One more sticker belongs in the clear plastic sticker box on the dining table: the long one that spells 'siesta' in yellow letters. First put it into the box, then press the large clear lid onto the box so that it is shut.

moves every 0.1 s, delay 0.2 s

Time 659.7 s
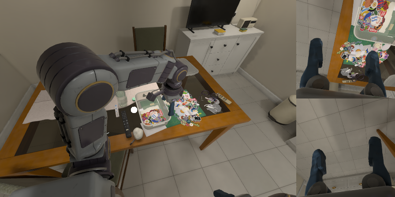C548 R551600244500600500479500598072e515533192 L522597328500600500478500598072e476523285 E577549

hold
B500500502
B502498507
B503497514
B505495521
B507493528
B509491535
B510490542
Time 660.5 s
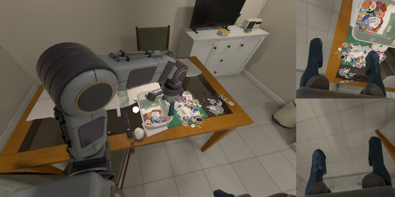C548 R551600243500600500479500598072e516533193 L521597328500600500478500598072e475523285 E577549

B511489548
B513488554
B514486560
B516485565
B517484570
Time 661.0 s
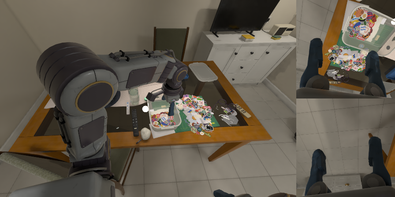C548 R550600243500600500479500598072e515533193 L521597328500600500478500598072e476523285 E577549

B518483575
B519482578
B520482581
B521481584
B521481587
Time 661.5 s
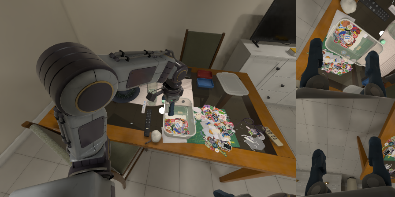C548 R550600243500600499479500598072e517533193 L521597328500600500478500598072e475523285 E577549

B522480588
B522480589
B522480590
B522480590
B522480588
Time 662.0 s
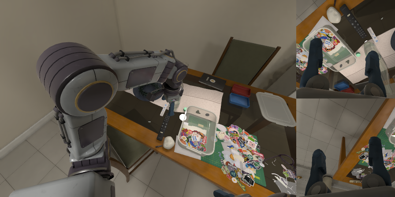C548 R551600243500600499479501598072e515533193 L521597328500600500478500598072e476523285 E577549

B521481587
B521481585
B520481583
B520482580
B519483576
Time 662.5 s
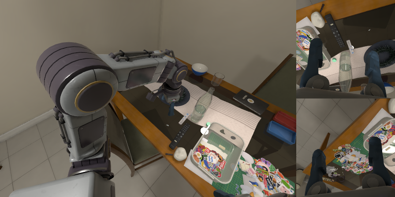C548 R550600244500600500479500598072e517533193 L521597328500600500478500598072e475523285 E577549

B518484572
B516485567
B515486562
B513487557
B512488551
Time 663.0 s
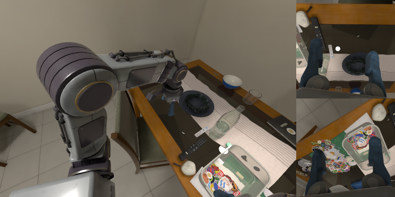C548 R551600243500600499479501598072e516533193 L522597328500600500478500598072e475523285 E577549

B510489545
B509491538
B507493531
B506494524
B504496518
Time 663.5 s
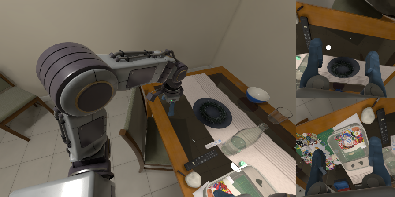C548 R551600243500600499479500598072e515533193 L522597328500600500478500598072e475523285 E577549

B503497511
hold
hold
hold
hold
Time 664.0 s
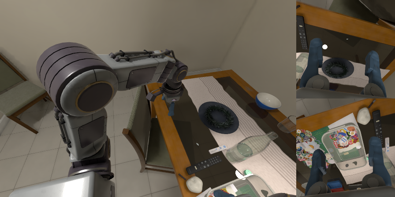C548 R551600244500600500479500598072e515533192 L522597328500600500478500598072e476523285 E577549

hold
hold
E489501
E467503
E436506
E403509
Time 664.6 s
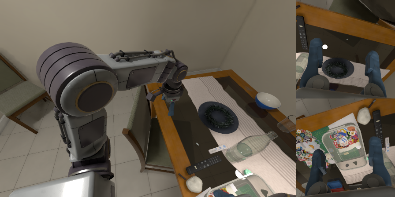C549 R550600244500600500478500598072e515533193 L521597328500600500478500597072e475523285 E577549

E375512
E353514
E340516
E337516
E344515
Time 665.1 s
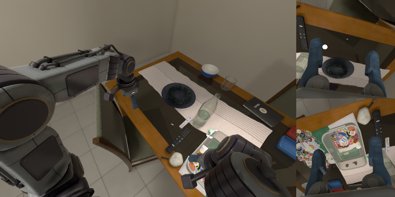C552 R536599270500600500429500570072e534532208 L465596326500600500429500570072e450522264 E544552

E361513
E386511
E419508
hold
hold
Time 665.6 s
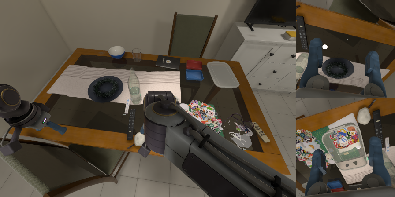C556 R501597286500600500400500504072e542531239 L412595279500600500400500503072e442520224 E502556

hold
hold
hold
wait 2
R507505501499498499460
R515511502497495499460
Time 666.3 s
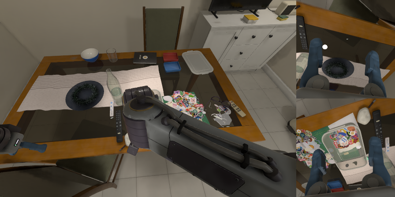C556 R495597286500600500400500492072e541531244 L407594269500600500400500492072e444520218 E495557

R528520503495491497460
R539527504493488496460
R549533506492485495460
R554537506491483495460
R557539507491482494462
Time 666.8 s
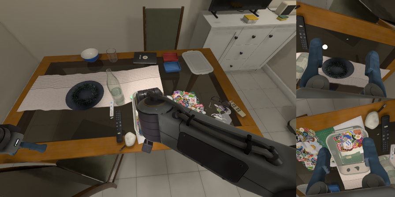C556 R505604287504600494402503482049e544531246 L407594269500600500400500492072e444520218 E495557

R558540506490482494500
R558540507490481494500
R559540507490482494500
R559539507491481494500
R559539507491482494500
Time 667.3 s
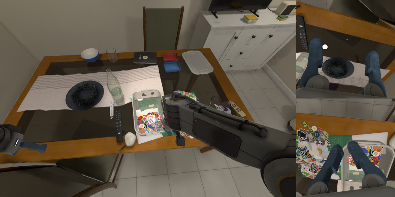C556 R531622290515597481411505455003e549535253 L407594269500600500400500492072e444520218 E495557

R558539507491481494500
R558539508491481493500
R558539508491481493500
R558540508491482493500
R554541508492483494500
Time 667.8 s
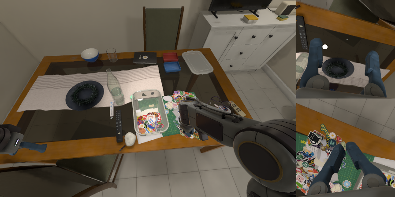C556 R555638293529592474427504432003e548545261 L407594269500600500400500492072e444520218 E495557

R547543508493485495500
R535544507495488496500
R524545506497492497500
R513539506499495498500
R506531505
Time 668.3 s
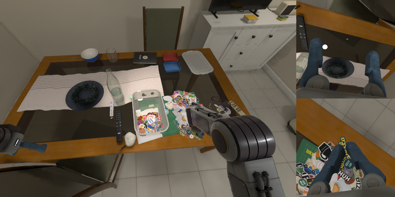C556 R572654295539587471441500420003e548557268 L407594269500600500400500492072e444520218 E495557

R501518504
R499509502
hold
hold
R500500500
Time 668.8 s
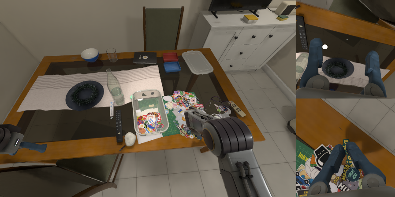C556 R574664297541587471443500418003e548568272 L407594269500600500400500492072e444520218 E495557

hold
R499502500
R496506501
R495510501
R495512501
R498510500
R499507500
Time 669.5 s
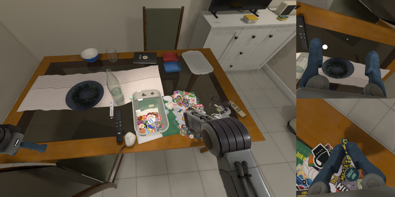C556 R574666297541587472443500418003e547569272 L407594269500600500400500492072e444520218 E495557

hold
hold
hold
hold
R500502500
R500504500
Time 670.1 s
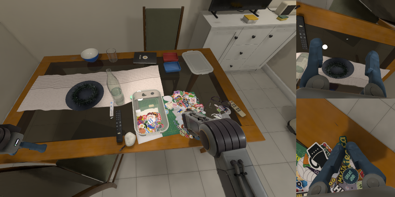C556 R573668297541587472443500418003e547572272 L407594269500600500400500492072e444520218 E495557

R500505500
R500506500
R500506500
R500506501
R500506500
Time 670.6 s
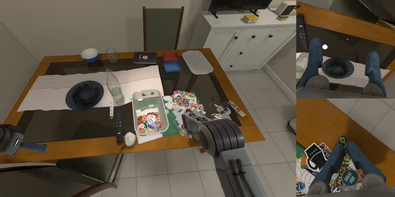C556 R573670297541587471443500418003e547573273 L407594269500600500400500492072e444520218 E495557

R500506500
R500500500
hold
hold
hold
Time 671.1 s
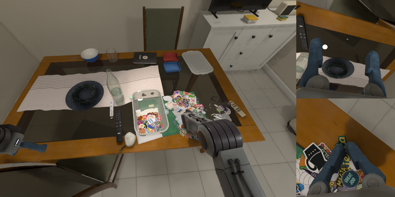C556 R573671297541587472443500418002e547574273 L407594269500600500400500492072e444520218 E495557

hold
hold
hold
hold
R501501499
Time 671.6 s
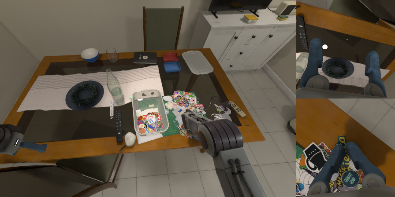C556 R573671297541587472443500418003e547574273 L407594269500600500400500492072e444520218 E495557

R505501498
R510501497
R514501496
R515501495
R515501495
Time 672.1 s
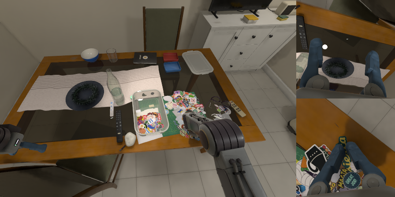C556 R575671296541587472443500418002e548573273 L407594269500600500400500492072e444520218 E495557

R515501494
R514501494
R512501493
R511501491
R510501490
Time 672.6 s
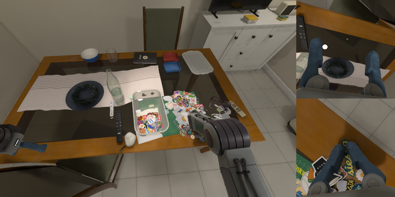C556 R580671295541587472443500418002e551573273 L407594269500600500400500492072e444520218 E495557

R511501490
R510500491
R507498494
R503495497
R496493503
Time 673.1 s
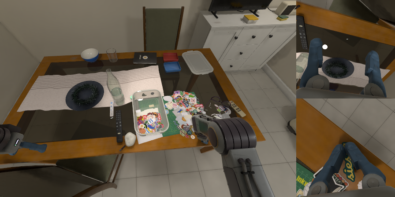C556 R585671291541587472443500418002e553571273 L407594269500600500400500492072e444520218 E495557

R490492507
R486494510
R485496510
R489498508
hold
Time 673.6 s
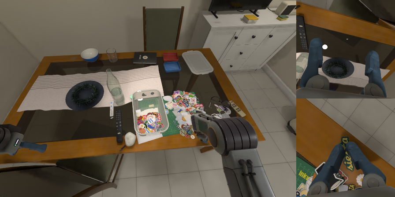C556 R581668293541587472443500418003e551569273 L407594269500600500400500492072e444520218 E495557

R498500501
hold
hold
R497501502
R494501505
R492503506
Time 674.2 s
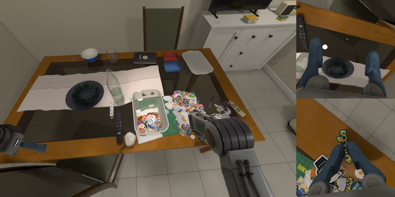C556 R580668294541587472443500418003e550570273 L407594269500600500400500492072e444520218 E495557

R492504506
R494506504
R497507502
R499506500
R500505499
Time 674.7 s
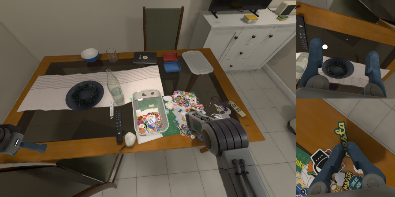C556 R577670296541587471443500418003e549573273 L407594269500600500400500492072e444520218 E495557

R503503497
R506501494
R509501491
R510501489
R509501489
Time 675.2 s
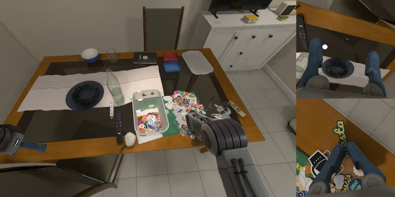C556 R578671295541587472443500418002e549573273 L407594269500600500400500492072e444520218 E495557

R509501489
R509501489
R510501488
R510501489
R509501490
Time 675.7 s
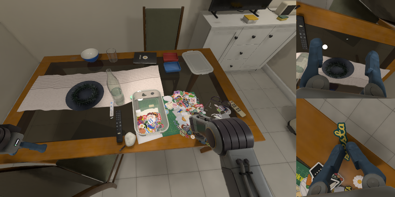C556 R582671291541587472443500418003e551571273 L407594269500600500400500492072e444520218 E495557

R506501493
R503501495
hold
hold
hold
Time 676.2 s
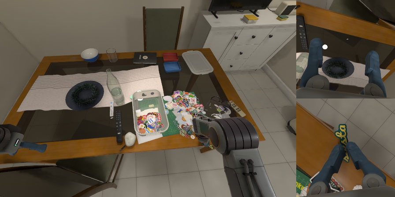C556 R584671288541587472443500418003e553569273 L407594269500600500400500492072e444520218 E495557

hold
hold
hold
hold
R499501501
R498501503
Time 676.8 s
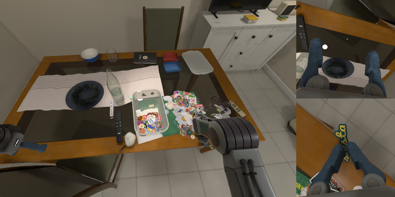C556 R584671288541587472443500418003e553569273 L407594269500600500400500492072e444520218 E495557

R497501505
R497501506
R497501505
hold
hold
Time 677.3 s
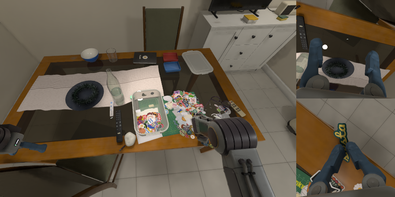C556 R584671289541586471443500418002e552570273 L407594269500600500400500492072e444520218 E495557

hold
hold
hold
R499492501
R499485501500500501500
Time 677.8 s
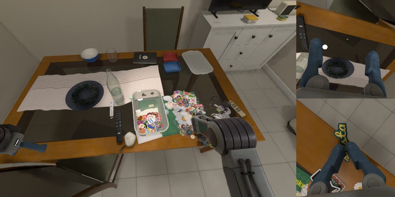C556 R584671290541586471443500418002e552570273 L407594269500600500400500492072e444520218 E495557

R500479499501504504500
R501481497502508507500
R502487496504513510500
R503495495505516513500
R503500495505518514500
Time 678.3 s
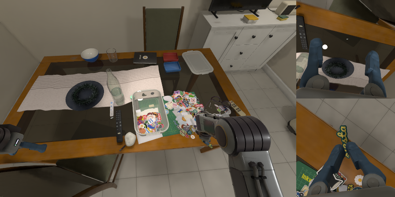C556 R584665289534590471437498422003e557563271 L407594269500600500400500492072e444520218 E495557

R503502494505519515500
R503501495505518515500
R503502494505518516500
R503501495505519516500
R503502495505519516500
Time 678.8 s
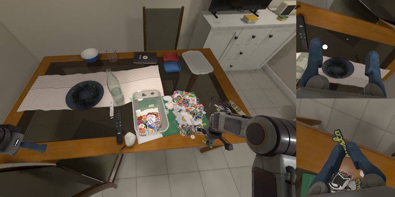C556 R585665287510596472422490438003e570560269 L407594269500600500400500492072e444520218 E495557

R503501495505519515500
R503501495505519515500
R502501495506519515500
R503501495506519515500
R503501495506518515500
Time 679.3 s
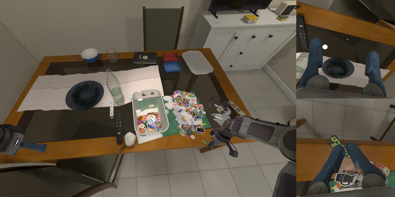C556 R586665285480596482411474462003e591560261 L407594269500600500400500492072e444520218 E495557

R503501496505518515500
R503501496505518516500
R503501496505519516500e536515467
R504501495506519516500
R504500496506519515500
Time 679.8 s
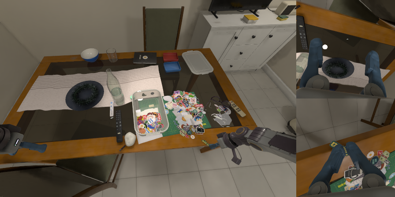C556 R587666283457590498411457483003e605564249 L407594269500600500400500492072e444520218 E495557

R503500496506519515500
R503500496505519515500
R504500496505519515500
R505500496505518515500
R505500497506518515500
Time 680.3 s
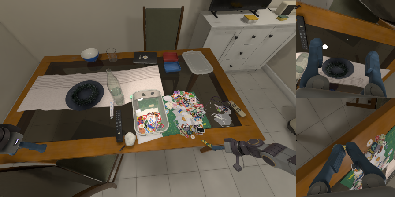C556 R589665281441578519421439502003e617571235 L407594269500600500400500492072e444520218 E495557

R504500497506518516500
R504500496506519516500
R504501496505519515500
R505500496505519515500
R505500496506519515500
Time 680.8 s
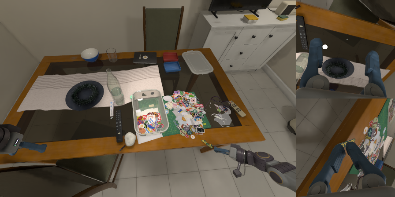C556 R591665280433562541438423515003e622578224 L407594269500600500400500492072e444520218 E495557

R506500496506519515500
R506500496506519515500
R506500496506519515500
R507500496506519515500
R506500496505517514500
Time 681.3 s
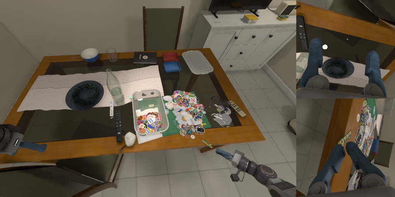C556 R593665279435546561458412522003e623584219 L407594269500600500400500492072e444520218 E495557

R506500496505515513500
R505500497504512510500
R504500498503510508500
hold
hold
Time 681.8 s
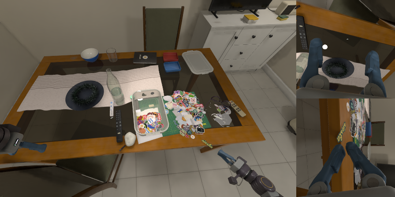C556 R595665277444529578481404523003e622594213 L407594269500600500400500492072e444520218 E495557

R500499500501501501500
hold
hold
hold
R500505501502500501527
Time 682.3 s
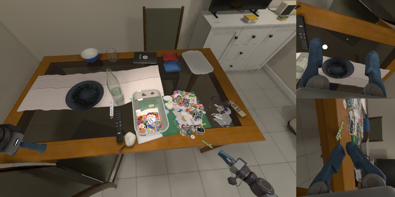C556 R595665277446527580484404522003e622595213 L407594269500600500400500492072e444520218 E495557

R499509503504500503500
R497514504506500505500
R496516505507500506500
R494515507507500505500e487535486
R493512510505500504500e488529490
R492508512e492518495
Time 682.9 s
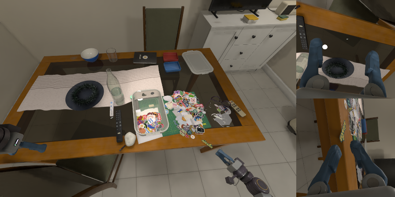C556 R595669278444519581489402516025e619607208 L407594269500600500400500492072e444520218 E495557

R491504513e495511499
R491502514
R491501513
R494501509
R497500504500500500500
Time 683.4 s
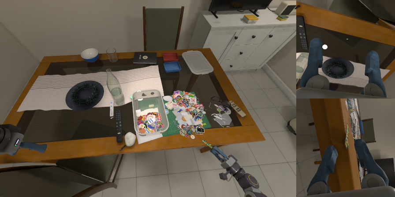C556 R591672284444514582492401512030e616613207 L407594269500600500400500492072e444520218 E495557

hold
hold
R500500500500500500470
hold
hold
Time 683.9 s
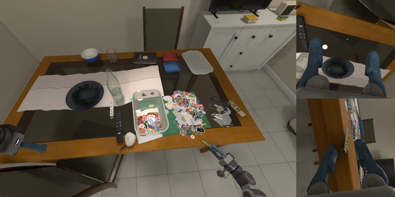C556 R590672285444514582492401512030e616613207 L407595269500600500400500492072e444520218 E495557

hold
hold
hold
hold
hold
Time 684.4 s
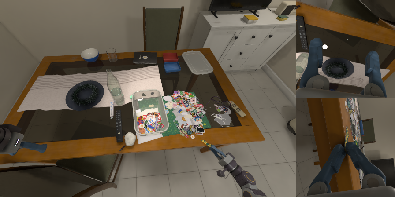C556 R590672285444514582492401512000e616613208 L407595269500600500400500492072e444520218 E495557

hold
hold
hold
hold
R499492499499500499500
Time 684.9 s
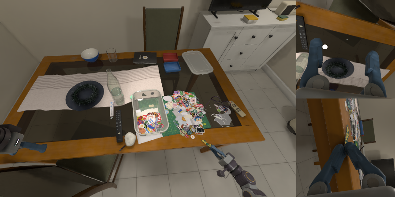C556 R590672285444514582492401512000e616613207 L407595269500600500400500492072e444520218 E495557

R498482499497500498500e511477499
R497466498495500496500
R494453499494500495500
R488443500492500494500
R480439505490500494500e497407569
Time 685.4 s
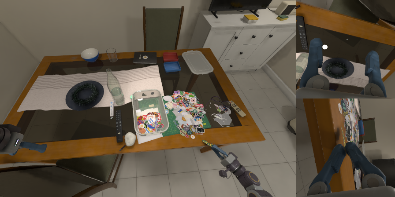C556 R590665285445519581489402516001e619606208 L407594269500600500400500492072e444520218 E495557

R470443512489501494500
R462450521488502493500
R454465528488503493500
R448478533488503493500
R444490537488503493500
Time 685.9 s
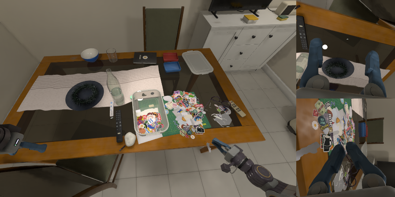C556 R577642290450538577479408532000e616566234 L407594269500600500400500492072e444520218 E495557

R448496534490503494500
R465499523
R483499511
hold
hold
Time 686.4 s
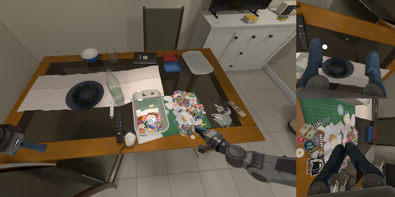C556 R559640302456551574475414544000e606559246 L407594269500600500400500492072e444520218 E495557

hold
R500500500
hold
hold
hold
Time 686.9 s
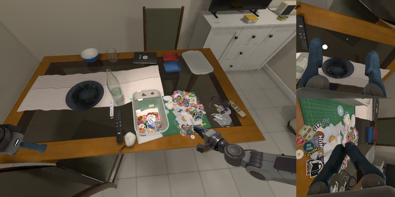C556 R559639302456551574474414544000e606558246 L407594269500600500400500492072e444520218 E495557

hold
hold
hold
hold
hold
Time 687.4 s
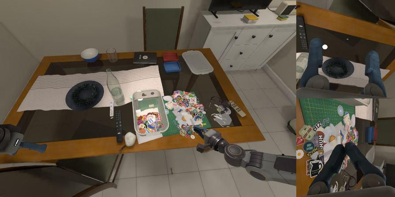C556 R559639302456551574474414544000e606558246 L407594269500600500400500492072e444520218 E495557

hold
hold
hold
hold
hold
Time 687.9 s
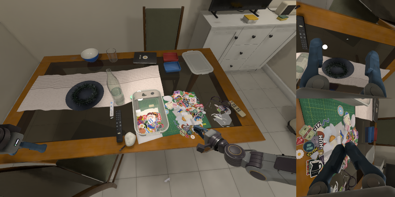C556 R559639302456551574474414544000e606558246 L407594269500600500400500492072e444520218 E495557

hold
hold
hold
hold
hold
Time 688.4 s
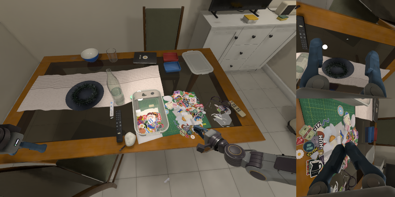C556 R559639302456551574474414544000e606558246 L407594269500600500400500492072e444520218 E495557

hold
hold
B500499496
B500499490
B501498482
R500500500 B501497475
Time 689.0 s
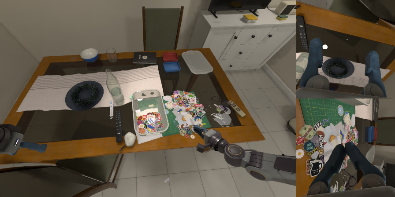C556 R559639302456551574475414544000e606558246 L407594269500600500400500492072e444520217 E495557

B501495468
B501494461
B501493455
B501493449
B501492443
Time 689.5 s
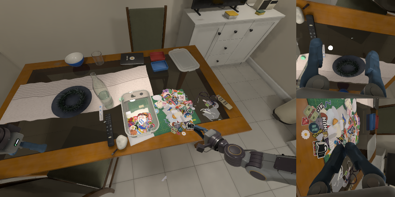C556 R559639302456551574474414544000e605558247 L407594269500600500400500492072e443520217 E495557

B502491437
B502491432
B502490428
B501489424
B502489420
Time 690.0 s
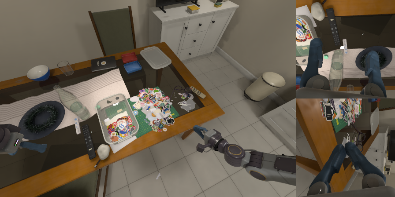C556 R559639302456551574475414544000e606558246 L407594269500600500400500492072e444520218 E495557

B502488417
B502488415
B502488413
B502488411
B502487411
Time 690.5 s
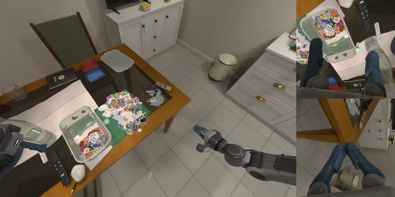C556 R559639302456551574474414544000e606558246 L407594269500600500400500492072e444520218 E495557

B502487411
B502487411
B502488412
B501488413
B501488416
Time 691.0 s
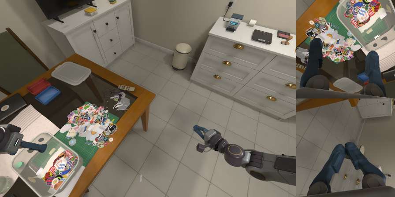C556 R559639302456551574474414544000e604558249 L407594269500600500400500492072e442520216 E495557

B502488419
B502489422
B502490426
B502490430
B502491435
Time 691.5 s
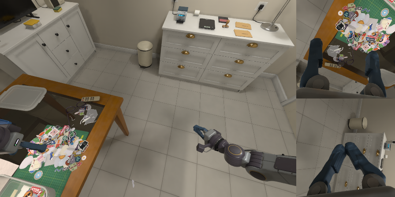C556 R559639302456551574474414544000e606558246 L407594269500600500400500492072e444520218 E495557

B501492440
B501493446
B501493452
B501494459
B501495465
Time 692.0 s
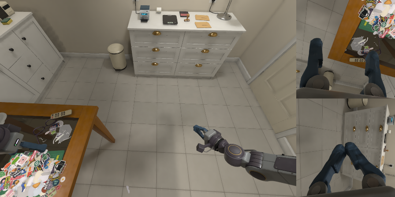C556 R559639302456551574474414544000e606558246 L407594269500600500400500492072e444520218 E495557

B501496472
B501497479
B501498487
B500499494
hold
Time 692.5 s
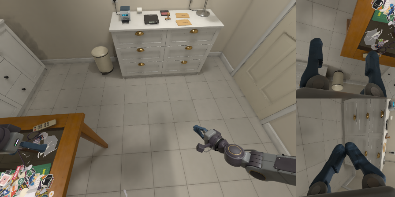C556 R559639302456551574474414544000e606558246 L407594269500600500400500492072e443520217 E495557

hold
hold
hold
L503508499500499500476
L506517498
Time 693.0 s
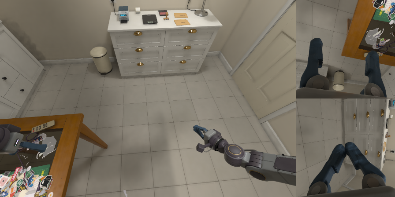C556 R559639302456551574475414544000e606558246 L407594269500600500400500492072e444520218 E495557

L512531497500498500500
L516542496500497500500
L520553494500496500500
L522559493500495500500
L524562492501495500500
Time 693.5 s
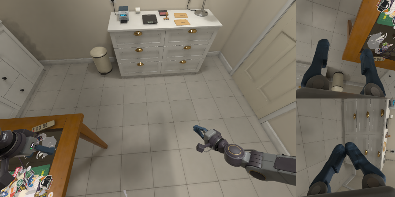C556 R559639302456551574474414544000e606558246 L412607268500600499401500489048e444521221 E495557

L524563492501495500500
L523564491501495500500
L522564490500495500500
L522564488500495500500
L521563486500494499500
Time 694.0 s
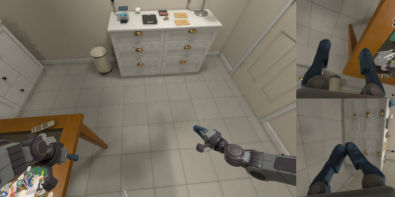C556 R559639302456551574474414544000e606558246 L421634265499600500402499482048e443528235 E495557

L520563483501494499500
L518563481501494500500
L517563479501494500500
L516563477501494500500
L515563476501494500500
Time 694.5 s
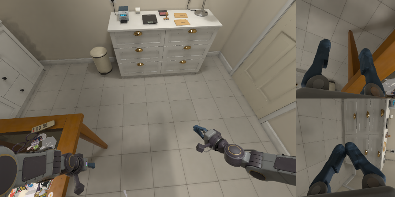C556 R559639302456551574474414544000e606558246 L428657259500600499403500475048e440541249 E495557

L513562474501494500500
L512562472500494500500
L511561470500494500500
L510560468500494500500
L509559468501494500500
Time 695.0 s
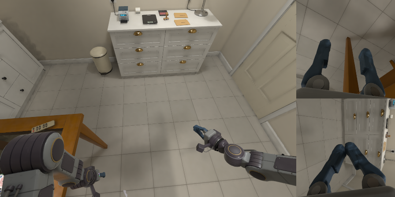C556 R559639302456551574474414544000e606558246 L435686247500600500406500466048e437572264 E495557

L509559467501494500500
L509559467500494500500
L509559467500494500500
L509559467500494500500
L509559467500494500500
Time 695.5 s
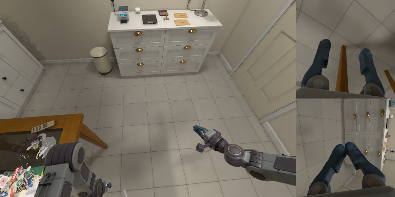C556 R559639302456551574474414544000e606558246 L438709235500600500409500459048e437596264 E495557

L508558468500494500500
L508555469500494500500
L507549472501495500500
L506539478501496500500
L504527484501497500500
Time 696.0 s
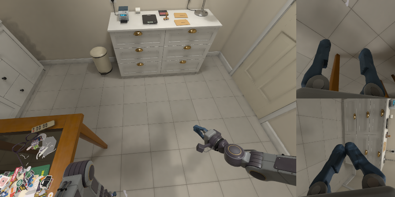C556 R559639302456551574474414544000e606558246 L441733222500600499413500451048e438622253 E495557

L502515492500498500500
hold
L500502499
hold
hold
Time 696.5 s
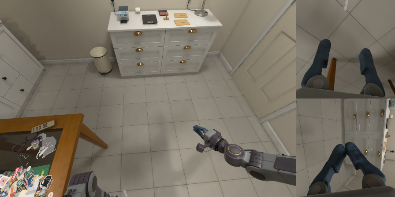C556 R559639302456551574474414544000e606558246 L443743217500600500415500448048e439632243 E495557

hold
R500501500
R500503500 L500503500
R500506500e500507500 L500506500e502507501
R500511500e500511499 L500511500e502511501
R500515500e500515499 L500515500e502516502
R500519500e500519500 L500519500e501519501
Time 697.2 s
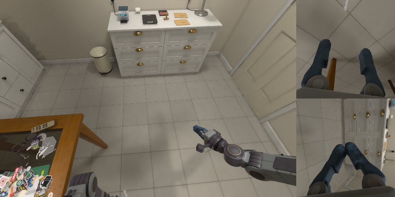C556 R559640302456551574475414544000e606559246 L443743217500600500415500448048e439632243 E495557

R500523500e500523500 L500523500e501523500
R500527500e500527501 L500527500e500527499
R500531500e501531502 L500531500e500530497
R500532500e501532502 L500532500e500530497
R500532500e501532502 L500532500e501531497
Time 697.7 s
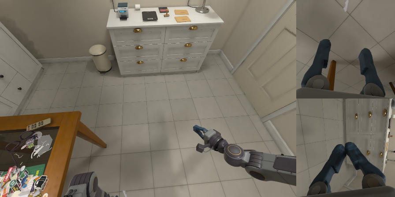C556 R559640302456551574474414544000e606559246 L443743217500600500415500448048e440632243 E495557

R500529500e500529500 L500529500e500529499
R500528500e500529500 L500529500e500528499
R500526500e500526500 L500526500e500527501
R500527500e500526500 L500526500e500527501
R500527500e500527500 L500526500e500527501
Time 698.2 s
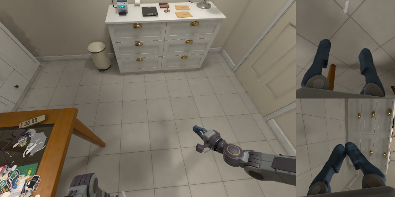C556 R559641302456551574475414544000e606560246 L443745217500600500415500448048e440633242 E495557

R500528500e500528500 L500528500e500528499
R500527500e500527500 L500527500e500527500
R500526500e500526500 L500526500e500527500
R500525500e500525500 L500525500e500526501
R500527500e500527500 L500527500e500527499
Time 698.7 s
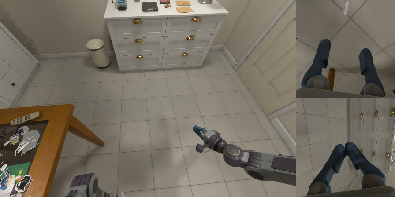C556 R559641302456551574475414544000e606560247 L443744217500600500415500448048e440633242 E495557

R500527500e500527500 L500528500e500527499
R500527500e500527500 L500527500e500527500
R500526500e500526500 L500526500e500527501
R500526500e500526500 L500526500e500526501
R500526500e500526500 L500526500e500527500
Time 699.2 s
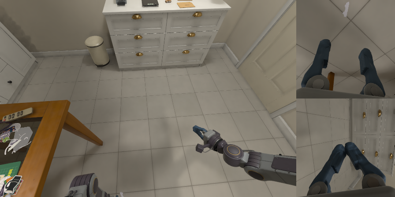C556 R559641302456551574475414544000e606559247 L443745217500600500415500448048e440632242 E495557

R500526500e500526500 L500526500e500526500
R500526500e500526500 L500526500e500526500
R500526500e500526500 L500526500e500526500
R500526500e500526500 L500526500e500526500
R500526500e500526500 L500525500e500526501
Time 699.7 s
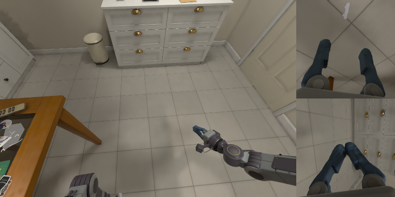C556 R559641302456551574474414544000e606560247 L443744217500600500415500448048e440633242 E495557

R500527500e500527500 L500527500e500527500
R500528500e500528500 L500528500e500528499
R500527500e500527500 L500528500e500528500
R500527500e500527500 L500527500e500527500
R500527500e500527500 L500527500e500527500
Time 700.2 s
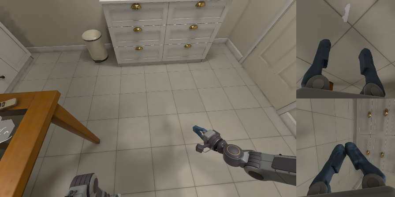C556 R559641302456551574475414544000e606560247 L443745217500600500415500448048e440633242 E495557

R500527500e500527500 L500527500e500527500
R500527500e500527500 L500527500e500527500
R500526500e500526499 L500526500e500526501
R500526500e500526500 L500526500e500526501
R500526500e500526500 L500526500e500526501
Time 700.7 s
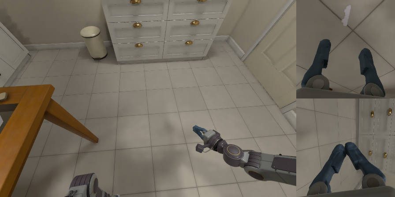C556 R559641302456551574474414544000e606560247 L443744217500600500415500448048e440633242 E495557

R500527500e500527500 L500527500e500527500
R500527500e500527500 L500527500e500527500
R500528500e500528500 L500528500e500527500
R500527500e500527500 L500527500e500527501
R500525500e499525499 L500525500e499526502
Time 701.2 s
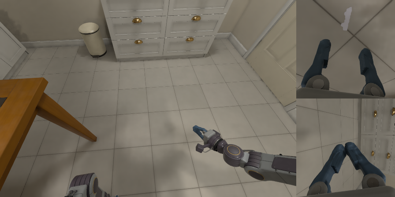C556 R559641302456551574474414544000e606559246 L443744217500600500415500448048e440632242 E495557

R500521500e499521497 L500521500e499523505
R500517500e499517498 L500517500e499519504
R500513500e499513499 L500513500e500514502
R500509500e500508500 L500508500e500509500
R500505500
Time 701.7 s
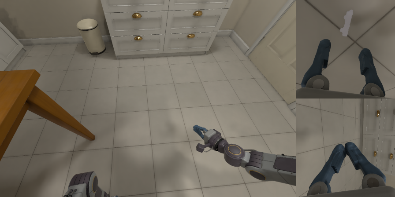C556 R559639302456551574474414544000e606558246 L443743217500600500415500448048e439631243 E495557

L500502500
hold
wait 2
R500502500 L500502500
R500507500e500507500 L500507500e500507500
R500515500e500515500 L500515500e500515500
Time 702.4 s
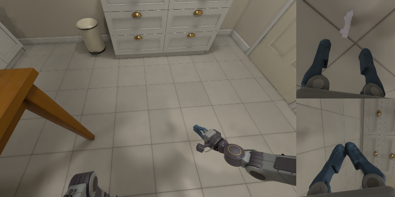C556 R559639302456551574474414544000e606558246 L443743217500600500415500448048e439632244 E495557

R500522500e500522499 L500522500e500522501
R500523499e500523499 L500523500e500523501
R500517500e500517500 L500518500e500518501
R500509500
hold
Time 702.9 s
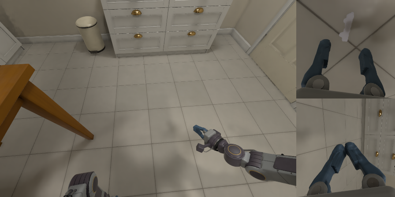C556 R559639302456551574474414544000e606559246 L443743217500600500415500448048e439632243 E495557

hold
hold
hold
L503505503
L506511506501499499500
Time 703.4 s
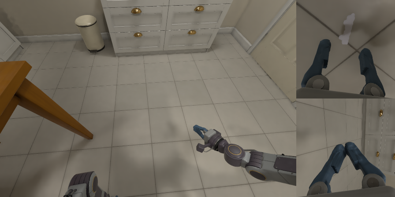C556 R559639302456551574474414544000e606558246 L443743217500600500415500448048e439632244 E495557

L509519510501497498500
L511523510501497498500
L508523508
L505519505501499499500
hold
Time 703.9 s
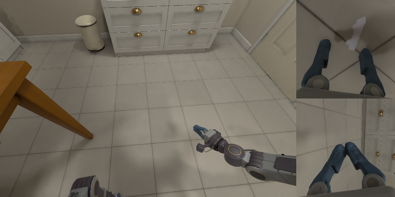C556 R559639302456551574474414544000e606558246 L446750220502600501416502446048e441636238 E495557

L500505501
hold
hold
hold
hold
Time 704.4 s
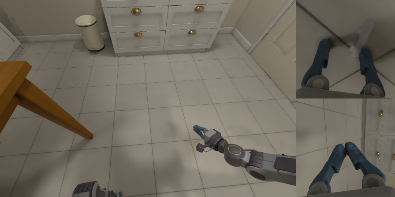C556 R559639302456551574474414544000e606558246 L446753221502600502416503445048e442638235 E495557

L500501500
L500502500
L500503500
L500500500
hold
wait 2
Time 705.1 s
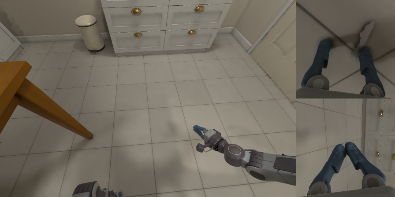C556 R559639302456551574474414544000e606558246 L446753220502600501416502445048e442639235 E495557

hold
hold
hold
hold
hold
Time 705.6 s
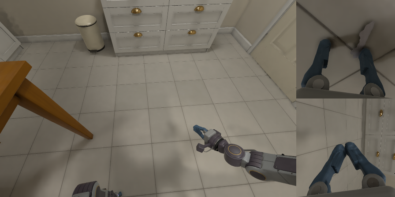C556 R559639302456551574474414544000e606558246 L446753220502600502416503445048e442639235 E495557

hold
L500501500
hold
L499501499
hold
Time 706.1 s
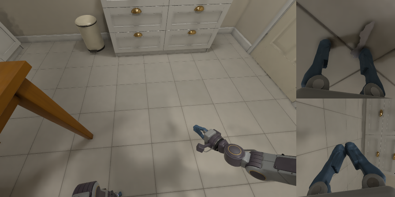C556 R559639302456551574474414544000e606558246 L446753220502600502416503445048e442639235 E495557

L498501499
hold
hold
L495501497500500500473
L492501495
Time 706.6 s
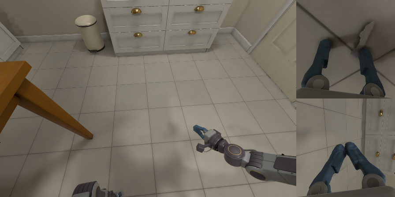C556 R559639302456551574474414544000e606558246 L446753220502600502416503445048e441639235 E495557

L490501493
L490501493
hold
hold
hold
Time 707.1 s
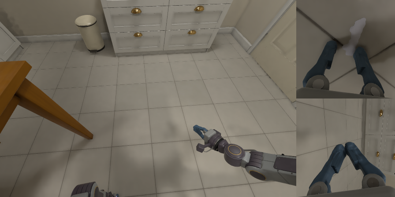C556 R559639302456551574475414544000e606558246 L443753218502600501416503445021e440639234 E495557

hold
L501499500
L501498500
L503497500
L505498500
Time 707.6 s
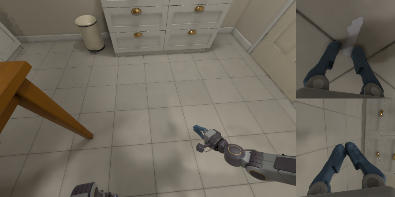C556 R559639302456551574474414544000e606558246 L443753218502600502416503445021e440639235 E495557

hold
hold
hold
hold
hold
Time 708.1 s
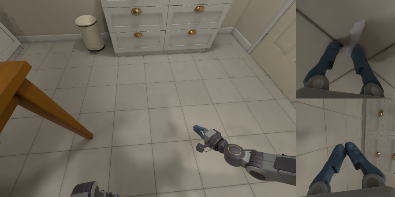C556 R559639302456551574474414544000e606558246 L444752218502600502416503445021e440638235 E495557

L500501500
L499502500
L499503499
L499503499
L499502499
L499502499
hold
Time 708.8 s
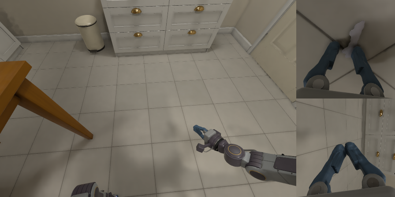C556 R559639302456551574474414544000e606558246 L444753218502600502416503445020e440639234 E495557

hold
hold
hold
hold
L499501499500500500480
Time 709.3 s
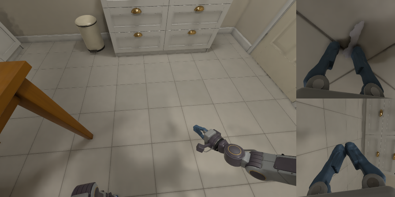C556 R559639302456551574474414544000e606558246 L444753218502600502416503445020e440639234 E495557

L498501498
L496501497
L496501497
L496501497
hold
hold
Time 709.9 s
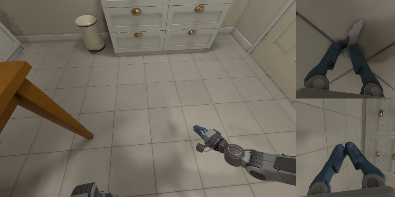C556 R559639302456551574474414544000e606558246 L443753217502600501416503445009e440639234 E495557

L503503502
hold
hold
hold
hold
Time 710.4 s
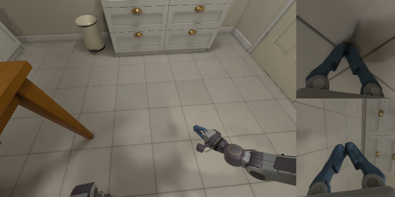C556 R559639302456551574475414544000e606558246 L442753217502600501416502445000e440639234 E495557

R502498501 L504501503
R502495501e500495500 L504498503e501497497
R502490501e500491500 L504494503e501493497
R502486501e500486500 L502488501e501487497
R500483500e500483500 L500483500e500483499
R499479499e500479500 L498478499e500478500
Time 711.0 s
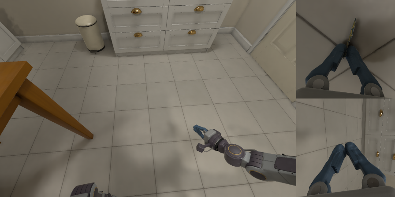C556 R559639302456551574474414544000e606557246 L443753217502600502416503445000e440639234 E495557

R499475500e500475500 L499474500e500475501
R500471500e500471499 L500471500e499471502
R501468501e499468498 L501468501e499469505
R500469500e499468498 L500469500e499470504
R500470500e499470499 L500470500e499471504
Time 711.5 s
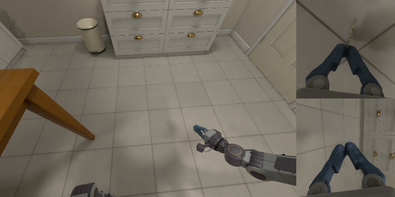C556 R559639302456551574475414544000e606556245 L442753217502600502416503445000e439638235 E495557

R500472500e499472500 L499472500e500473501
R500473500e500473500 L500473500e500473500
R500473500e500473500 L500473500e500473499
R500473500e500473500 L501473500e500473499
R500472500e500472500 L500472500e500472500
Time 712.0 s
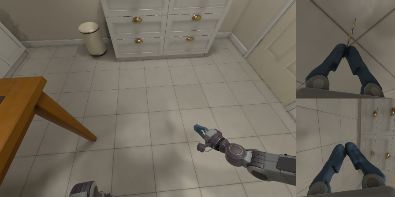C556 R559637302456551574474414544000e606555245 L442752217502600502416503445000e439637235 E495557

R500473500e500473500 L500473500e500473499
R500473500e500473500 L500472500e500472500
R500474500e500474500 L500473500e500473499
R500472500e500472500 L500472500e500472501
R500472500e500473500 L500473500e500473500
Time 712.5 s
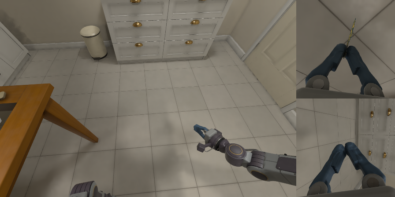C556 R559638302456551574474414544000e606555245 L442752217502600502416503445000e439637235 E495557

R500473500e500473500 L500473500e500473500
R500474500e500474500 L500474500e500474499
R500474500e500474500 L500474500e500474499
R500474500e500474500 L500474500e500474499
R500472500e500472500 L500472500e500473501
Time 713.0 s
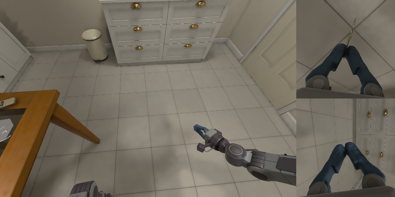C556 R559638302456551574474414544000e606557245 L442752217502600502416503445000e439638235 E495557

R500472500e500472500 L500472500e500473500
R500473500e500473500 L500473500e500473499
R500472500e500472500 L500473500e500473500
R500473500e500473500 L500473500e500473500
R500473500e500473500 L500473500e500473500
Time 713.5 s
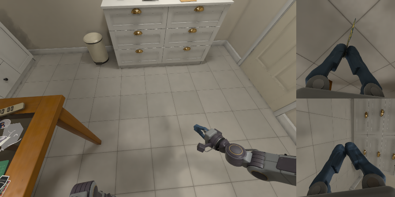C556 R559638302456551574474414544000e606555245 L442752217502600502416503445000e439637235 E495557

R500473500e500473500 L500473500e500473500
R500474500e500474500 L500474500e500474499
R500473500e500473500 L500473500e500473500
R500473500e500473500 L500473500e500473500
R500473500e500473500 L500473500e500473500
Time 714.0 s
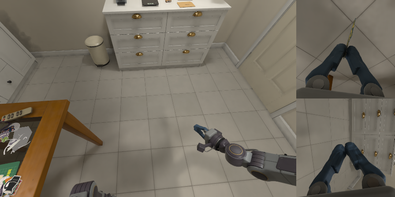C556 R559637302456551574474414544000e605555245 L442752217502600502416503445000e439637235 E495557

R500473500e500473500 L500473500e500473500
R500474500e500474501 L500474500e501474499
R500474500e500474500 L500473500e500473499
R500474500e500474501 L500473500e500473499
R500473500e500473500 L500473500e500473500
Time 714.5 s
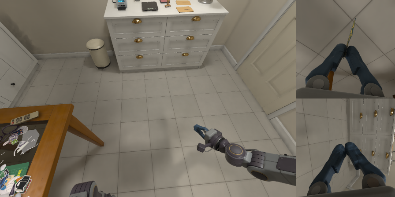C556 R559638302456551574474414544000e605555245 L442752217502600502416503445000e439637235 E495557

R500473500e500473500 L500473500e500473500
R500473500e500473500 L500473500e500473500
R500473500e500473500 L500473500e500473499
R500475500e501475501 L500475500e501474497
R500478500e501478502 L500478500e502477493
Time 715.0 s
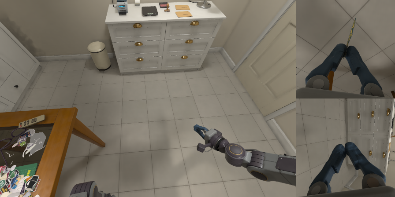C556 R559638302456551574474414544000e606556245 L442752217502600502416503445000e439637235 E495557

R500482500e501482502 L500482500e501481494
R500486500e501486501 L500487499e501486496
R500491500e500491500 L500491500e500491499
hold
R500497500
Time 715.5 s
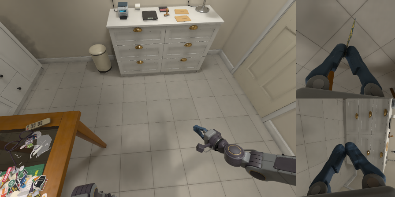C556 R559639302456551574474414544000e606558246 L442753217502600501416503445000e440639233 E495557

hold
hold
hold
R499499500499498499540 L500493504500502500500
R498498500498495497540 L500487510500505500500
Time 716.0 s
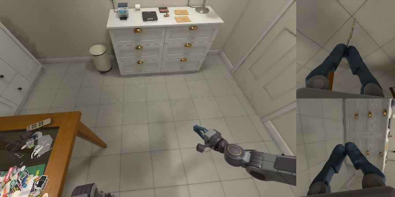C556 R559639302456551574474414544000e606558246 L442753217502600502416503445000e440639233 E495557

R497497500497491494540 L500476519500509500500
R496495500496487491540 L500468527500512500500
R496494499494484489540 L500459534500516501500
R496494498493483488539 L500454538500518501500
R496494498493482488500 L499451540499520501500
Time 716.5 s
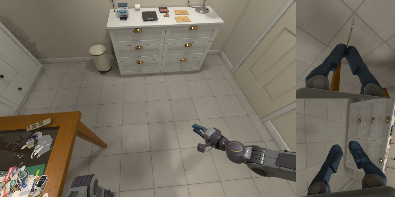C556 R558638302452557567464418544016e603554246 L442745223502600502411503454000e440634241 E495557

R496494498493482487500 L499450541499520501500
R496494498493481487500 L499450541499520501500
R496494498493481487500 L499450541500520501500
R496493498493481487500 L499450541500520500500
R497493498493481487500 L499450541500520500500
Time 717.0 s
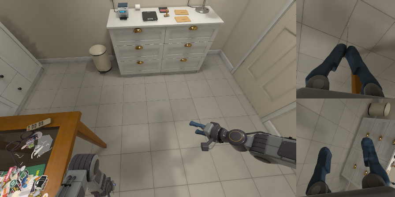C556 R557636301448573545437432538050e591542248 L442723241501600501402501483000e445610260 E495557

R497493498492481487500 L500449541499521500500
R497494498492481487500 L500448540499522501500
R496494498493481487500 L500448539500522501500
R496494498493481488500 L499449537500522501500e506446501
R496494498494481488500 L499450535500522500500
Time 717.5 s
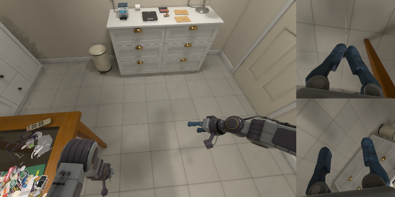C556 R555633300454585523418449524050e580537250 L442702258501600500401501512000e451587266 E495557

R496494499495481488500 L499450533499523500500
R495494500496480488500 L499451531500523500500
R495495500497479488500 L500452529500523500500e501456490
R494495500498479489500 L500454527500523500500e499459488
R493496500499478490500 L500455525499523500500
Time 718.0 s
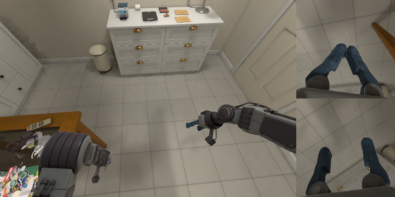C556 R554631300465594506406465502050e569535252 L442682271500600501410500543000e453567263 E495557

R492497501500478491500 L499456523500523500500
R492497502501478491500 L500456522500523500500e502467485
R491498503503478492500 L499457520500523500500e498469485
R490498503503478493500 L499458519500523500500e498471484
R490498503504478493500 L499458518500522500500e501474484
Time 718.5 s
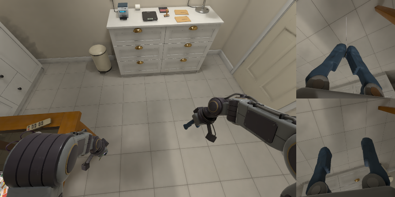C556 R550629300478597497406478472050e559535253 L442663281500600500428500569000e453552258 E495557

R491498503504478493500 L500459517500522500500e504477484
R491498503504478493500 L500459517499523500500
R491498503503478493500 L500459517499523500500
R491498503503478493500 L500459517500523500500
R491498504503478493500 L499459517500522500500
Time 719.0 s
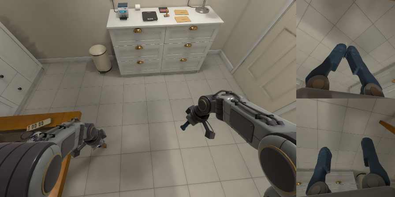C556 R547628301489599497418489443050e549536253 L442646288500600500453500588000e454543251 E495557

R491498503503479494500 L499462515500521500500
R492498503503481494500 L499466514500519500500
R493498502503485496500e490500496 L500474511500515500500
R495499502502489497500e496499497 L500481508500511500500
L500489504
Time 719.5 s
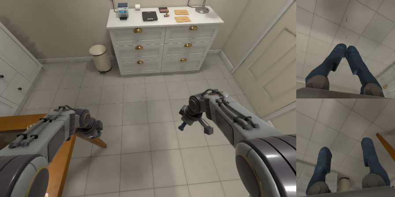C556 R543628303498600499438498422050e541537252 L441631294500600500480500598000e455538246 E495557

R499500501501497499500
hold
hold
hold
B501500502
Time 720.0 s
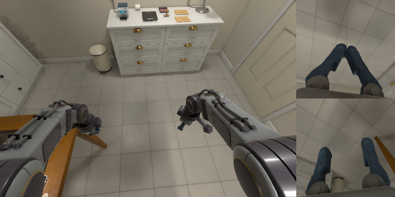C556 R542627303500600500442500418050e541536251 L441628295500600500485500599000e455537246 E495557

B502501506
B505501513
B508502520
B512503528
B514504535
B517504542
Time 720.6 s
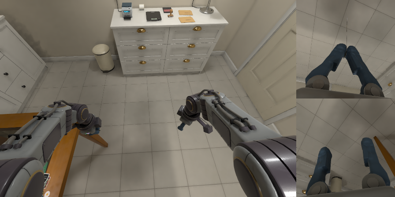C556 R542627303500600500442500419050e540536252 L441629295500600500485500599000e454537246 E495557

B519505548
B522505554
B524506559
B526507565
B527508570
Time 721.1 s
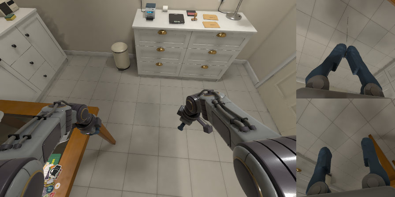C556 R542627303500600500442500419050e541536251 L441629295500600500485500599000e455537246 E495557

B529509574
B531509578
B532509581
B533510584
L500500500 B534511586
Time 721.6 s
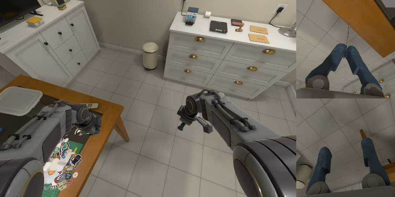C556 R542627303500600500442500419050e539536254 L441628295500600500485500599000e453537246 E495557

B535511588
B535510590
B535510590
R500500499 B535511589
B535511588
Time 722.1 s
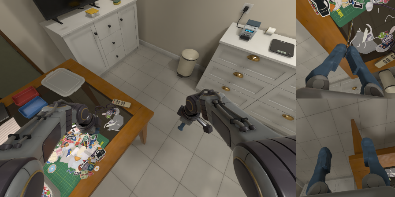C556 R542627303500600500442500419050e541536251 L441628295500600500485500599000e455537245 E495557

B535510587
B534510586
B533510583
B531509580
B530508576
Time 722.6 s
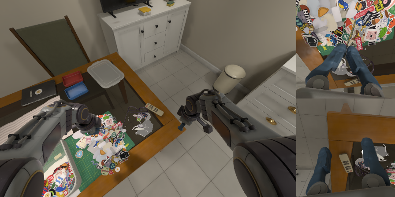C556 R542627303500600500442500419050e539536254 L442628295500600500485500599000e453537246 E495557

B528508572
B527508567
B525507562
B523506556
B520505550
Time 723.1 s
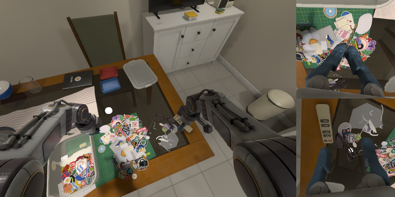C556 R542627303500600500442500419050e540536253 L441628295500600500485500599000e454537246 E495557

B517505544
B515504538
B512503531
B510502524
B507501517
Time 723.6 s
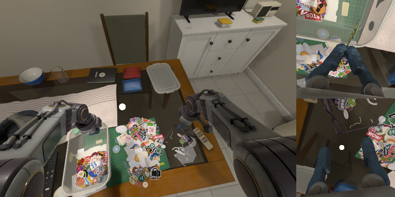C556 R542627303500600500442500419050e540536252 L441628295500600500485500599000e455537246 E495557

B504501510
hold
hold
hold
hold
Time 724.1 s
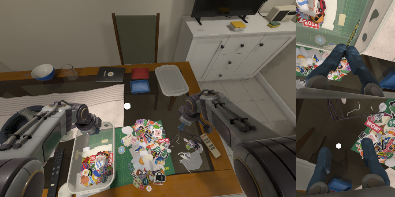C556 R542627303500600500442500419050e541536251 L441628295500600500485500599000e455537245 E495557

hold
hold
L500508500499500500500
L500517499498500500500
L499532499496500499500
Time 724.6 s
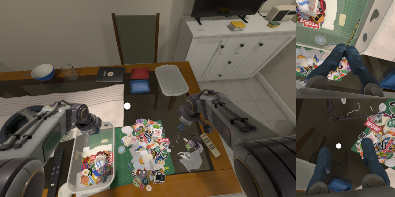C556 R542627303500600500442500419050e541536251 L441628295500600500485500599000e455537246 E495557

L499544498495500499500
L498553498494500499500
L498556497493501499500
L499551497494501499500
L500543497495500499500
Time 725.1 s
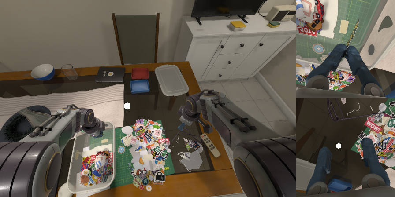C556 R542627303500600500442500419050e541536251 L441646294501600492485508599000e453548255 E495557

L500533498497500500500
L500525498498500500500
L500516499499500500500
hold
hold
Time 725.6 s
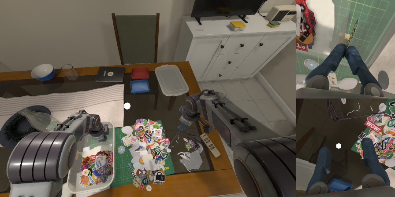C556 R542627303500600500442500419050e541536251 L441660293502599486486514598000e451559261 E495557

hold
hold
L500500500500500500520
hold
hold
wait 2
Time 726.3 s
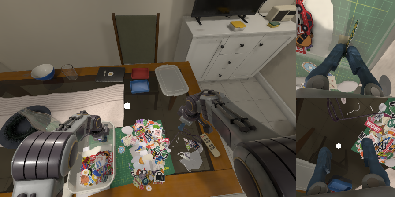C556 R542627303500600500442500419050e541536251 L441661293502599486486514598010e451559261 E495557

hold
hold
hold
hold
hold
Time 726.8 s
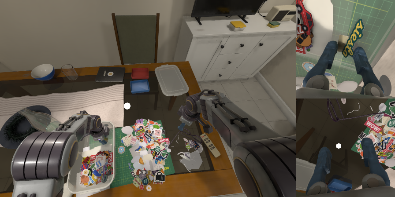C556 R542627303500600500442500419050e541536251 L441661293502599486486514598026e451559261 E495557

hold
hold
hold
R498501502500497500500 L500493500501500500524
R495502503500494500500 L500485500502500501500
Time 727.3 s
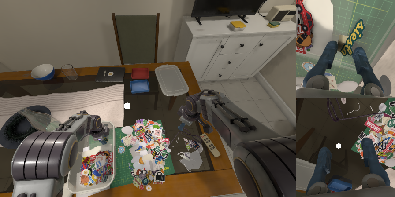C556 R542627303500600500442500419050e541536251 L441661293502599486486514598026e451559261 E495557

R490503506500489500500 L500473500504501501500
R486505509500485500500e499507507 L500463500505501501500
R482506511500481500500e498509509 L501453500507502501500
R480507513500479500500 L504447503507502501500
R479507514500478500500 L514450510507503501500
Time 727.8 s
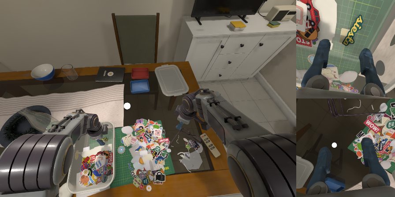C556 R539629305500600500453500412050e540538252 L441652293501600491486509599050e453553258 E495557

R478507514501477500500 L526459519505503501500e506479483
R479507514501477500500e496513509 L537474528503503500500
R480507513501477500500 L543486533501502500500
R481506513500479500500 L542494533500502500500
R483506511500481500500 L539497529
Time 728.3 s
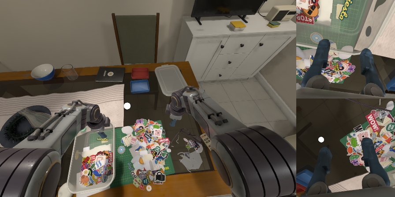C556 R530632312500600500487500401050e538544257 L451634301499600499490501600050e457542250 E495557

R486505509500485500500 L530499522
R490504507501489500500 L522500516501501499500
R494502504 L513500509
hold
hold
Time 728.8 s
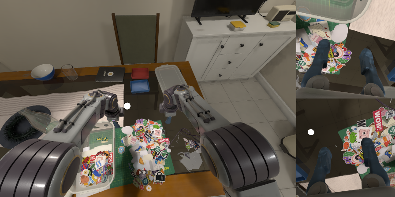C556 R524634315501600500507500400050e536548260 L463634310500600499492501600050e459548254 E495557

L500500500500500500500
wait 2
B501498500
B506494501
B512488503
B519480505
B526473506
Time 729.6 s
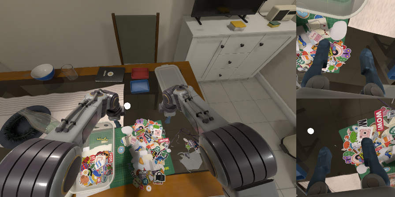C556 R524634315500600500508500400050e536548261 L464634310500600500492500600050e460548255 E495557

B532467507
B537463509
B541458510
B545454511
L501500501 B548451511
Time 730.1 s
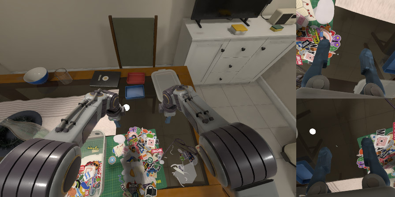C556 R524634315500600500508500400050e536549260 L464633310500600500492500600050e460548254 E495557

B551449512
L500500501 B552448513
B552447513
B551448512
B549450511
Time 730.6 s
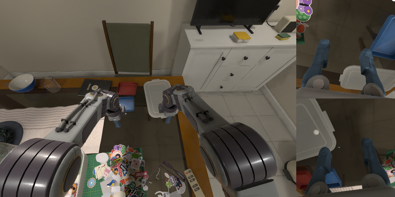C556 R524634315500600500508500400050e536549260 L464633311500600500492500600050e460548254 E495557

B547453511
B543456511
B539460510
B534465508
B529470506
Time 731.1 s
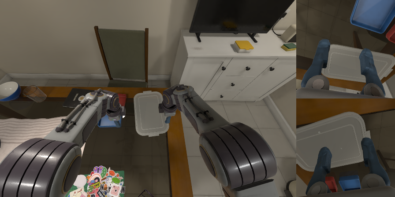C556 R524634315500600501508500400050e537549262 L464633311500600500492500600050e461548256 E495557

B523477505
B516483504
B509490503
hold
hold
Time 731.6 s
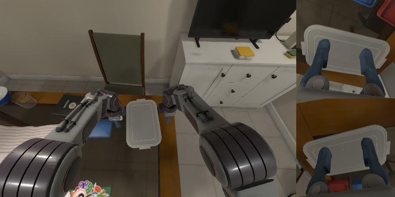C556 R524634315500600501508500400050e536549260 L464633311500600500492500600050e460548254 E495557

hold
hold
hold
R499507502 L500507502
R498515505 L498515505
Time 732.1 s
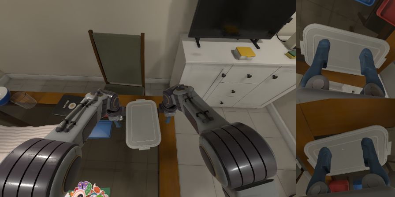C556 R524634315500600500508500400050e536549260 L464633311500600500492500600050e460548254 E495557

R496527510 L497527510
R495536513 L497537514
R494545515 L496545515
R494549514 L496549514
R495546511 L497546511
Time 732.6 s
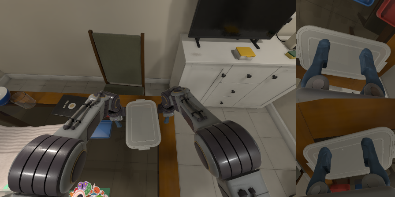C556 R523642319500600500508500400050e535558265 L463642314500600499492501600050e459558259 E495557

R497540507 L498540507
R499531504 L499531504
R500524502 L500524502
R500514501 L500515501
R500507500
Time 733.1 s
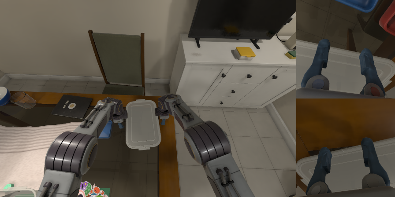C556 R521658322500600500508500400050e536570269 L462658317500600499492501600050e458570263 E495557

hold
hold
hold
hold
R500501501 L500501500
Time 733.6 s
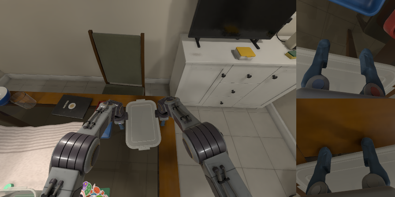C556 R521662322500600500508500400050e535573270 L462662318500600500492500600050e457572264 E495557

R500503501 L500503500
R500504500 L500504500
R500505500 L500504500
R500505500 L500504500
R500505500 L500505500
R500500500 L500500500
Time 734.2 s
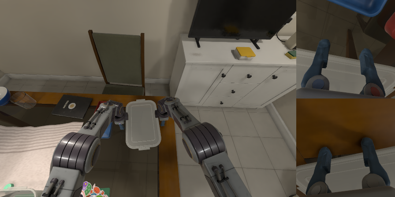C556 R521663322500600500508500400051e535574270 L462663318500600500492500600050e457573264 E495557

hold
hold
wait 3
R498500500 L501500500
R496500499 L503500500
R495500499 L504500500
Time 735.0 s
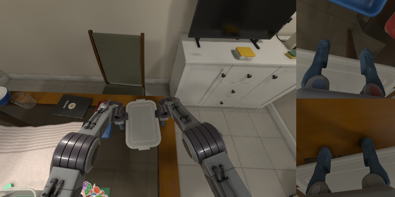C556 R521663322500600500508500400051e535574270 L462663318500600500492500600050e458573264 E495557

R495500499 L504500500
L503500500
hold
hold
hold
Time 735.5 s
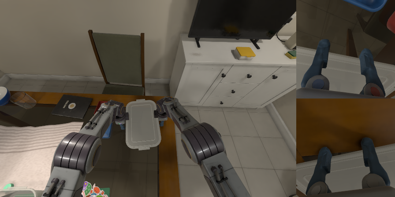C556 R520663322500600500508500400050e535574270 L464663318500600500492500600050e458573264 E495557

hold
R498500500 L502500500
R496500500 L504500500
R494500500 L506500501
R493500499 L507500500
R493500499 L507500500
R493500499
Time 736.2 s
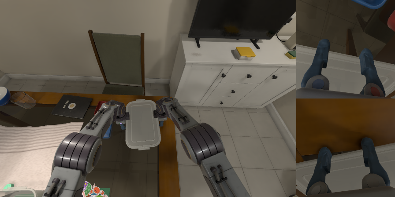C556 R519663322501600500508500400051e534575269 L464663318499600500492500600050e458574264 E495557

hold
hold
R493498499 L507498500
R493493499e500494500 L507493500e501493500
R493484499e500485500 L507484500e501484500
R493475500e500476500 L507475500e501475500
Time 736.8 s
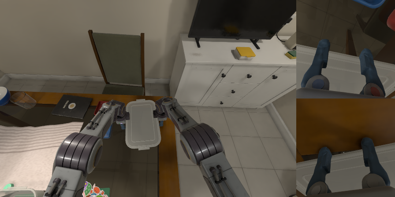C556 R519663322502600500508500400051e534574269 L464663318498600500492500600050e459573264 E495557

R493467500500500502500e500470500 L507468500e501468499
R493466500e500469499 L507467500e501468499
R493470499e499472500 L507471500e501471499
R493473499e499474500 L507473500e501473500
R493472499e499473500 L507472500e501472500
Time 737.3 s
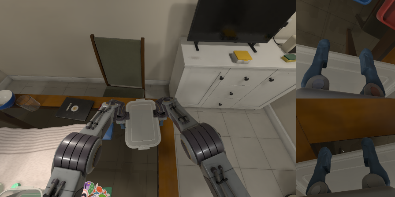C556 R519661322502600500508500400051e534575269 L464661318498600500491500600050e459574264 E495557

R493471499e500472500 L507471500e501471500
R493472500e500473500 L507472500e501472500
R493475499e500476500 L508476500e501475500
R493481499e500481501 L507482500e501480501
hold
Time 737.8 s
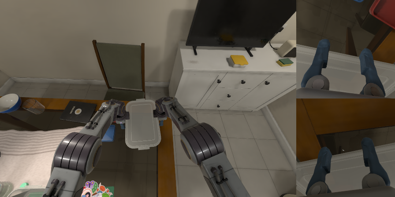C556 R519662322502600500508500400051e534574269 L464661318498600500491500600050e459573264 E495557

hold
hold
hold
hold
hold
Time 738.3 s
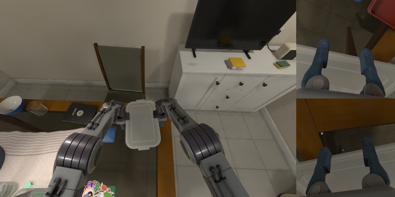C556 R519664322502600500508500400051e534575269 L464664318498600500491500600050e459574264 E495557

B498502500
B495505500
B490511499
B485517498
B479522498
B475527498
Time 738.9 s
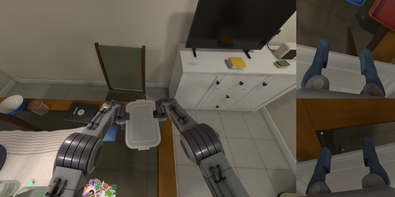C556 R519664322502600500508500400051e534575269 L464663318498600500491500600050e459574264 E495557

L507500499 B471531498
B467536497
B462540497
B459544496
B456547496
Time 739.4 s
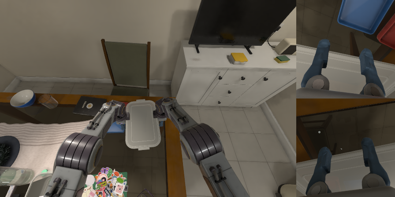C556 R519663322502600500508500400051e534575269 L464663318498600500492500600050e459574264 E495557

B454550496
B452552496
B450554496
B449555495
B448556495
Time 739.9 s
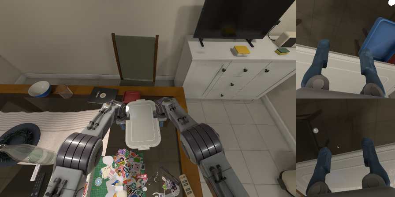C556 R519664322502600500508500400051e537575272 L464663318498600500492500600050e461574267 E495557

B448557495
B448556496
B448555496
B450554496
B452552496
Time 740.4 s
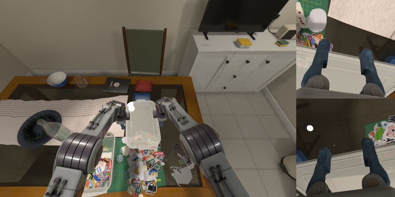C556 R519664322501600500508500400051e537575272 L464663318498600500492500600050e461574267 E495557

B454550496
B456547496
B459543496
B463539497
R494499501 B467536497
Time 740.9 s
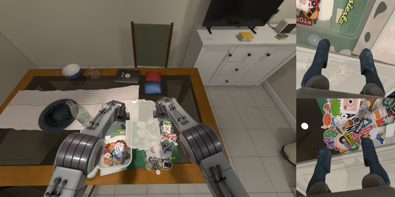C556 R519664322502600500508500400051e536575272 L464663318498600500492500600050e461574266 E495557

B471532497
B476527498
B480521499
B485516499
B490510499
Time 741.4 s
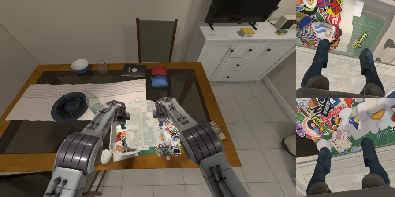C556 R519664322502600500508500400051e534575270 L464663318498600500491500600050e459574264 E495557

B495505499
B499508500
B500520500
B500535500
B500545500
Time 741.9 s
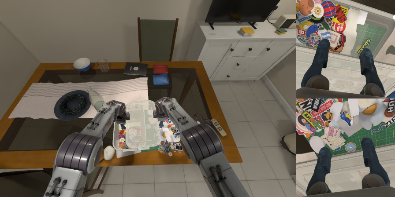C556 R520664322502600500508500400051e535575269 L464663318499600500491500600050e459574264 E495557

B500544500
B500532500
hold
hold
hold
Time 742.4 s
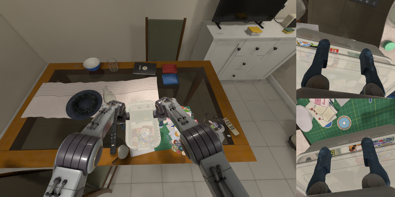C556 R519664322501600500508500400051e535575270 L463663318498600500491500600050e459574264 E495557

hold
hold
hold
hold
hold
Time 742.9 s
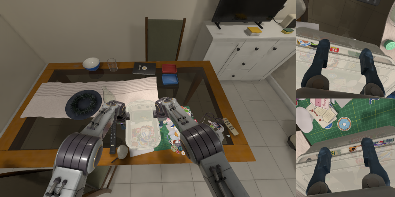C556 R519664322502600500508500400051e534575269 L464663318498600500491500600050e459574264 E495557

hold
R494501499 L507502500
R494504499 L506505499
R494508498 L506508499
R494510498 L505510498
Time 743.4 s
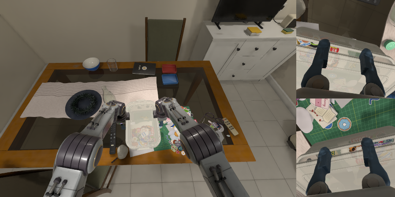C556 R519664322501600500508500400051e534576270 L464664318498600500491500600050e459575264 E495557

R494511498 L505511499
R494510499 L505510499
R495508499 L505508499
L506505500501501498500
hold
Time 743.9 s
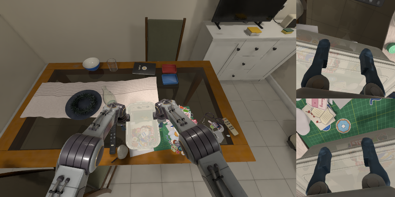C556 R519668322501600500508500400051e534578270 L464668317499600500491500600050e459577264 E495557

hold
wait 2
R494501499 L505502500
R494502499 L505503500
R494503499 L505504500
R495503500 L505503500
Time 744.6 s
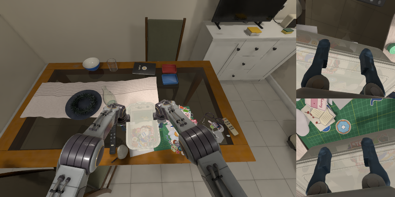C556 R519669321501600501508500400051e534579270 L464669317499600500492500600050e458578265 E495557

R495503500 L506503500
hold
hold
hold
hold
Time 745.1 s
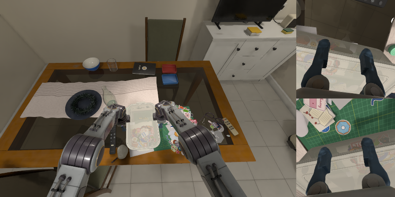C556 R519670321501600500508500400051e534580270 L464670317499600500492500600050e458579265 E495557

hold
hold
hold
hold
R499501500 L502500500
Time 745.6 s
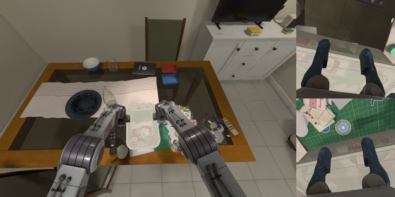C556 R519670321501600500508500400051e534580270 L464670317499600500492500600050e458579265 E495557

R503501500 L498500500
R506500500 L494501499
R510500500 L491501499
L492500499
R505500501 L495500500
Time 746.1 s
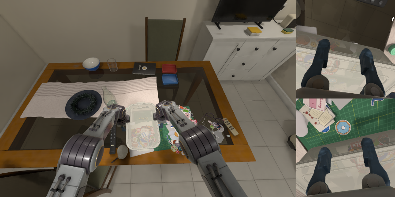C556 R520670321500600500508500400050e535580270 L463670317500600500492500600050e457579265 E495557

hold
hold
hold
hold
R499494500 L501493500
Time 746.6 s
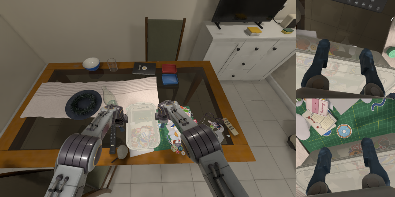C556 R522670322500600500508500400050e536579270 L461670317500600500492500600050e457578265 E495557

R497488499 L502487500
R491485499 L508484501499500501500
R485488499499501500500 L515488502
R480493498 L521494502
R479499498 L522499502
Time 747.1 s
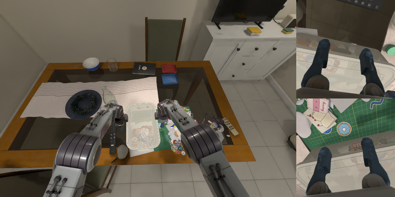C556 R520667321500600500508500400050e535577270 L462667317500600500492500600050e458575264 E495557

R483504498 L516504501
R490508499 L509508500
R496508500 L504508500
R499507500 L501507500
hold
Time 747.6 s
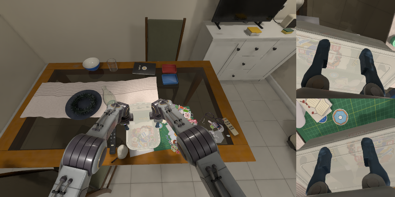C556 R514667321500600499507499400050e533579269 L469667318499600499492501600050e461578264 E495557

R500504500 L500503501
R500503500 L500503501
R500503500 L500503500
R500504500 L500504500
R500505500 L500505500
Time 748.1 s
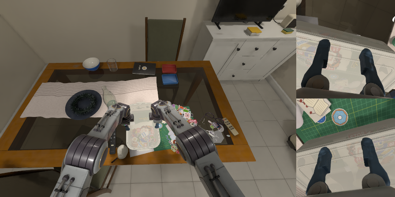C556 R513669321500600500507500400050e533581269 L469669318499600500492500600050e461579264 E495557

hold
hold
hold
hold
hold
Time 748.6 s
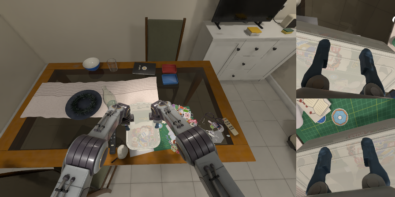C556 R513669321500600500507500400050e533581269 L469669318499600500492500600050e461580264 E495557

hold
hold
hold
hold
R500497500 L500497499
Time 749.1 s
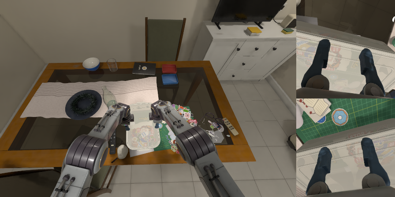C556 R513669321500600500507500400050e533581269 L469669318499600500492500600050e461580264 E495557

R501490499 L500489499
R501476498 L500476497
R503464495 L498463494
R507457486 L494457484
R512456474e503440485 L489456472e498441484
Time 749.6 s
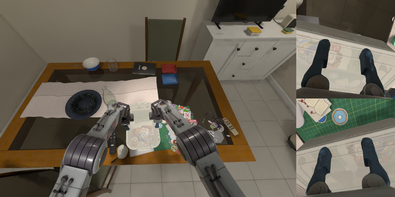C556 R513665321500600500507500400050e532575269 L469664317499600500492500600050e461573263 E495557

R516459464e509436481 L485459461e492438479
R519462458e517439479 L483463456e489441475
R518466459e519447479 L483467457e487449475
R517471463 L485472461e488458476
R513478471 L488478469e491469480
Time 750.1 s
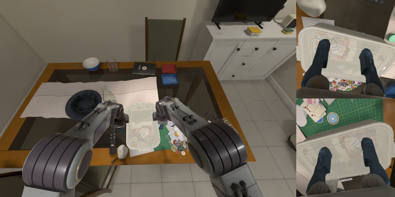C556 R519648309500600500507500400050e536550261 L464647305500600501492499600050e459550255 E495557

R509485480 L492484478
R505491488 L495491487
hold
hold
hold
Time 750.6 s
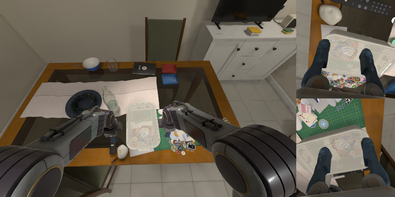C556 R523640299500600500507500400050e539542256 L460640295499600500492500600050e456541249 E495557

hold
hold
hold
hold
hold
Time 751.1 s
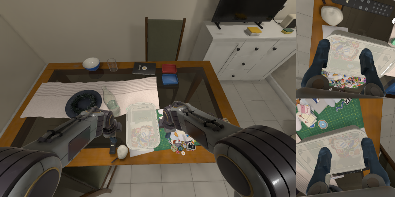C556 R524640299500600500507500400050e539542256 L460640294499600500492500600050e456541249 E495557

hold
hold
hold
hold
hold
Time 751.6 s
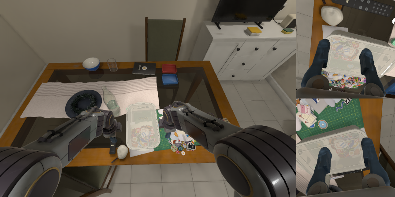C556 R524640299500600500507499400050e539542256 L460640294499600499492500600050e456541249 E495557

done
